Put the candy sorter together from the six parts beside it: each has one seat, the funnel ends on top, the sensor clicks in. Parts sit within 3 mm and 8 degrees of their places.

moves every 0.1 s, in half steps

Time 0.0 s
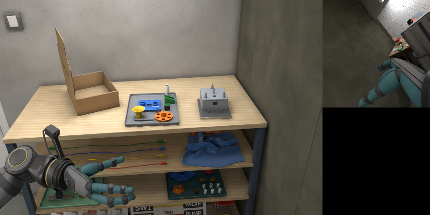C528 R478596362596503527527500404080t513490603i518589604m503590605e380634323

R502500502
hold
R504502503497498505500
R505506505495492513500
R509510508491486523500e506476479
R512514513487480534500e512466472
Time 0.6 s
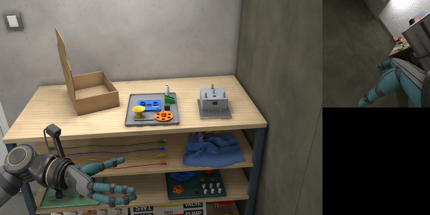C528 R478597363595509530530499405080t513490603i518589604m503590605e380632322

R513520517481472543500e517456467
R514526521475462552500e525444456
R512532529470450559500e533436448
R509538537462438564500e544428444
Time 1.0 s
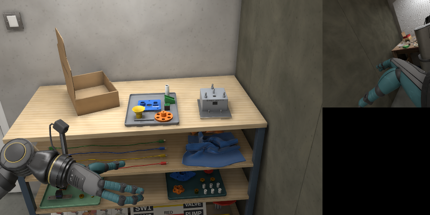C528 R480602366583536543547498412080t513490603i518589604m503590605e383624316

R505544546460426567500e557424442
R499546555456412566500e571420441
R492548560456400565500e585420446
R484548566457388559500e597420453
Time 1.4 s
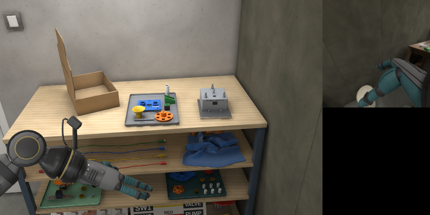C528 R478610374541571558580504440080t513490603i518589604m503590605e393612307

R478548569461378553500e608426461
R473548572466370548500e618430473
R469548573473364541500e625438489
R469548573483362535500e628448504
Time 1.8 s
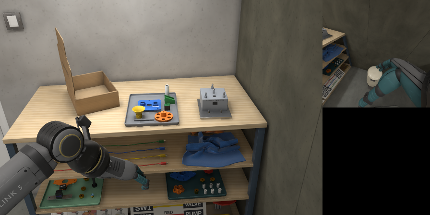C528 R472618385481586548597522499080t513490603i518589604m503590605e411601302

R469550573494362527500
R471552574504366521500
R471558574513372517500
R473562574520380514500
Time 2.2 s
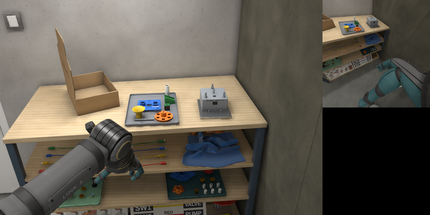C528 R467625394447582521575534556080t513490603i518589604m503590605e430595306

R473566572527390510500
R475568570531400508500
R474570568534412505500
R475572564534422503500e559518573
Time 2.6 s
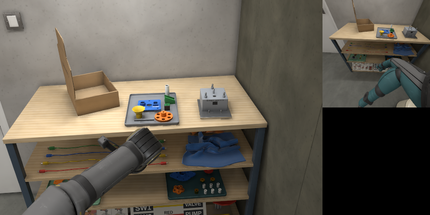C528 R462636405437578494522526594080t513490603i518589604m503590605e444596317

R476570558535434501500e545520570
R477566550533444501500e531522566
R481560543529454498500e523522556
R483550535523464499500e517520546
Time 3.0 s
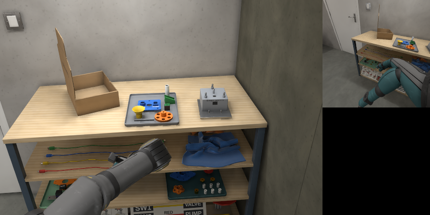C528 R458647413440579487489509599080t513490603i518589604m503590605e451599328

R486540528519472498500e513516537
R488528518513482498500
R494516511508490500500
hold
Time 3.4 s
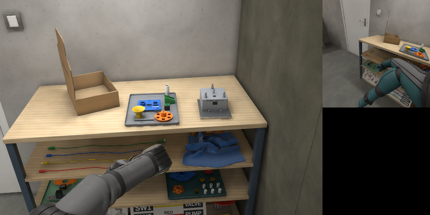C528 R457652417443581486477501597080t513490603i518589604m503590605e452601333

hold
hold
hold
R500494500
R500480500e500482500
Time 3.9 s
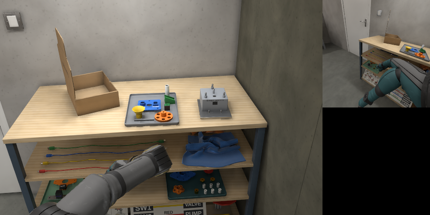C528 R456652417443581486476500597080t513490603i518589604m503590605e453601333

R500462500e500464500
R500444502e498448500
R500434502e498442500
R500434502e498442500
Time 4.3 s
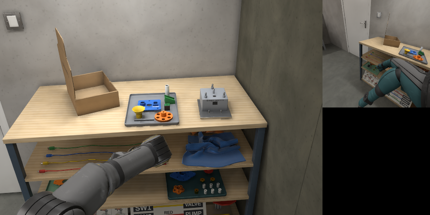C528 R456644417443581486476500597080t513490603i518589604m503590605e452595333

R500442500e500442500
R500460500e502448502
R500478500
hold
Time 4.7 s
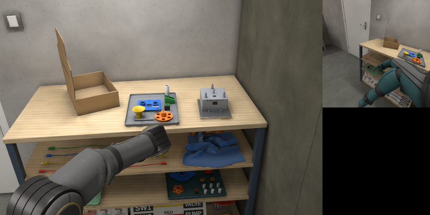C528 R457638417443581486476500597080t513490603i518589604m503590605e452586333

hold
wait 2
B503499499
B509497497
B517494495
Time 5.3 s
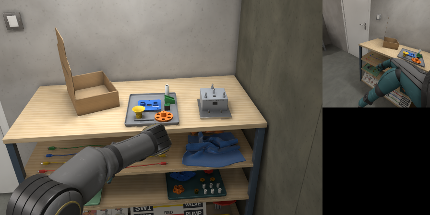C528 R457637417443581486476500597080t513490603i518589604m503590605e452586334

B525491493
B533489491
B540486489
B546484487
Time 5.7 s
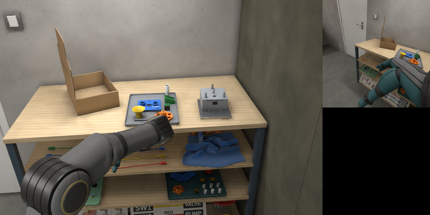C528 R459637430442581488479500598080t513490603i518589604m503590605e453586347

B552481485
B557480484
B562478482
B566477481
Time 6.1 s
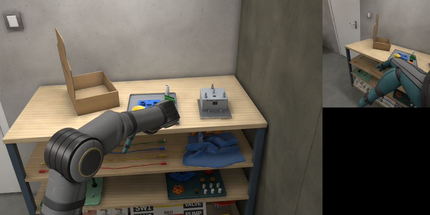C528 R465637453442581490483500599080t513490603i518589604m503590605e455586370

B569475480
B572474480
B573474479
B574474479
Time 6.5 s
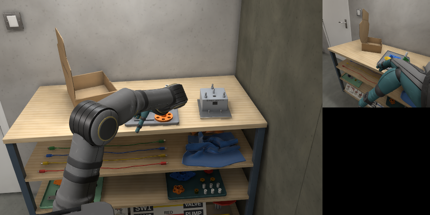C528 R474637482441581493489500599080t513490603i518589604m503590605e460586399

B573474479
B573474479
B571474480
B568475481
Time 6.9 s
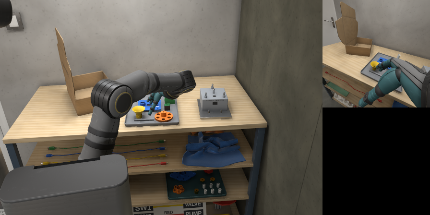C528 R484637507441581496494500600080t513490603i518589604m503590605e465586429

B564477482
B560479482
B556480484
B550482486
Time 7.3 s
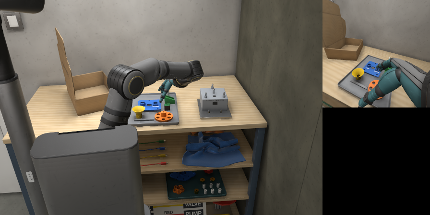C528 R495637534441581500499500600080t513490603i518589604m503590605e472586453

B544484488
B537487489
B530490491
B522493493
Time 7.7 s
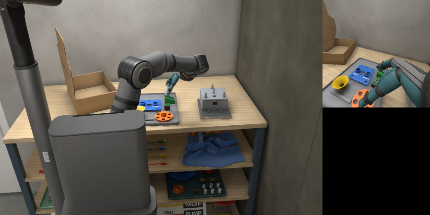C528 R503638549441581501503500600080t513490603i518589604m503590605e477586469

B514495496
hold
hold
hold
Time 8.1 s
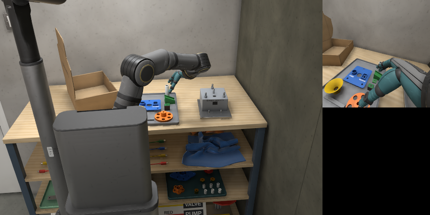C528 R504637552441581502503500600080t513490603i518589604m503590605e478586472

hold
hold
R500510498t500505501i500495501m500495500
R500526492t500510501i500490501m500489500
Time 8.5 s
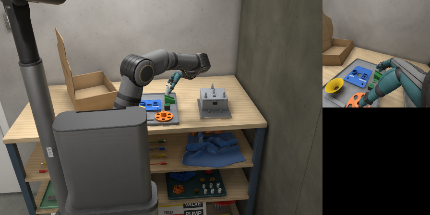C528 R504638552441581502503500600080t513491604i518588605m503589605e478586472

R501552484500502500500t500511501i500488501m500488500
R500578478t500513500i500488500m500488500
R501596474500504500500t500512500i500489500m500488500
R500602471t500512500i500489500m500488500
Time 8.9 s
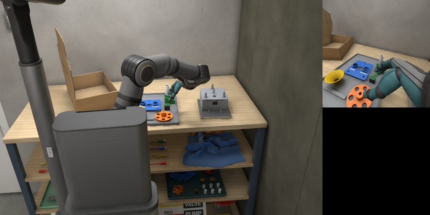C528 R505650549441581503505500600051t513507605i518571606m503572605e479586472

R501588476t500505500i500498500m500498500
R500566482t501516498i500490499m500495499
R500540490t500503500i500497500m500497500
Rt500509499i500493499m500495499
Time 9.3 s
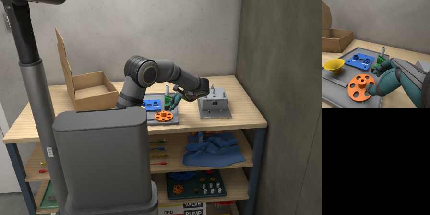C528 R505660546441581503505500600034t513518604i518563605m504566605e481587473

Rt499496500i500501500m500498500
R500502500
R500502500500502500500
hold
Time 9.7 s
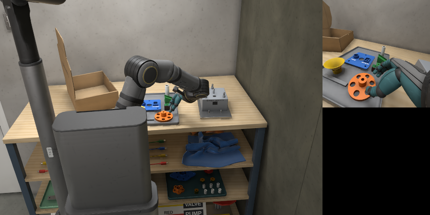C528 R505661545441581503505500600037t512515604i518564605m504565605e481587473

Ri500501500
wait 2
R493502503
R485508503
R474516505498500500500
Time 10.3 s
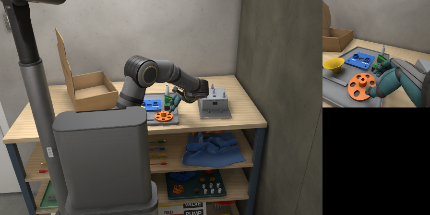C528 R504661546441581504506500600038t512514604i518565605m504565605e481587473

R464524507
R464526507
R466524505t500502500i500498500m500498500
R477518503t500504500i500495500m500496500
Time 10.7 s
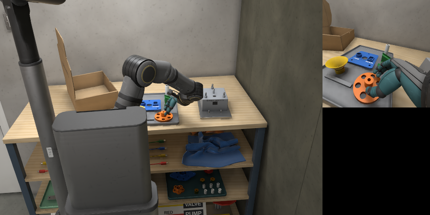C528 R499664546441581503506500600038t512514604i518565605m504564605e479587473

R485512501m500496500
R494508501t500504500i500496500m500496500
Ri500496500m500496500
Rt500503500i500496500m500496500
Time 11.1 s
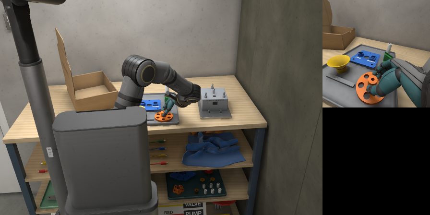C528 R497667547441581503506500600028t512519604i518559605m504559605e479587473

Rt500503500i500496500m500496500
Rt500503500i500496500m500496500
Rt500503500i500496500m500496500
Rt500503500i500495500m500496500
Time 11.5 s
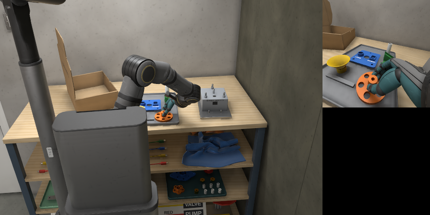C528 R497667547441581503506500600021t513521604i518555605m504555605e479587473

Rt500499500i500501500m500496500
Rt500504499i500498499m500500499
Rt501511498i500494498m500499499
Rt502517496i499490497m500497499
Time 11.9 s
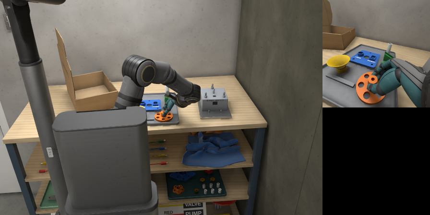C528 R497667547441581503506500600019t513522604i518554605m504554605e479587473

Ri499490497m500496499
R500496502t501515495i499488496m500494498
R500490502t501515496
R500472502
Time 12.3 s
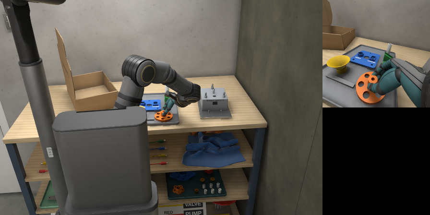C528 R497666547441581503506500600017t513523604i517553605m503553605e479587473

R500448500
R504424501500504500500
R513406505500508500500
R531406510500516500500
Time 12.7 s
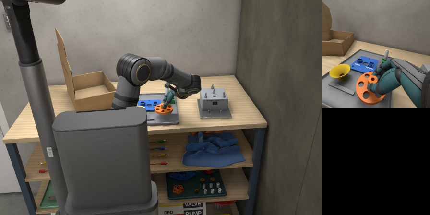C528 R498655547441581505508500600017t512523604i517553605m503553605e475585470

R555418519500526500500
R574438525500536500500
R590454531500544500500
R595466534500548500500
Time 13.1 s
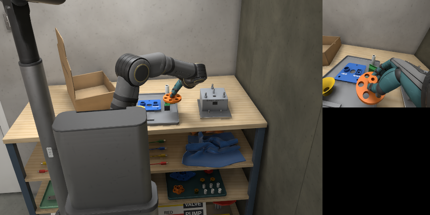C528 R509645551443581515527501596017t512523604i517553605m503553605e475584469

R599472535500550500500
R601476535500550500500
R601478535500552500500
R601480535500552500500
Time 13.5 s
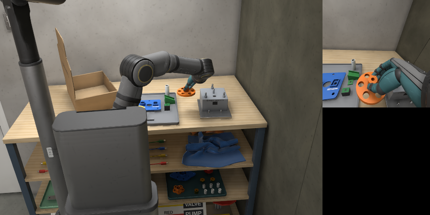C528 R523641556448581528548501588017t512523604i517553605m503553605e478586471

R599482535500552498500
R599484535500552498500
R599488535500550498500
R599492535500550498500
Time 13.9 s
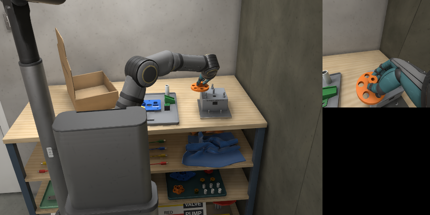C528 R541638563459581542573501569017t512523604i517553605m503553605e481588475

R595496536500548500500
R581504531500542498500
R562514525500534498500
R540520516500522498500
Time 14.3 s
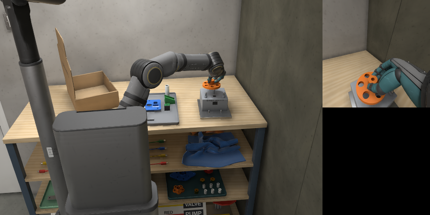C528 R554639567469581550586501551017t512523604i517553605m503553605e484593481

R521520508
hold
R502508500
R500504500500502500500
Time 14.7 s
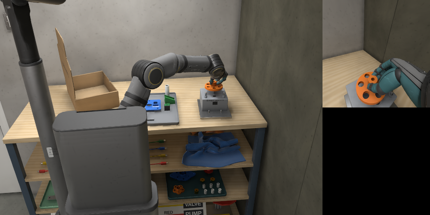C528 R555641568471581551587501548017t512523604i517553605m503553605e485594483

hold
hold
hold
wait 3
Rt500516495i500489497
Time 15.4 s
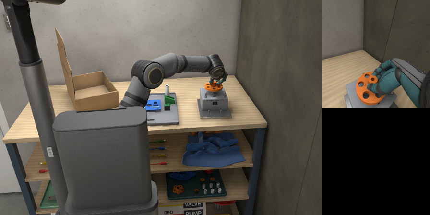C528 R555642568471581551588501548017t512523604i517553605m503553605e485594483

hold
hold
R502500500500494500500
R502502500498490500500
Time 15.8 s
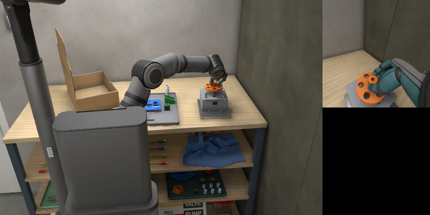C528 R555642568471581551587501549017t511523604i518553605m503553605e485594483

R502506500498488500500
R502508500498490500500
R500510500t503516495
R500510498
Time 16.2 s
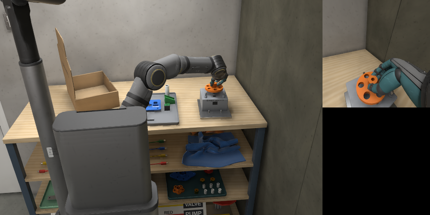C528 R556643568468582548585501553017t511523604i518553605m503553605e487595483

R500508500
R500506500
hold
hold
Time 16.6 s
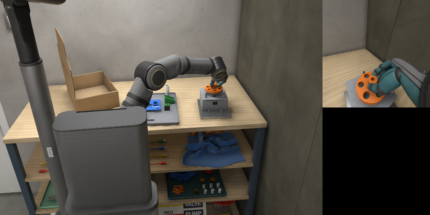C528 R556644568468582548585501553017t512523604i518553606m503553605e487595483

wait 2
R500502502
R500506502
R498512502500502500500
R498516500
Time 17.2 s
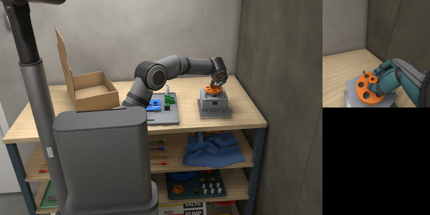C528 R556645568468582548585501553017t512523604i518553606m503553605e487595483

R498518500
R500518500500502500500
R500516500
R500514500500502500500
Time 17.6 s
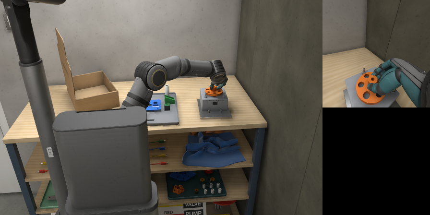C528 R556647568469582549585501552017t512523604i518553606m503553605e487595483

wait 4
Rt501508498i499494498m500498499
Rt500499500i500499500m500499500
Ri500501500m500501500
Rt500499500i500502500m500502500
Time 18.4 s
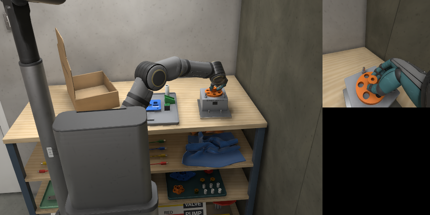C528 R556649568469582549586501552020t512521604i518554606m503553605e487595483

Rt500499500i500502500m500503500
Rt500498500i500503500m500503500
Rt500493500i500509500m500508500
Ri500508500
Rt501497500
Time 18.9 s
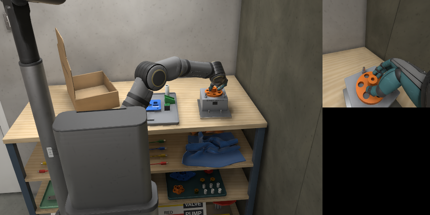C528 R556649568469582549586501552034t512515604i518563606m503562605e487595483

hold
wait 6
R500496498
R503492496
R504482491
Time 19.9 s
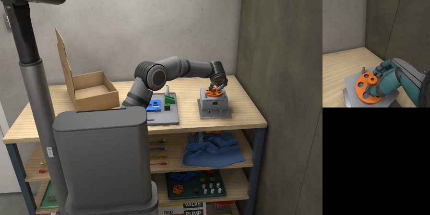C528 R556648567469582549586501552035t513515604i518564606m503563605e487595483

R503470484500498498500
R489462485497492495500t500497500i500502499m500503500
R463464490494482491500
R435472499491474486500i500502500m500503500
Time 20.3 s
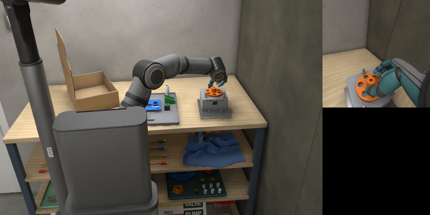C528 R554643565469583546583500556039t513513604i518565605m503565605e486593481

R409482508489466483500
R393490513488462481500
R386494518486458481500
R382498519484458478500
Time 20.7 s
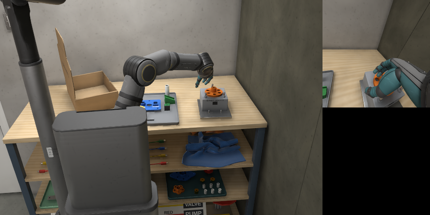C528 R537642567470589534570496571041t513513604i518566606m503566605e479589478

R382500519484458478500
R382504517486458479500
R382504517486458479500
R382506517486458479500
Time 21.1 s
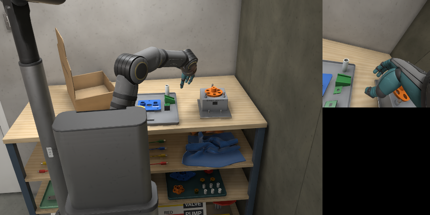C528 R519642569475595521551495586041t513513604i518566606m503566605e473585475

R382506519484458480500
R382508519484458480500
R382510519484458480500
R382510517486458479500
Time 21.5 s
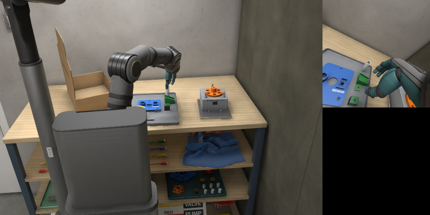C528 R501644571483598508530498595041t513513604i518566606m503566605e468584474

R382514517486458479500
R382516517486458479500
R386518518486460479500
R397528516488464481500
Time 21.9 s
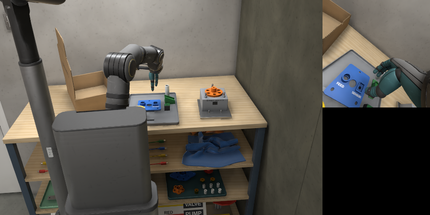C528 R483646573494600498508503600041t513513604i518566606m503566605e464584474

R418542512491470486500
R443552507494480491500
R467558503
R485552501
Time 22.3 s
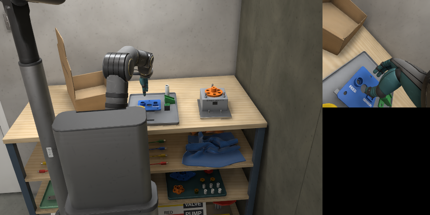C528 R474654574500600494498506600041t513513604i518566606m503566605e462584477

R496538501
R500524502
hold
hold
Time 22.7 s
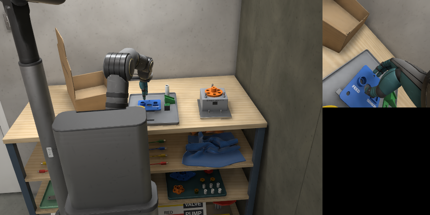C528 R474658574500600494497506600041t513513604i518566606m503566605e463585478

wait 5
R498506500
R494514499498498500500
R488528498
R484540497
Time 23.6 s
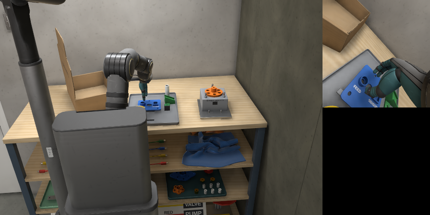C528 R473660574500600494497506600041t513513604i518566606m503566605e463585479

R484544497
R488540498t500503500i500497500m500497500
R492530498t500506500i500494500m500495500
R498518500
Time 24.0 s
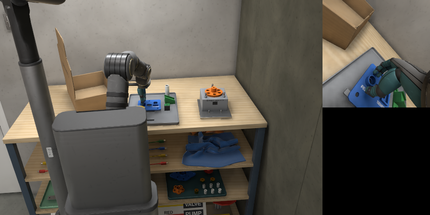C528 R471666574500600493497507600036t513515604i518563606m503564605e463586480

R500510500t500505500i500494500m500495500
Rt500504500i500494500m500495500
Rt500504500i500494500m500495500
R500500500t500504500i500494500m500495500
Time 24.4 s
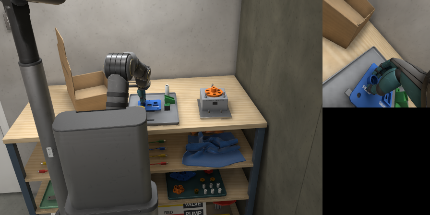C528 R471668574500600493497507600025t513520605i518557606m503558605e463586481

Rt500499500i500499500m500495500
Rm500495500
Rt500508498i499493498m500499499
Rt501517496i499488497m501498499
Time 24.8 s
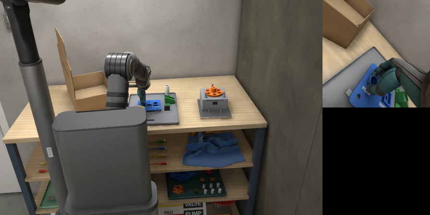C528 R471668574500600493497507600023t513519605i518555606m503554605e463586481

Rt501514497i499491498m501499499
Rt501515496i500491497m500497498
Ri499490496m500496498
Rt502515496
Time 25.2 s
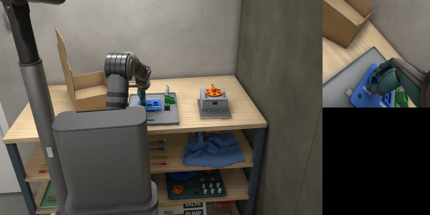C528 R471668574500600493497507600021t512521604i518554605m503555605e463586481

R500496500i499490497
R500490500t502515496
R502474500t502516496i500489497
R502454500
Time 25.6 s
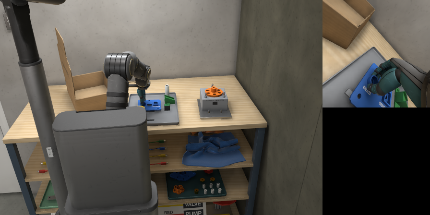C528 R471667574500600493497507600020t513521604i518554605m503555605e462586480

R508432502m500495499
R520416500500502500500t502516495i499488496
R543414499t502517495m500494498
R574422497t502519494i499486495
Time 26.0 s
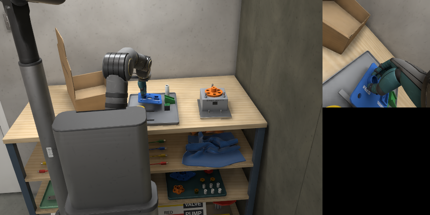C528 R473655574500600493497507600020t513522604i519554605m503555605e462584477

R599436494502502500500
R618448493m501494497
R626458491504504499500t503519494
R630462492
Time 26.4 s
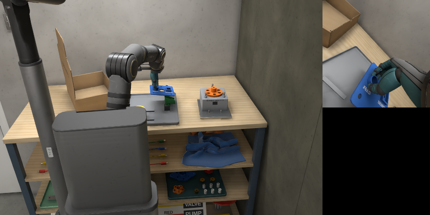C528 R489646573500600494498506600020t512522604i519554605m503555605e466585477

R632466492504504499500
R635468491
R637470491504504499500
R637472491
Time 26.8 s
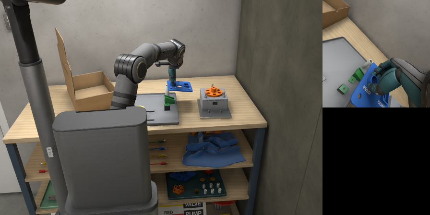C528 R510641571500600496500504600020t513522604i519554605m503555605e473588480

R637474491504504499500
R637478491
R633482490504504499500
R624488491
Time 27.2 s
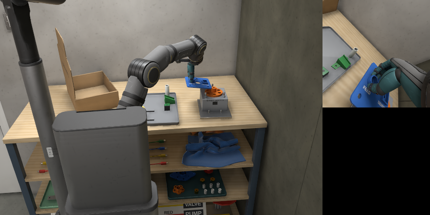C528 R529638570500600498502502600020t513522604i519554605m503555605e483595486

R604498493
R577510495
R547516497
R523516499
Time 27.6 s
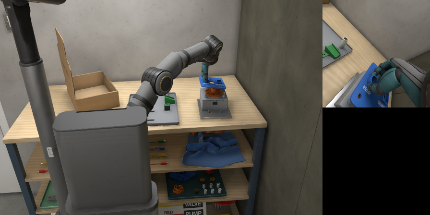C528 R546638569500600499503501600020t513522604i519554605m503555605e493604490

R508512500
hold
hold
hold
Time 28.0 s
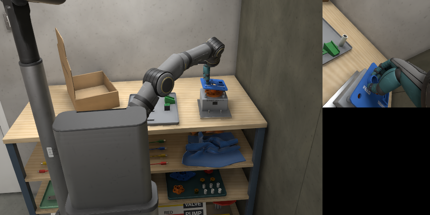C528 R547640569500600499503501600020t513522604i519554605m503555605e493604490

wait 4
R500502500501502496500t504520494
R498504500502504492500
R496508497501506486500
R495510497502506482500
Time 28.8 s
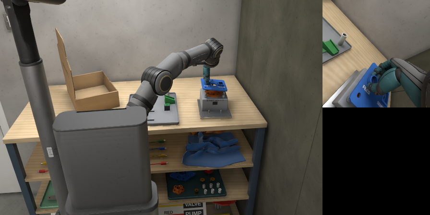C528 R547640569504600499504500600020t514522604i519554605m503555605e491602489

R495512495502506480500
R495510497501504484500
hold
hold
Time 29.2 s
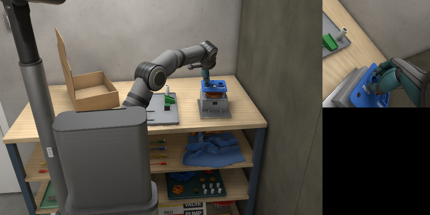C528 R546642569512599500507499600020t514522604i519554605m503555605e487597486

hold
R500500500
hold
hold
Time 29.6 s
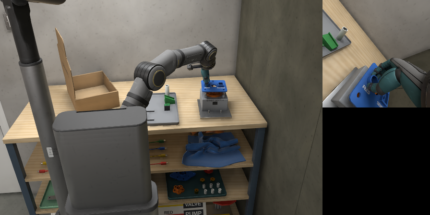C528 R546642568513599500507499600020t514522604i519554605m503555605e487597486

hold
R500500500498496498500
R500502500498492498500
R500504500496490497500t501519493i498486495
R500506502
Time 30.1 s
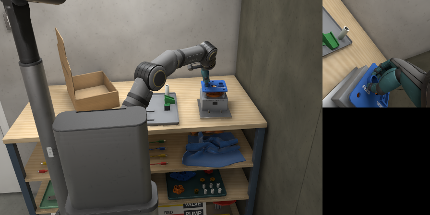C528 R546642568514599500505500600020t514522604i519554605m503555605e487597486

R500506502
R500506502500498500500
R500506500
R500508500
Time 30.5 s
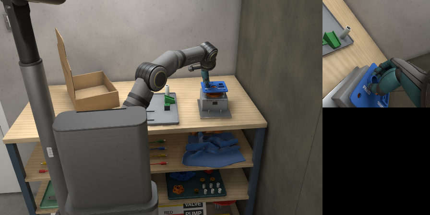C528 R547644569514599499502501600020t513522604i519554605m503555605e487598487

R500508500
R500508500
R498506500
R498504500
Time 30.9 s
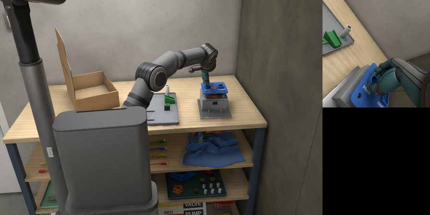C528 R547645568514599499502500600020t513522604i519554605m503555605e488598487

hold
R500500502
hold
hold
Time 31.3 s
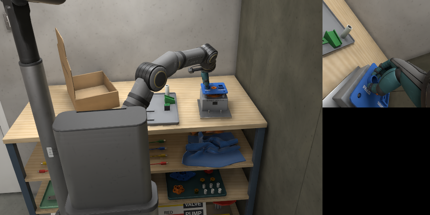C528 R546645568514599499502500600020t513522604i519554605m503555605e488598487

hold
R500502500
R500504500
R500510500
R500514500502500500500
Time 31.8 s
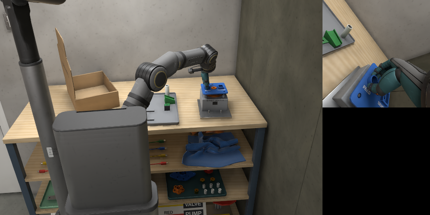C528 R546646569514599499502500600020t513522604i519554605m503555605e488598487

R500514500
R500512500502502500500
hold
hold
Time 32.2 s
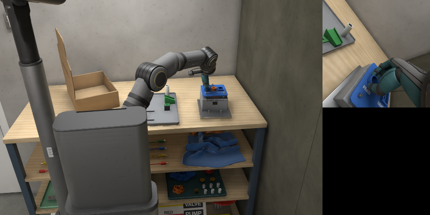C528 R546648569514599500502500600020t513522604i519554605m503555605e488598486

hold
hold
R500500500t501510498i499493498m500496499
Rt501500500i500499500m500499500
Rt500499500i500501500m500501500
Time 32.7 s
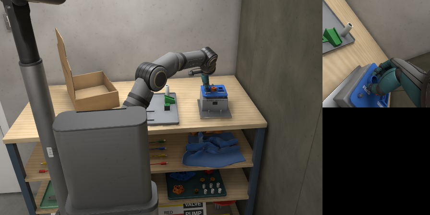C528 R547648569514599500503499600021t513521604i519554605m503556605e488598486

Rt500499500i500502500m500502500
Rt500499500i500502500m500503500
Rt500498500i500503500m500503500
Rt500493500i500509500m500507500
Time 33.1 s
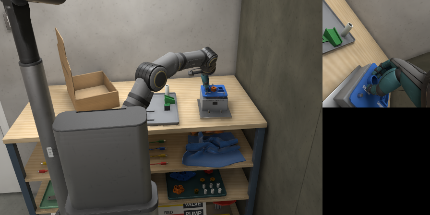C528 R547648569514599500503499600027t513519604i519558606m503559605e488598486

Rt500494500i499508500
Rt500496500
Rt500499500
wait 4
R498496500
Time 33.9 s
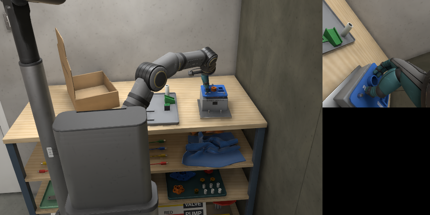C528 R547648569514599500503499600038t513514604i518565606m503564605e488598486

R498490500
R492482500500496500500
R486476499502488500500
R476478499502478498500t500499500i500501500m500501500
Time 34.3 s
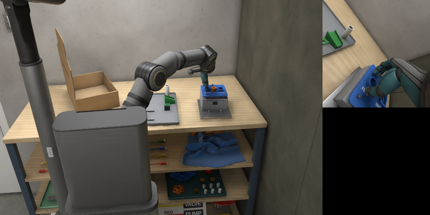C528 R545646568514599501500499600038t513514604i518565606m503564605e487597486

R466484495503468496500
R458494495503460495500
R452500494505454495500
R452504494505452495500
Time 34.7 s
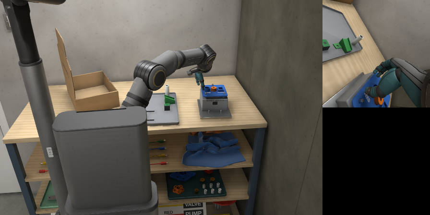C528 R539645568516599506479497598040t513513604i518566606m503565605e487595483

R450506494505452495500
R452506494505452495500
R450508494505450495500
R452510494505450497500
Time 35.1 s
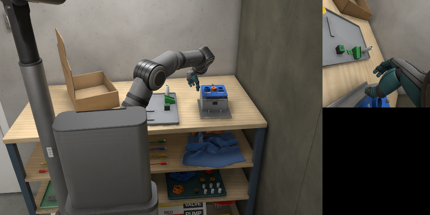C528 R531646567516598513454496589040t513513604i518566606m503565605e487594481

R450510494505450497500
R451512492503452495500
R451512492503452495500
R450512494503452495500
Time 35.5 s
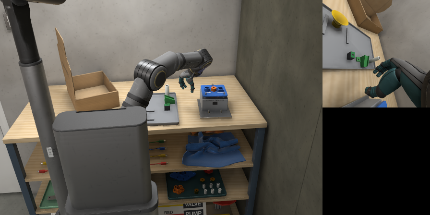C528 R524648566515597519432496573040t513513604i518566606m503565605e487593480

R452514494505450495500
R452514494505450495500
R452516494505450495500
R452516494505452497500
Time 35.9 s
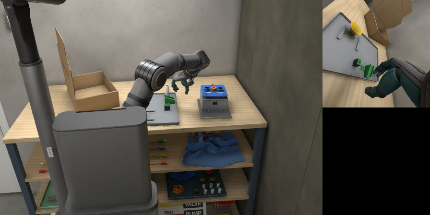C528 R516650565512596526415496553040t513513604i518566606m503565605e488594480

R452518494503452496500
R452518494503452496500
R452520494503450495500
R454520495505450495500
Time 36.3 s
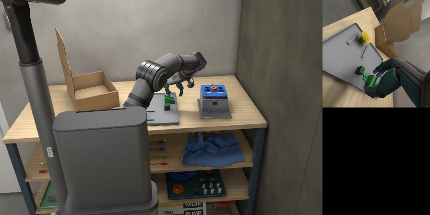C528 R509653564507595530404498528040t513513604i518566606m503565605e488595482

R454520495505452495500
R458520494505456495500
R462518494503464496500
R472516496503472496500
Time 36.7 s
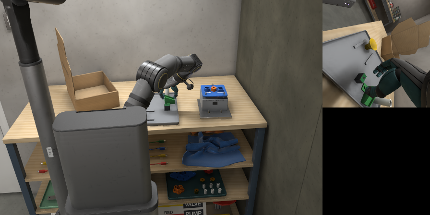C528 R502656563502594534400500506040t513513604i518566606m503565605e489596483

R482512498500482498500
hold
R496502501500496500500
hold
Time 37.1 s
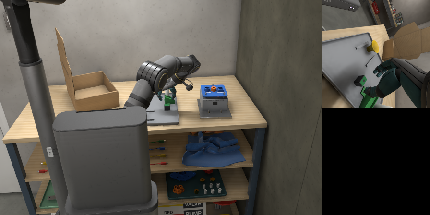C528 R500657563500594534400500499040t513513604i518566606m503565605e489597484

R500500500
R500500500
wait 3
R500508500
R500516498
R501532496
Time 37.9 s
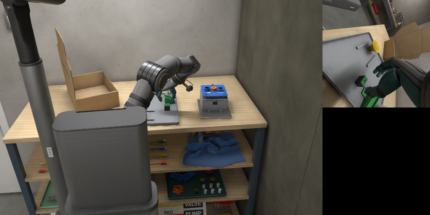C528 R500659563500594534400500500040t513513604i518566606m503565605e489597484

R501542496
R500546498
R500542502t500503500i500497500m500497500
R499530504t500505500i500494500m500495500
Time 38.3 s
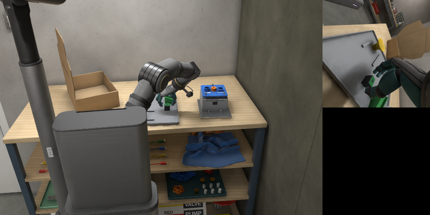C528 R500665563500594534400500499039t513513604i518565606m503565605e490598485

R499520504
Rt500504500i500494500m500495500
Rt500504500i500494500m500495500
Ri500494500m500495500
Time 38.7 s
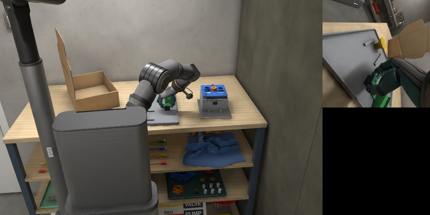C528 R500667563500594534400500499025t513519604i518557606m503558605e490599485

Rt500504500i500494500m500495500
Rt500499500i500498500m500495500
Rt500503500i499496499m500499500
Rt500511497i499492497m501498498
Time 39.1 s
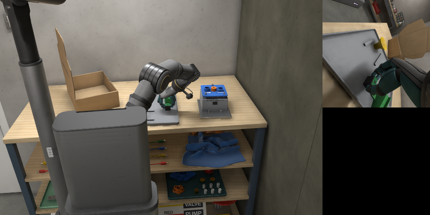C528 R500667563500594534400500499024t513518605i518554606m503555606e490599485

Rt501520495i499488496m501496498
Rt502522493i500487495m501494497
Rt502521494i500486496
Ri499486495m500493498
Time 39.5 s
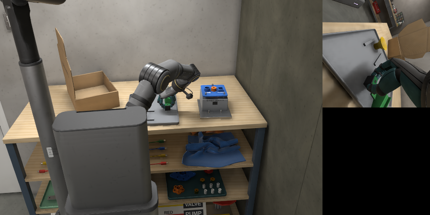C528 R500667563500594534400500499021t513521604i518553605m504555605e490599485

hold
R500496500
R500490500
R500472500
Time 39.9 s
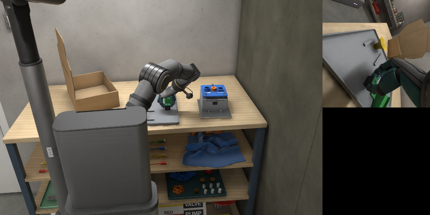C528 R500667563500594534400500500021t513520604i517553605m504554605e490599485

R500450500
R504428501500502500500
R512416502500508500500
R524420503500518500500
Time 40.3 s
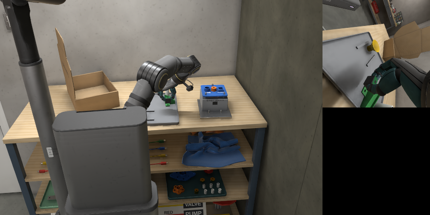C528 R501656563501594534400500501021t512520604i517553605m504554605e489597484

R538434504500530500500
R550450504500540502500
R558462506500546502500
R562470507500550502500
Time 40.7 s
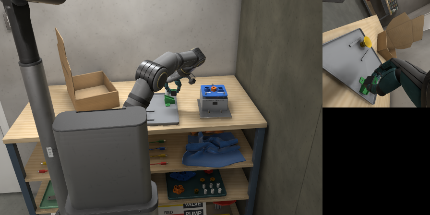C528 R509648564507594533402500522021t512520604i517553605m504554605e488595482

R562474507500550500500
R562474507500550500500
R564476507498550500500
R564476507500550502500
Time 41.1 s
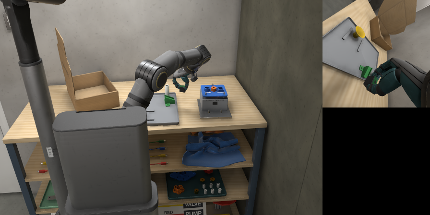C528 R519644565516594529412500547021t512520604i517553605m504554605e488594480

R564478507500550502500t503521494m500494498
R564478507500550502500
R564478507500550500500
R564480509498550500500
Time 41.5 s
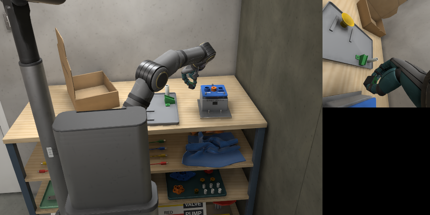C528 R529641566522595524428499569021t513520604i517553605m503554605e488594480

R564480509500550500500
R564482509500550500500
R564482507500550500500
R564482507500550500500
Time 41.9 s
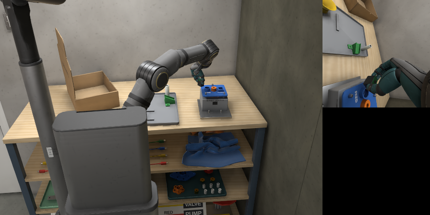C528 R540638567527595517449499586021t513520604i517553605m503554605e489595481

R564482509500550500500
R564484509500552500500
R564486507498552500500
R564488507498550500500
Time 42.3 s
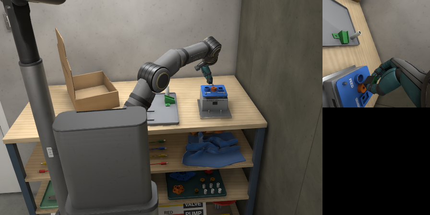C528 R548636567530595509471499596021t513520604i517553605m503554605e490597484

R566490507498550502500
R562496509500546500500
R554506507500542500500
R540522506500532500500
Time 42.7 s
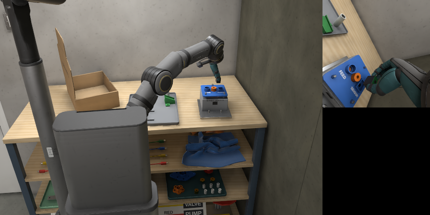C528 R559635568530595500499500600021t513520604i517553605m503554605e492602488

R525534505500520500500
R514538503
R506532501500504498500
R502520500
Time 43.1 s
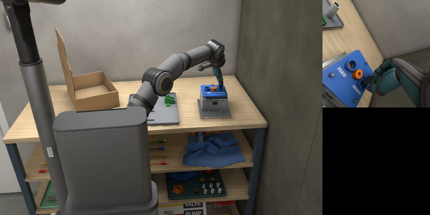C528 R562641569530595498506500600021t513520604i517553605m503554605e493604490

hold
hold
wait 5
R498502500500498500500
R498506500500496500500
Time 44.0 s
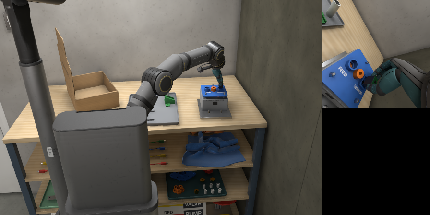C528 R562642569531595498506500600021t513520604i517553605m503554605e492603490

R498508500
R500510502498496498500t501521494i500487496
R500510500
R500510500
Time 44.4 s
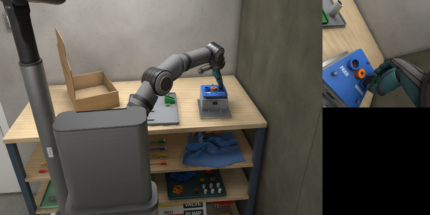C528 R562643569531595498504500600021t513521604i518553606m503554605e492603489

R500508500500498500500
hold
hold
hold
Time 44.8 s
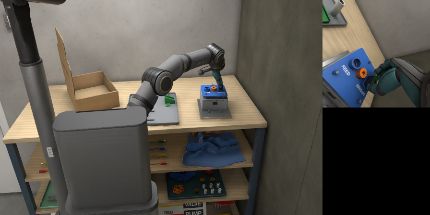C528 R562644569531595499503500600021t513521604i518553606m503554605e492603489

hold
R498502500
R498506500
R498512500
R500518500
R500520500500502502500
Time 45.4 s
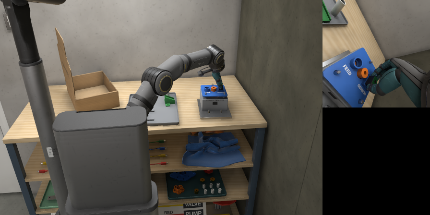C528 R561645569531595499503500600021t513521604i518553606m503554605e492603489

R500522500
R500526502
R500528502
hold
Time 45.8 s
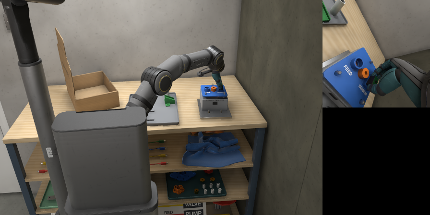C528 R561646568531595499504500600020t512521604i518553606m503555605e492603489

Rt503520494i499486495
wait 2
R502516500
R502510500
R502504500498502502500
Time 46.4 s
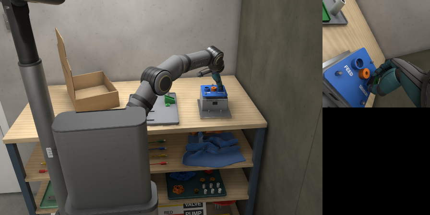C528 R561646569531595499504500600020t511521604i516553605m503555605e492603489

R502498500t503515496i501489496m500495498
R500498502t501505499i500496499m500498499
R500498502500502502500t499500500i500501500m500501500
Rt499499500i499501500
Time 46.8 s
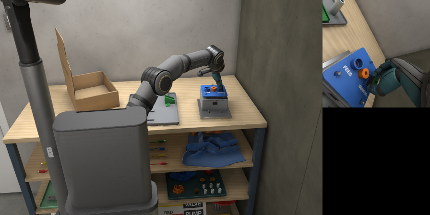C528 R561646569531595498505501600022t511520604i517554605m503555605e492603489

Rt499499500i499502500m500502500
R500500500t500498500i500502500m500503500
Rt500495500i500507500m500506500
Rt501494500i501508500m500507500
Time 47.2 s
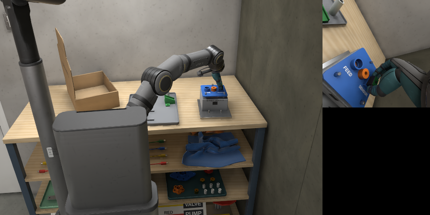C528 R561646569530595498505500600029t511517604i516557606m503559605e492603489

Rt502497500
Rt502500500
Ri501501500
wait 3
R500498500
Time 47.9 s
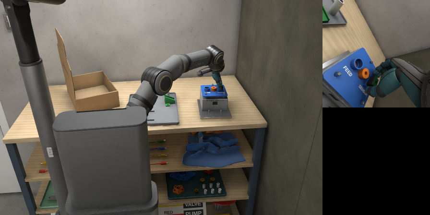C528 R561646569530595498505500600037t512514604i518564606m503564605e492603489

R498492502
R493486503
R478480506501498506500
R461476510499496514500t500498500i500503500m500502500
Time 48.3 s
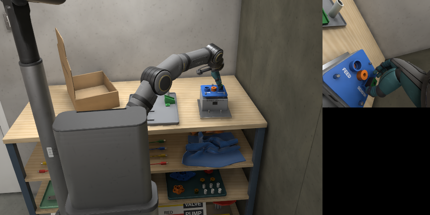C528 R560644569529596498505500600037t512514604i518564606m503564605e492603489

R440480516499494526500t500497500i500504500m500504500
R420486522499494535500t500497500
R407496528499492543500
R400504531499492547500
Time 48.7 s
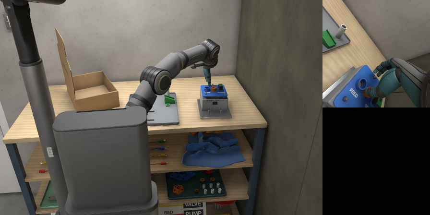C528 R547642572512599499501501600043t512512604i518567606m503568605e491603490

R398510530498492549500
R397514532498492549500
R396518532501490547500
R396522532501490547500
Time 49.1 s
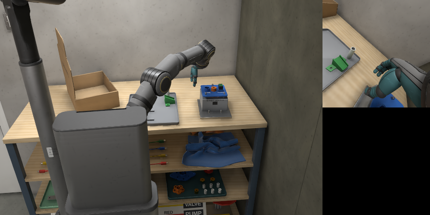C528 R530644577486599498496502600043t512512604i518567606m503568605e491605492

R398528530501490547500
R402534529499492547500
R417548526500492541500
R435558519500494531500
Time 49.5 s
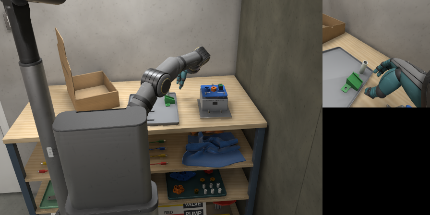C528 R515650582463593496491501600043t512512604i518567606m503568605e491607494

R461564512500496518500
R478560506500498510500
R491546502
R498530500
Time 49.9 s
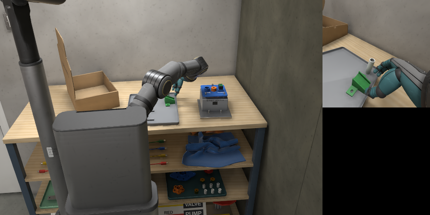C528 R511658583458590496490500599043t512512604i518567606m503568605e492608495

R500516500
hold
hold
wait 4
R494504499
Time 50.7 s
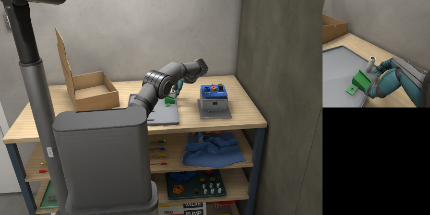C528 R511660583457590496490500599043t512512604i518567606m503568605e492609495

R486510499
R476518497
R468526498
R466530495500502498500
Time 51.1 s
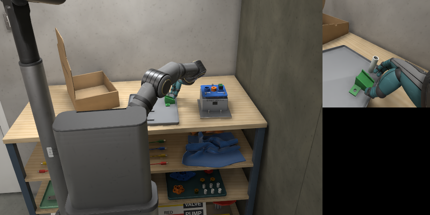C528 R508663582457590496490500599043t512512604i518567606m503568605e491607494

R470530496t500504500i500497500m500497500
R480524498t500506500i500495500m500495500
R488518500i500495500m500495500
Rt500505500i500494500m500495500
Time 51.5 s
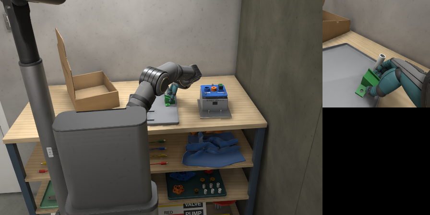C528 R504667582458591496491500600035t512516605i518563606m503564605e490605493

Rt500504500i500494500m500495500
Rt500504500i500494500m500495500
Rt500504500i500494500m500495500
Rt500499500i500499500m500495500
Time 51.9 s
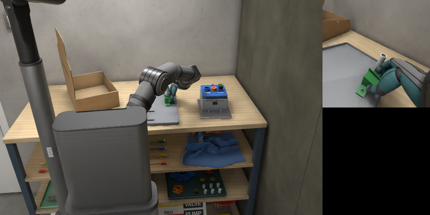C528 R504667582458591496491500600028t513519605i518559606m503559605e490605493

Rt501506499i500495499m500499500
Rt501513497i500492498m500498499
Rt501519495i499489497m501497498
Rm501495498
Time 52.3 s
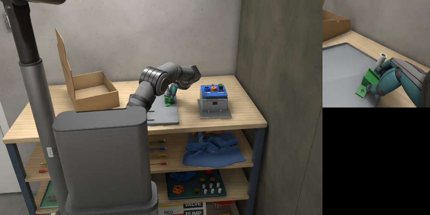C528 R504668582458591496491500600025t512520604i518557606m503558605e490605493

Rt502518495i499487496m500494498
hold
hold
R500492500
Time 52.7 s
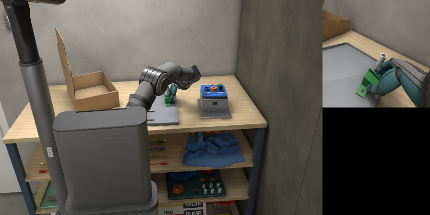C528 R504668582458591496491500600025t512520604i517557606m503558605e490605493

R500482500
R502462498500502500500
R506446493500506500500
R517434485500516500500
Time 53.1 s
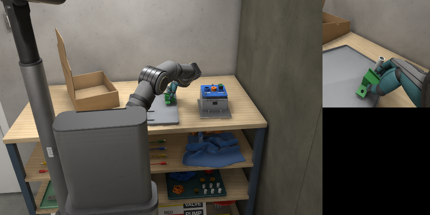C528 R504664582458591497491500600025t512520604i517557606m503558605e489603492

R528432475498528500500
R540438465498538500500
R545446458500546500500
R550454455500548500500
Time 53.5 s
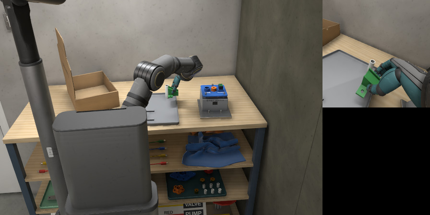C528 R509653577458591504509500600025t512520604i517557606m503558605e485596486

R552460454500550500500
R550464453500550500500
R550468453500552500500
R550470453498552500500
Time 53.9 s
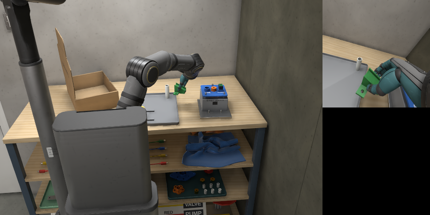C528 R516648571460591514532500595025t512520604i517557606m503558605e480589479

R552472454498552500500
R550474455498552500500
R550476455500552500500
R550478455500552498500
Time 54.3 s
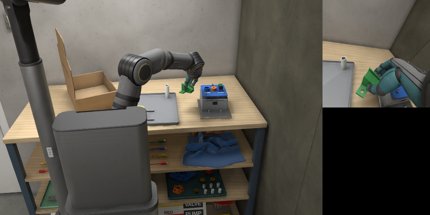C528 R526643564466591525560500580025t512520604i517557606m503558605e475585473

R552480456500552498500
R550482455498550498500
R550484455498550500500
R550484455500550500500
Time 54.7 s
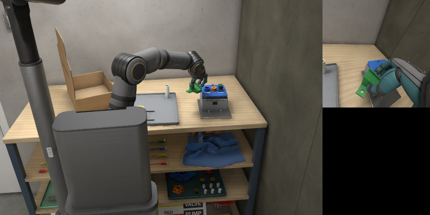C528 R534640557475591533580500560025t512520604i517557606m503558605e471583470

R550486455500552500500
R550488457500552498500
R550492457498552498500
R550494457498552498500
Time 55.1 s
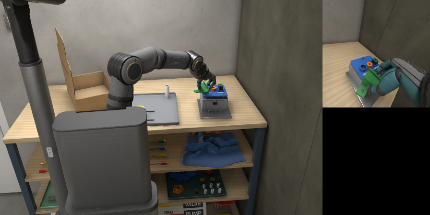C528 R542639550485591539593500536025t512520604i517557606m503558605e469582468

R550498457500552500500
R549504459500550500500
R546512463500548500500
R538532475498540500500
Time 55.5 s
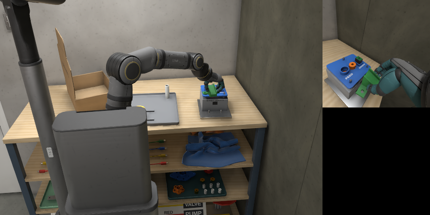C528 R549639544495591541599500512025t512520604i517557606m503558605e468582468

R529552490498532500500
R519576506
R511588518
R503588523
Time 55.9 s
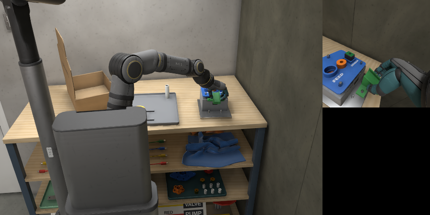C528 R554649543502591540600500495025t512520604i517557606m503558605e469584474

R501576523t501517495
R499556516
R500536510
hold
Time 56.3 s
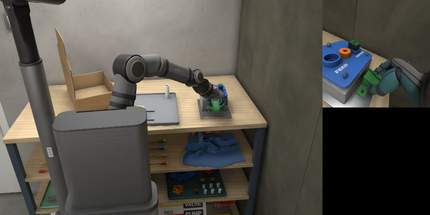C528 R554658545502592540600500495025t512520604i517557606m503558605e471587479

hold
hold
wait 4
R501500504500502498500
R502500509
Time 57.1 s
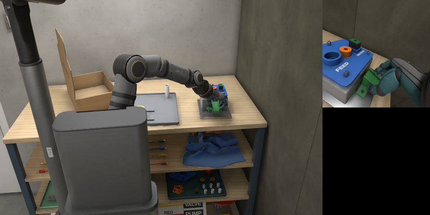C528 R554660546502591540600500495025t512520604i517557606m503558605e471587480

R502502511500504498500
R502504511
R501506506
R501508504
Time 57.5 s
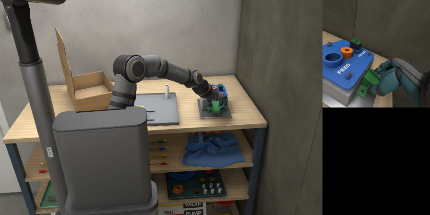C528 R555660547504591541600499494025t512520604i517557606m503558605e471588482

R502508500
R500508500
R500508500
R500508500
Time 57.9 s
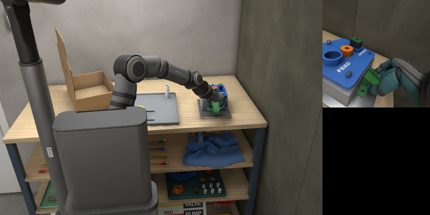C528 R555662547504591541600499493025t512520604i517557606m503558605e471588483

R500508500
hold
hold
hold
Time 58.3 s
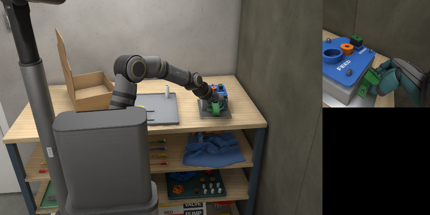C528 R555663547504591541600499493025t512520604i517557606m503558605e471589483

hold
R500502502
R500506502
R500510502
R500514500
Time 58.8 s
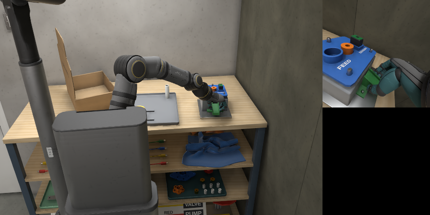C528 R555663547504591541600499493025t512520604i517557606m503558605e471589483

R500512500
R500510500
hold
hold
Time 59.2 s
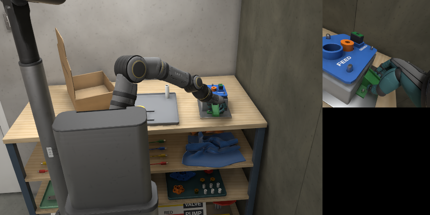C528 R555665547504591541600499493025t512520604i517557606m503558605e471589484

hold
Rt502513497i500491497m500495498
Rt500504499i500497499m500498499
Rt500499500i500501500m500501500
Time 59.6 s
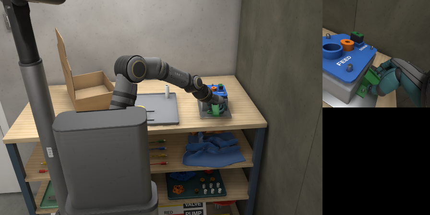C528 R555666547504591541600499493025t512519604i517557605m503558605e471589484

Rt500499500i500501500m500502500
Rt500499500i500502500m500502500
Rt500498500i500502500m500503500
Rt500495500i500507500m500506500
Rt500493500i500508500m500507500
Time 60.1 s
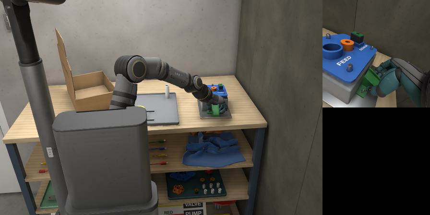C528 R555665547504591541600499493033t512516604i517561606m503562605e471589484

Rt501496500i500506500
Rm501502500
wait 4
R500498500
R500494498
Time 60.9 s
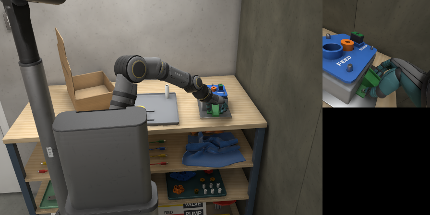C528 R555665547504591541600499493042t513512604i518567606m504567605e471589484

R499486494
R499466485
R496446481
R484426487500498500500
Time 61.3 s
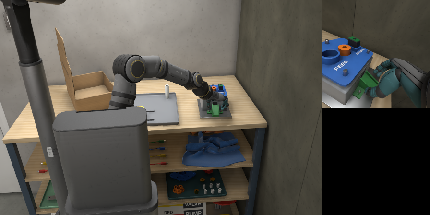C528 R554660545504591541600499493042t513512604i518567606m504567605e471588481

R469416502498498500500t500503500i500497500m500497500
R447418530494496501500t500504500m500499500
R430426555492494500500t500509499i500494499m500497499
R415442577490492500500t500501500i500498500m500499500
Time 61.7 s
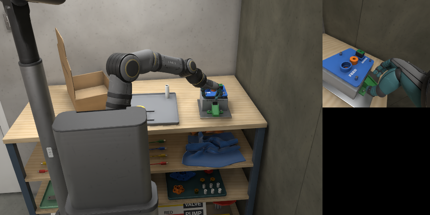C528 R546648549503592538600499496033t513517604i517562605m504564605e467584476

R406454589490492500500t500506499i500495499m500497499
R399470596487492502500t500498500i500501500m500499500
R398482598487492502500
R396494597487490502500t500497501
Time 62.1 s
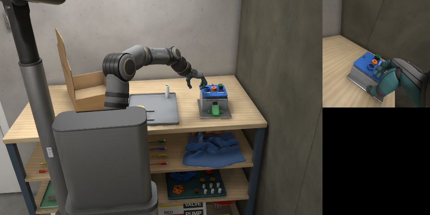C528 R533643562501594533600499500032t513518604i517562605m504563605e463586480

R396506597488490500500
R399518596490490500500
R401528596490490500500
R406538591490492500500
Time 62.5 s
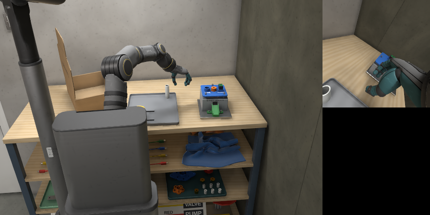C528 R515645578500596527600499506034t513516605i518563605m504563605e459590489

R411548584490492500500
R427552569492494500500
R442548553494494501500
R464536536
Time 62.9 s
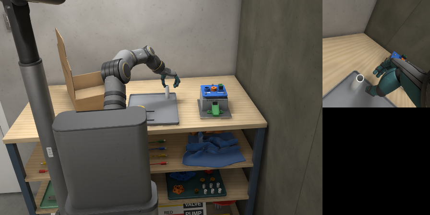C528 R503653589499598522600499509034t513516605i518563605m504563605e456598498

R480524520
hold
hold
hold
hold
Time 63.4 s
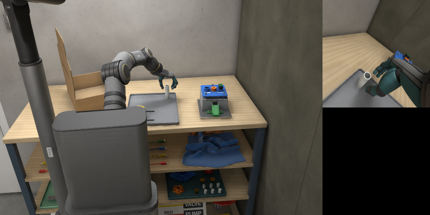C528 R502655591498598522600499509034t513516605i518563605m504563605e456600500

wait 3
R501506504
R500512510
R498526518500498502500
R497534524
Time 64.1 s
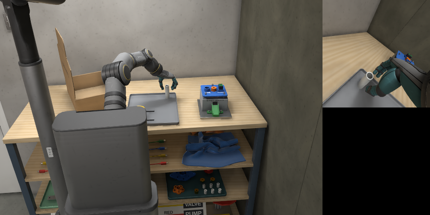C528 R502657592498598521600500510034t513516605i518563605m504563605e456601502

R497538524
R498536520t500504500i500498501m500498501
R499526514t500506500i500496501m500496501
R500518508i500495500m500496500
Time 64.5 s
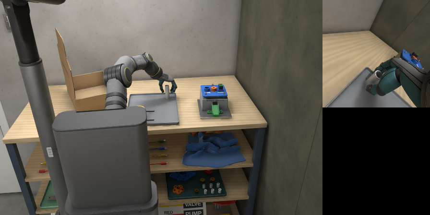C528 R501663595497598521599500510028t513520605i517560606m504561606e456605505

Rt500505500i500493500m500494500
R502504502t500505500i500493500m500494500
Ri500494500
Rt500504500i500493500m500494500
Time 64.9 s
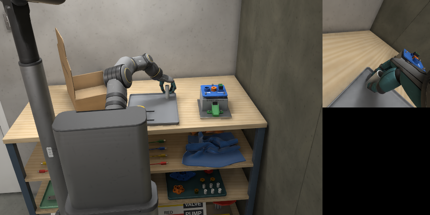C528 R501664596497598521599500510017t513524605i518553606m504555606e456606505

Rm500494500
Rt500500499i500498499m500496499
Rt500508498i500495498m500499499
Rt501515496i500492497m500498498
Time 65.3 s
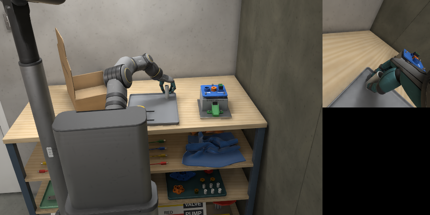C528 R501664596498598521599500510015t513524605i518551606m504552606e456606505

Rt502519494i499489496m500496498
Ri499489496
Ri499488496m500493498
Rm500493497
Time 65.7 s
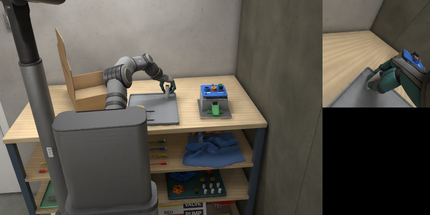C528 R501664596498598521599500510012t513527604i518550605m503553606e456606505

R500496500
R500490500
R503474496
R509454494
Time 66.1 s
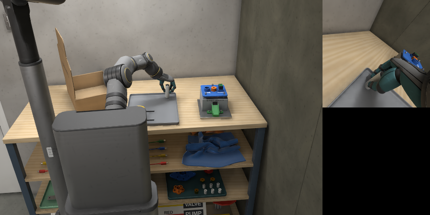C528 R501663596498598521599500510011t513527604i518549605m503553605e456606505

R526436483502500500500
R549426469506502501500
R573424454510504500500
R591428443512506500500
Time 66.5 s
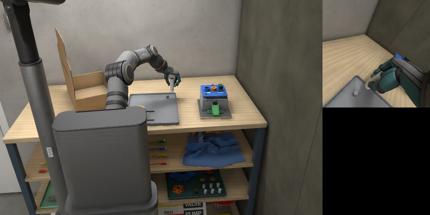C528 R507652592497597524600500510011t513527604i518549605m503553605e459601501

R603432435514508501500
R610438431514508501500
R615440428514508501500t500515495i499491496m501493497
R615444426514508501500
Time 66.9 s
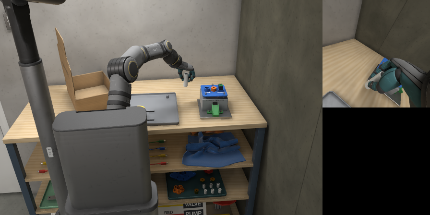C528 R526641581498595532600500505011t513527604i518549605m503553605e463594493

R615450428516508501500
R612458429516508501500
R598472438514506501500
R577490452510504500500
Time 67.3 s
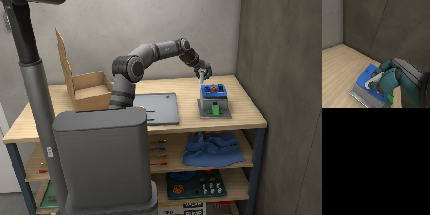C528 R543635570499592540600501501011t513527604i518548605m503553605e469590487

R549504469506504499500
R526512485
R509512494
hold
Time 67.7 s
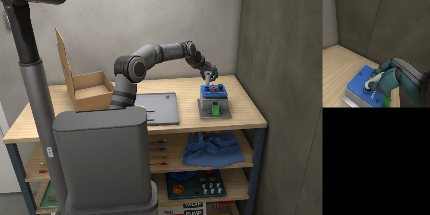C528 R547636567500591542600500500011t513527604i518548605m503553605e471590486

hold
hold
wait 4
R501504504491498502500
R501506506485498503500
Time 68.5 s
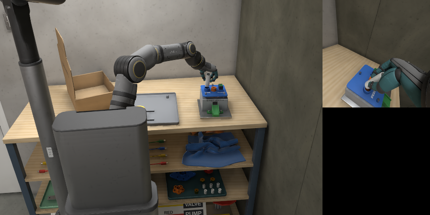C528 R547637568499592540600501500011t513527604i518548605m503553605e471590486

R501510506483498503500
R501510504485500501500
R500508500
R499504496
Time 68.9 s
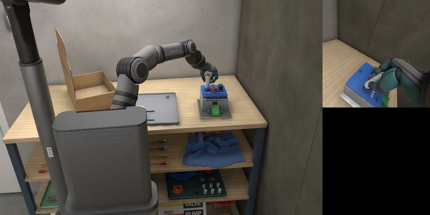C528 R547638568498594533600502500011t513527604i518548605m503553605e472592489

R499504494
R499504494
R500506498
R500506500
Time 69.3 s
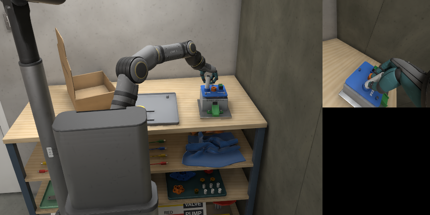C528 R547639567498594533600502500011t513527604i518548605m503553605e472592488

hold
Ri499492498m501492497
hold
hold
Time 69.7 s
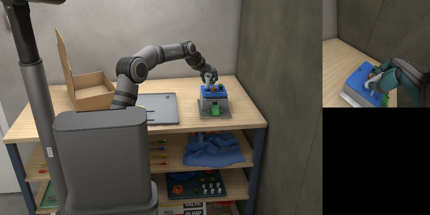C528 R547640567498594533600502500011t513527604i517549606m503553606e472592489

R500502502496500501500
R499504504490500500500
R500508508482500500500
R500510512476500499500
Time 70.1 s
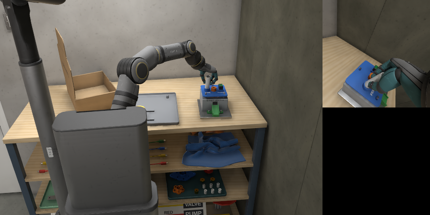C528 R547640567498596529600502500011t513527604i517549606m504553606e472593490

R499512514471500500500
R499514516469500500500
R499512514471500500500
R500508510478500500500
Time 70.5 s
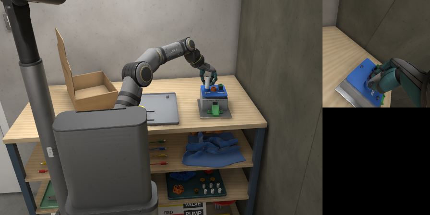C528 R547642569499599512600501500011t513527604i517549606m504553606e475600497

R499504506
R500502502
hold
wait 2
Rt500508498i500496498m500496498
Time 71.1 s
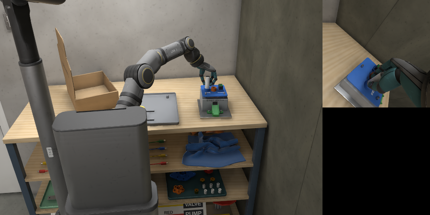C528 R547642570499600508600501500011t513527604i517549606m504553606e476603499

Rt500501500i500500501m500499500
Rt500499500i500501500m500501500
Rt500499500i500502500m500502500
Rt500498499i500502499m500503499
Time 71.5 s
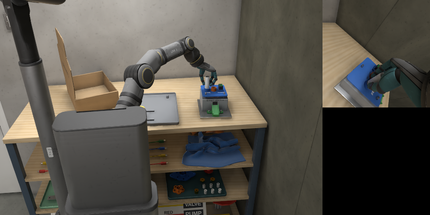C528 R547643570499600508600501500015t512525605i517550606m503554606e476603499

Rt500498500i500503500m500503500
Rt500493500i500510500m500507500
Rt500495500i500509500m500504500
hold
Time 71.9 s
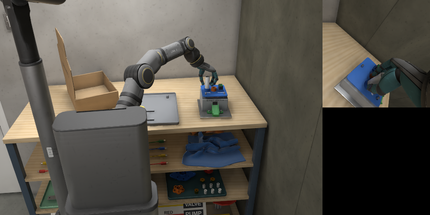C528 R547643570499600508600501500024t512521604i517556606m503559605e476603499

Ri500502500
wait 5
R500498500
R500496498
R500494492
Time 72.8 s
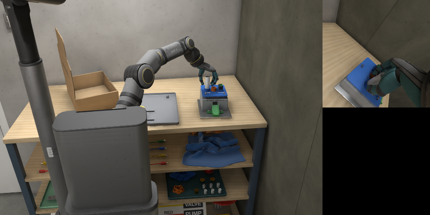C528 R547642570499600509600501500029t512519604i517560606m503560605e476603499

R500486480
R500476461
R493468443498498498500
R477462432499498494500
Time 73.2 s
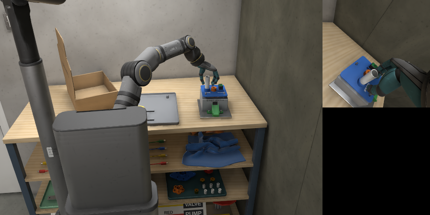C528 R547639564499600508600501500029t512519604i517560606m503560605e474598496

R450470435500496490500t500504500i500495499m500496500
R419484445500494482500t501504500m500499500
R392500458501490476500t500501500i500497500m500498500
R373514470500490471500t500501500i500499500m500499500
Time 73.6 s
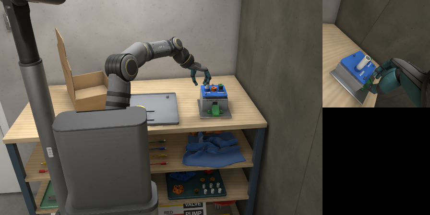C528 R535636555509599509599490504023t513522604i517556605m503558605e464587483

R364522474500488469500t501507498i500495499m500496499
R362526478500488469500t500501500i500499500m500499500
R361528480500488469500t501506499i500496499m500498499
R363530480500488469500t500498501i500502500m500500501
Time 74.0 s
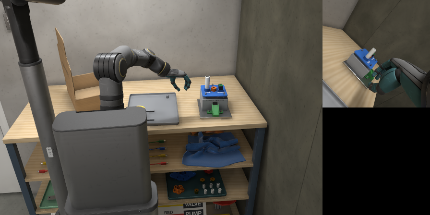C528 R514640551525596511596474510016t513526603i517553605m503556605e458582469

R363532482501488467500t500501500i500499500m500499500
R363532480502490468500t499497501i500503501m500500501
R363532480502490468500
R365534481502490470500
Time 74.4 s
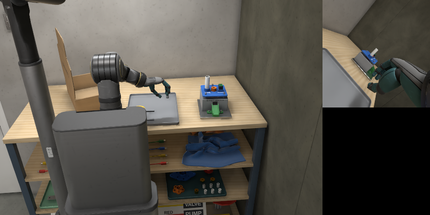C528 R496645548538591514590460514018t513524604i517555605m503556606e456580464

R365536481500488469500
R368540479500490469500
R369540479500490469500
R373542480502490470500
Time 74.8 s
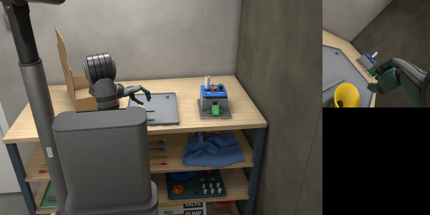C528 R473651545554582517580444520020t512523604i517556605m503556606e450582467

R385540483501490474500
R405536485500492478500
R431528488499494484500
R458518494
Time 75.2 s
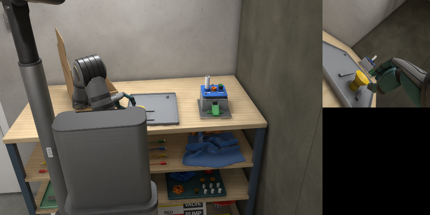C528 R460656542562576520572435522020t512523604i517556605m503556606e441585473

R478510498
hold
R498500502500500500500
hold
R502500500
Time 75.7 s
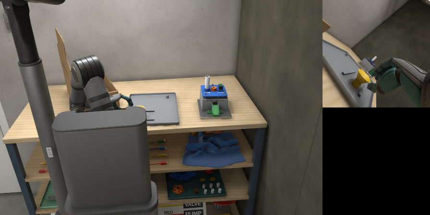C528 R457657542564574521571433523020t512523604i517556605m503556606e439586474

R502500500
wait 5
R504498503
hold
hold
R502500500
hold
hold
R505504505
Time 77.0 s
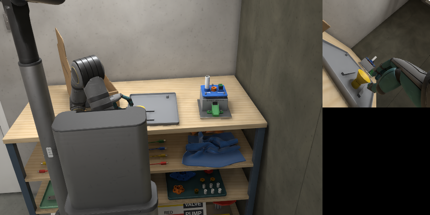C528 R457657542563574521571433523020t512523604i517556605m503556606e439586474

R508510512
R516520522
R521530527
R525532528e496516532
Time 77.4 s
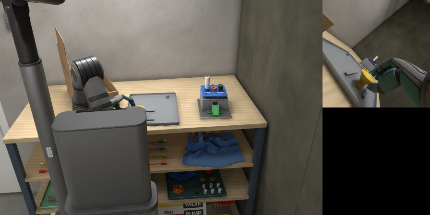C528 R459660545564574521571433523020t512523604i517556605m503556606e438587477

R524530523t500503500i500497500m500496500
R517522516t500505500i500495500m500494500
R513516509t500505500i500495500m500494500
Rt500505500i500494500m500494499
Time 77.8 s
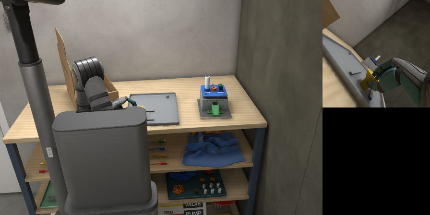C528 R462664548564574521571433523010t513528604i517551605m503550606e437589480

Rt500504500i500494500m500494500
Rt500504500i500494500m500494500
Rt500505500i500494500m500495500
Rt500505500i500495500
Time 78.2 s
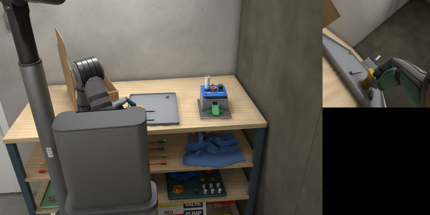C528 R462664548564574521571433523001t513531605i518546606m503544606e437589481

Rt500504499i500496499m500498499
Rt501509496i500493496m500497497
Rt501514494i499490495m501495497
Rt502515494
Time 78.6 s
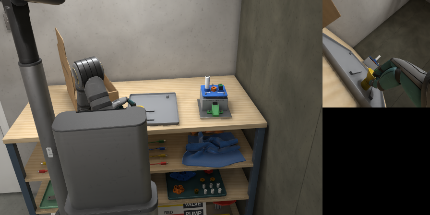C528 R462664548563574521571433523000t513532604i518543605m504544605e437589481

Rm500494497
hold
hold
R502492500m501494498
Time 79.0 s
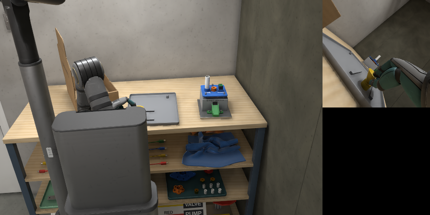C528 R462664548563574521571433523000t513532604i517544605m503544605e437589481

R504484501
R514468503500500502500
R527454508
R554440515499500506500
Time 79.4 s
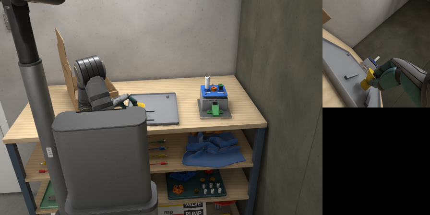C528 R464659548563575521571434523000t513532604i517544605m504543606e439588479

R580432520496500507500
R603428525496500511500
R617426528495500513500
R625428530495500513500
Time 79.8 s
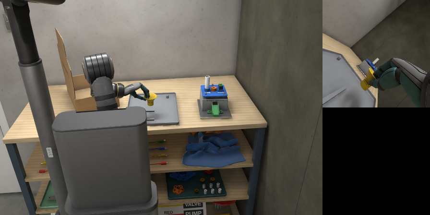C528 R477650551559579519575438524000t513532604i517544605m504543606e448583472

R628428532497500514500
R628430532497500514500
R630430531497500514500t501515494
R630432531495498513500
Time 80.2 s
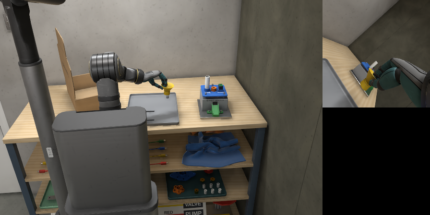C528 R499638557552584516580446526000t513532604i517544605m504543606e454581468

R630434531495498513500
R630436533495498513500
R632436533497500514500
R632438535497500514500
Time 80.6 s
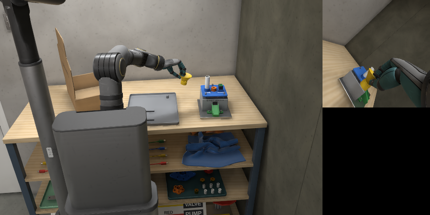C528 R519628562545588514584453527000t513533604i517544605m504543606e457582470

R632440535497498514500
R628446534498498512500
R620456531498498512500
R597474526498498510500
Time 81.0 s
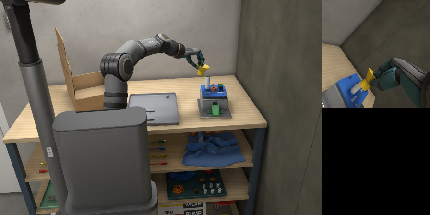C528 R538620566539591512587459528000t513533604i517544605m504543606e461586480

R571492521
R542506513
R519512508
R505510503500500500500
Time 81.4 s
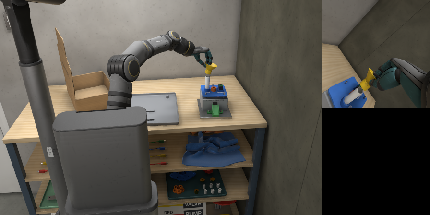C528 R545620568537592512587461529000t513533604i517544605m504543606e465589485

hold
hold
Rt500514495i500492497m500494497
hold
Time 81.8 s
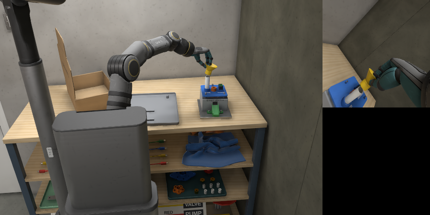C528 R545621568537592512588461529000t513533604i517544605m503543606e465589486

hold
hold
R500504502496500497500
R500508502495498493500
R498512502492498490500
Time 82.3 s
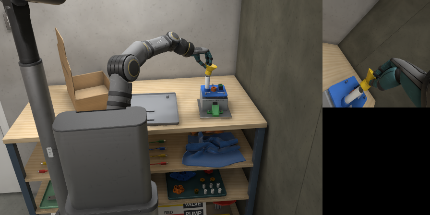C528 R545621569538592511587461530000t513533604i518544605m503543606e465589486

R498516502492498488500
R496514501
R496510499
R494506499498500498500
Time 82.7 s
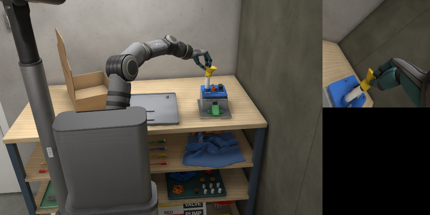C528 R545623569542590508585457532000t513533604i518544605m503543606e464589486

R492504498
R494504499
R496506499
hold
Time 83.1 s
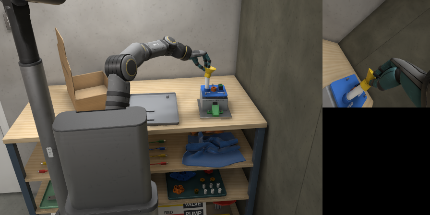C528 R544624568543590508585457532000t513533604i518544605m503543606e463589486

R500506500
hold
hold
hold
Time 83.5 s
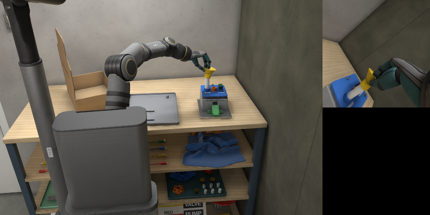C528 R544625568543590508585457532000t513533604i518544605m503543606e463589486

hold
R498502500501500496500
R496506499502500490500
R494510499506500483500
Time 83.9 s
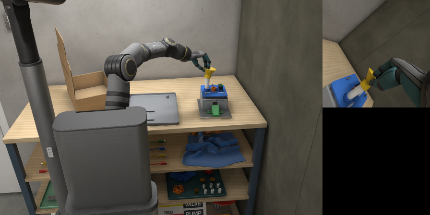C528 R544625568544589508584456532000t513533604i518544605m503543606e462589486

R493514496509500477500
R491516496509500475500
R489518496510500473500
R488516498509500477500
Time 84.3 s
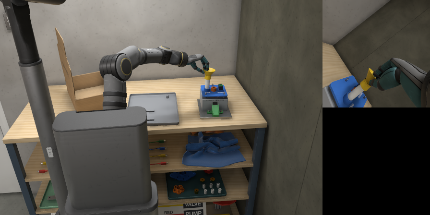C528 R543627568555583512578444529000t513533604i518544605m503543606e458588485

R490512498506500481500
R494508499504500489500
hold
hold
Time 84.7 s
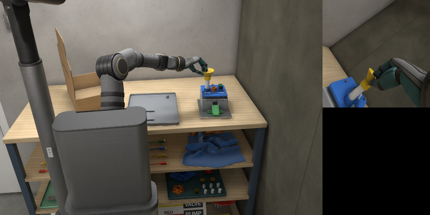C528 R542628567562577515572437527000t513533604i518544605m503543606e456588485

R502502500
Rt500514494m501493496
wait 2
Rt500507497i500496498m500497498
Rt500500501i500500501m499500500
Rt500499500i500501500m500501500
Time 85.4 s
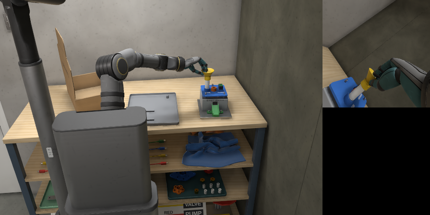C528 R542628567562577515572437527001t513532605i518546606m503544606e456588486

Rt500499500i500501500m500502500
Rt500498500i500503500m500502500
Rt500498500i500504499m500503500
Rt500492500i500513499m500510500
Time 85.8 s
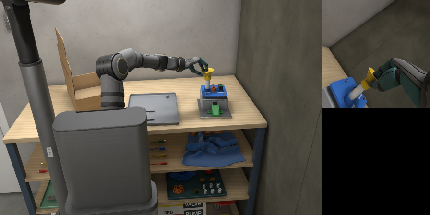C528 R542629567562577515572437527004t513530605i518546607m503546606e456588486

Rm500509500
Rt500496500i500507500
Ri500501500m500502500
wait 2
R500498500
hold
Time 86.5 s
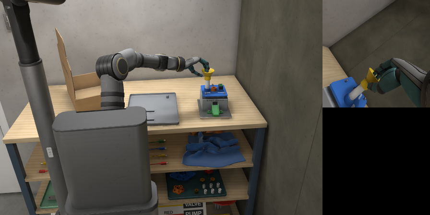C528 R542628567562577515572437527018t513524605i518555605m503555606e456588486

R498496500
R494492499
R488480498
R479462494
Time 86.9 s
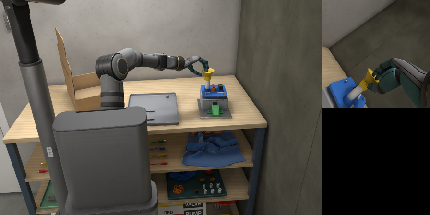C528 R541627567562577515572437527018t513524605i518555605m503555606e456588485

R470438488t500495500i500505500m500505500
R463416482t500489500i500511500m500510500
R457402479m500510500
R456396475
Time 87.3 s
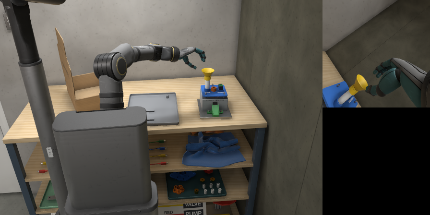C528 R535614564562577515572437527037t513515605i518564605m503564606e456585478

R460406477
R469426481
R478450487
hold
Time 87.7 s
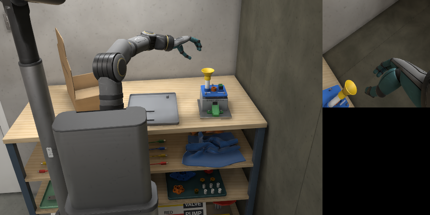C528 R530603561562577515572437527040t513513605i518566605m503566606e457582471

R495488497
hold
R500498502
hold
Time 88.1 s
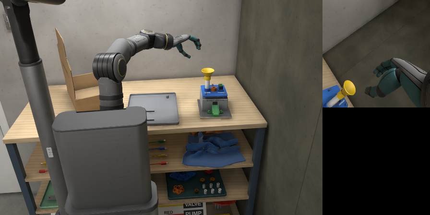C528 R529602561562577515572437527040t513513605i518566605m503566606e457582470

hold
hold
hold
hold
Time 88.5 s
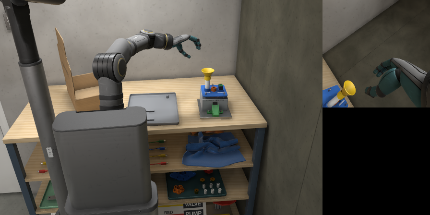C528 R529602561562577515572437527040t513513605i518566605m503566606e457582470

hold
hold
hold
hold
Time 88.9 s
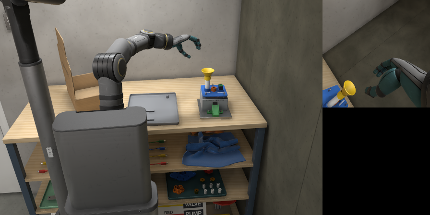C528 R529602561562577515572437527040t513513605i518566605m503566606e457582470

done
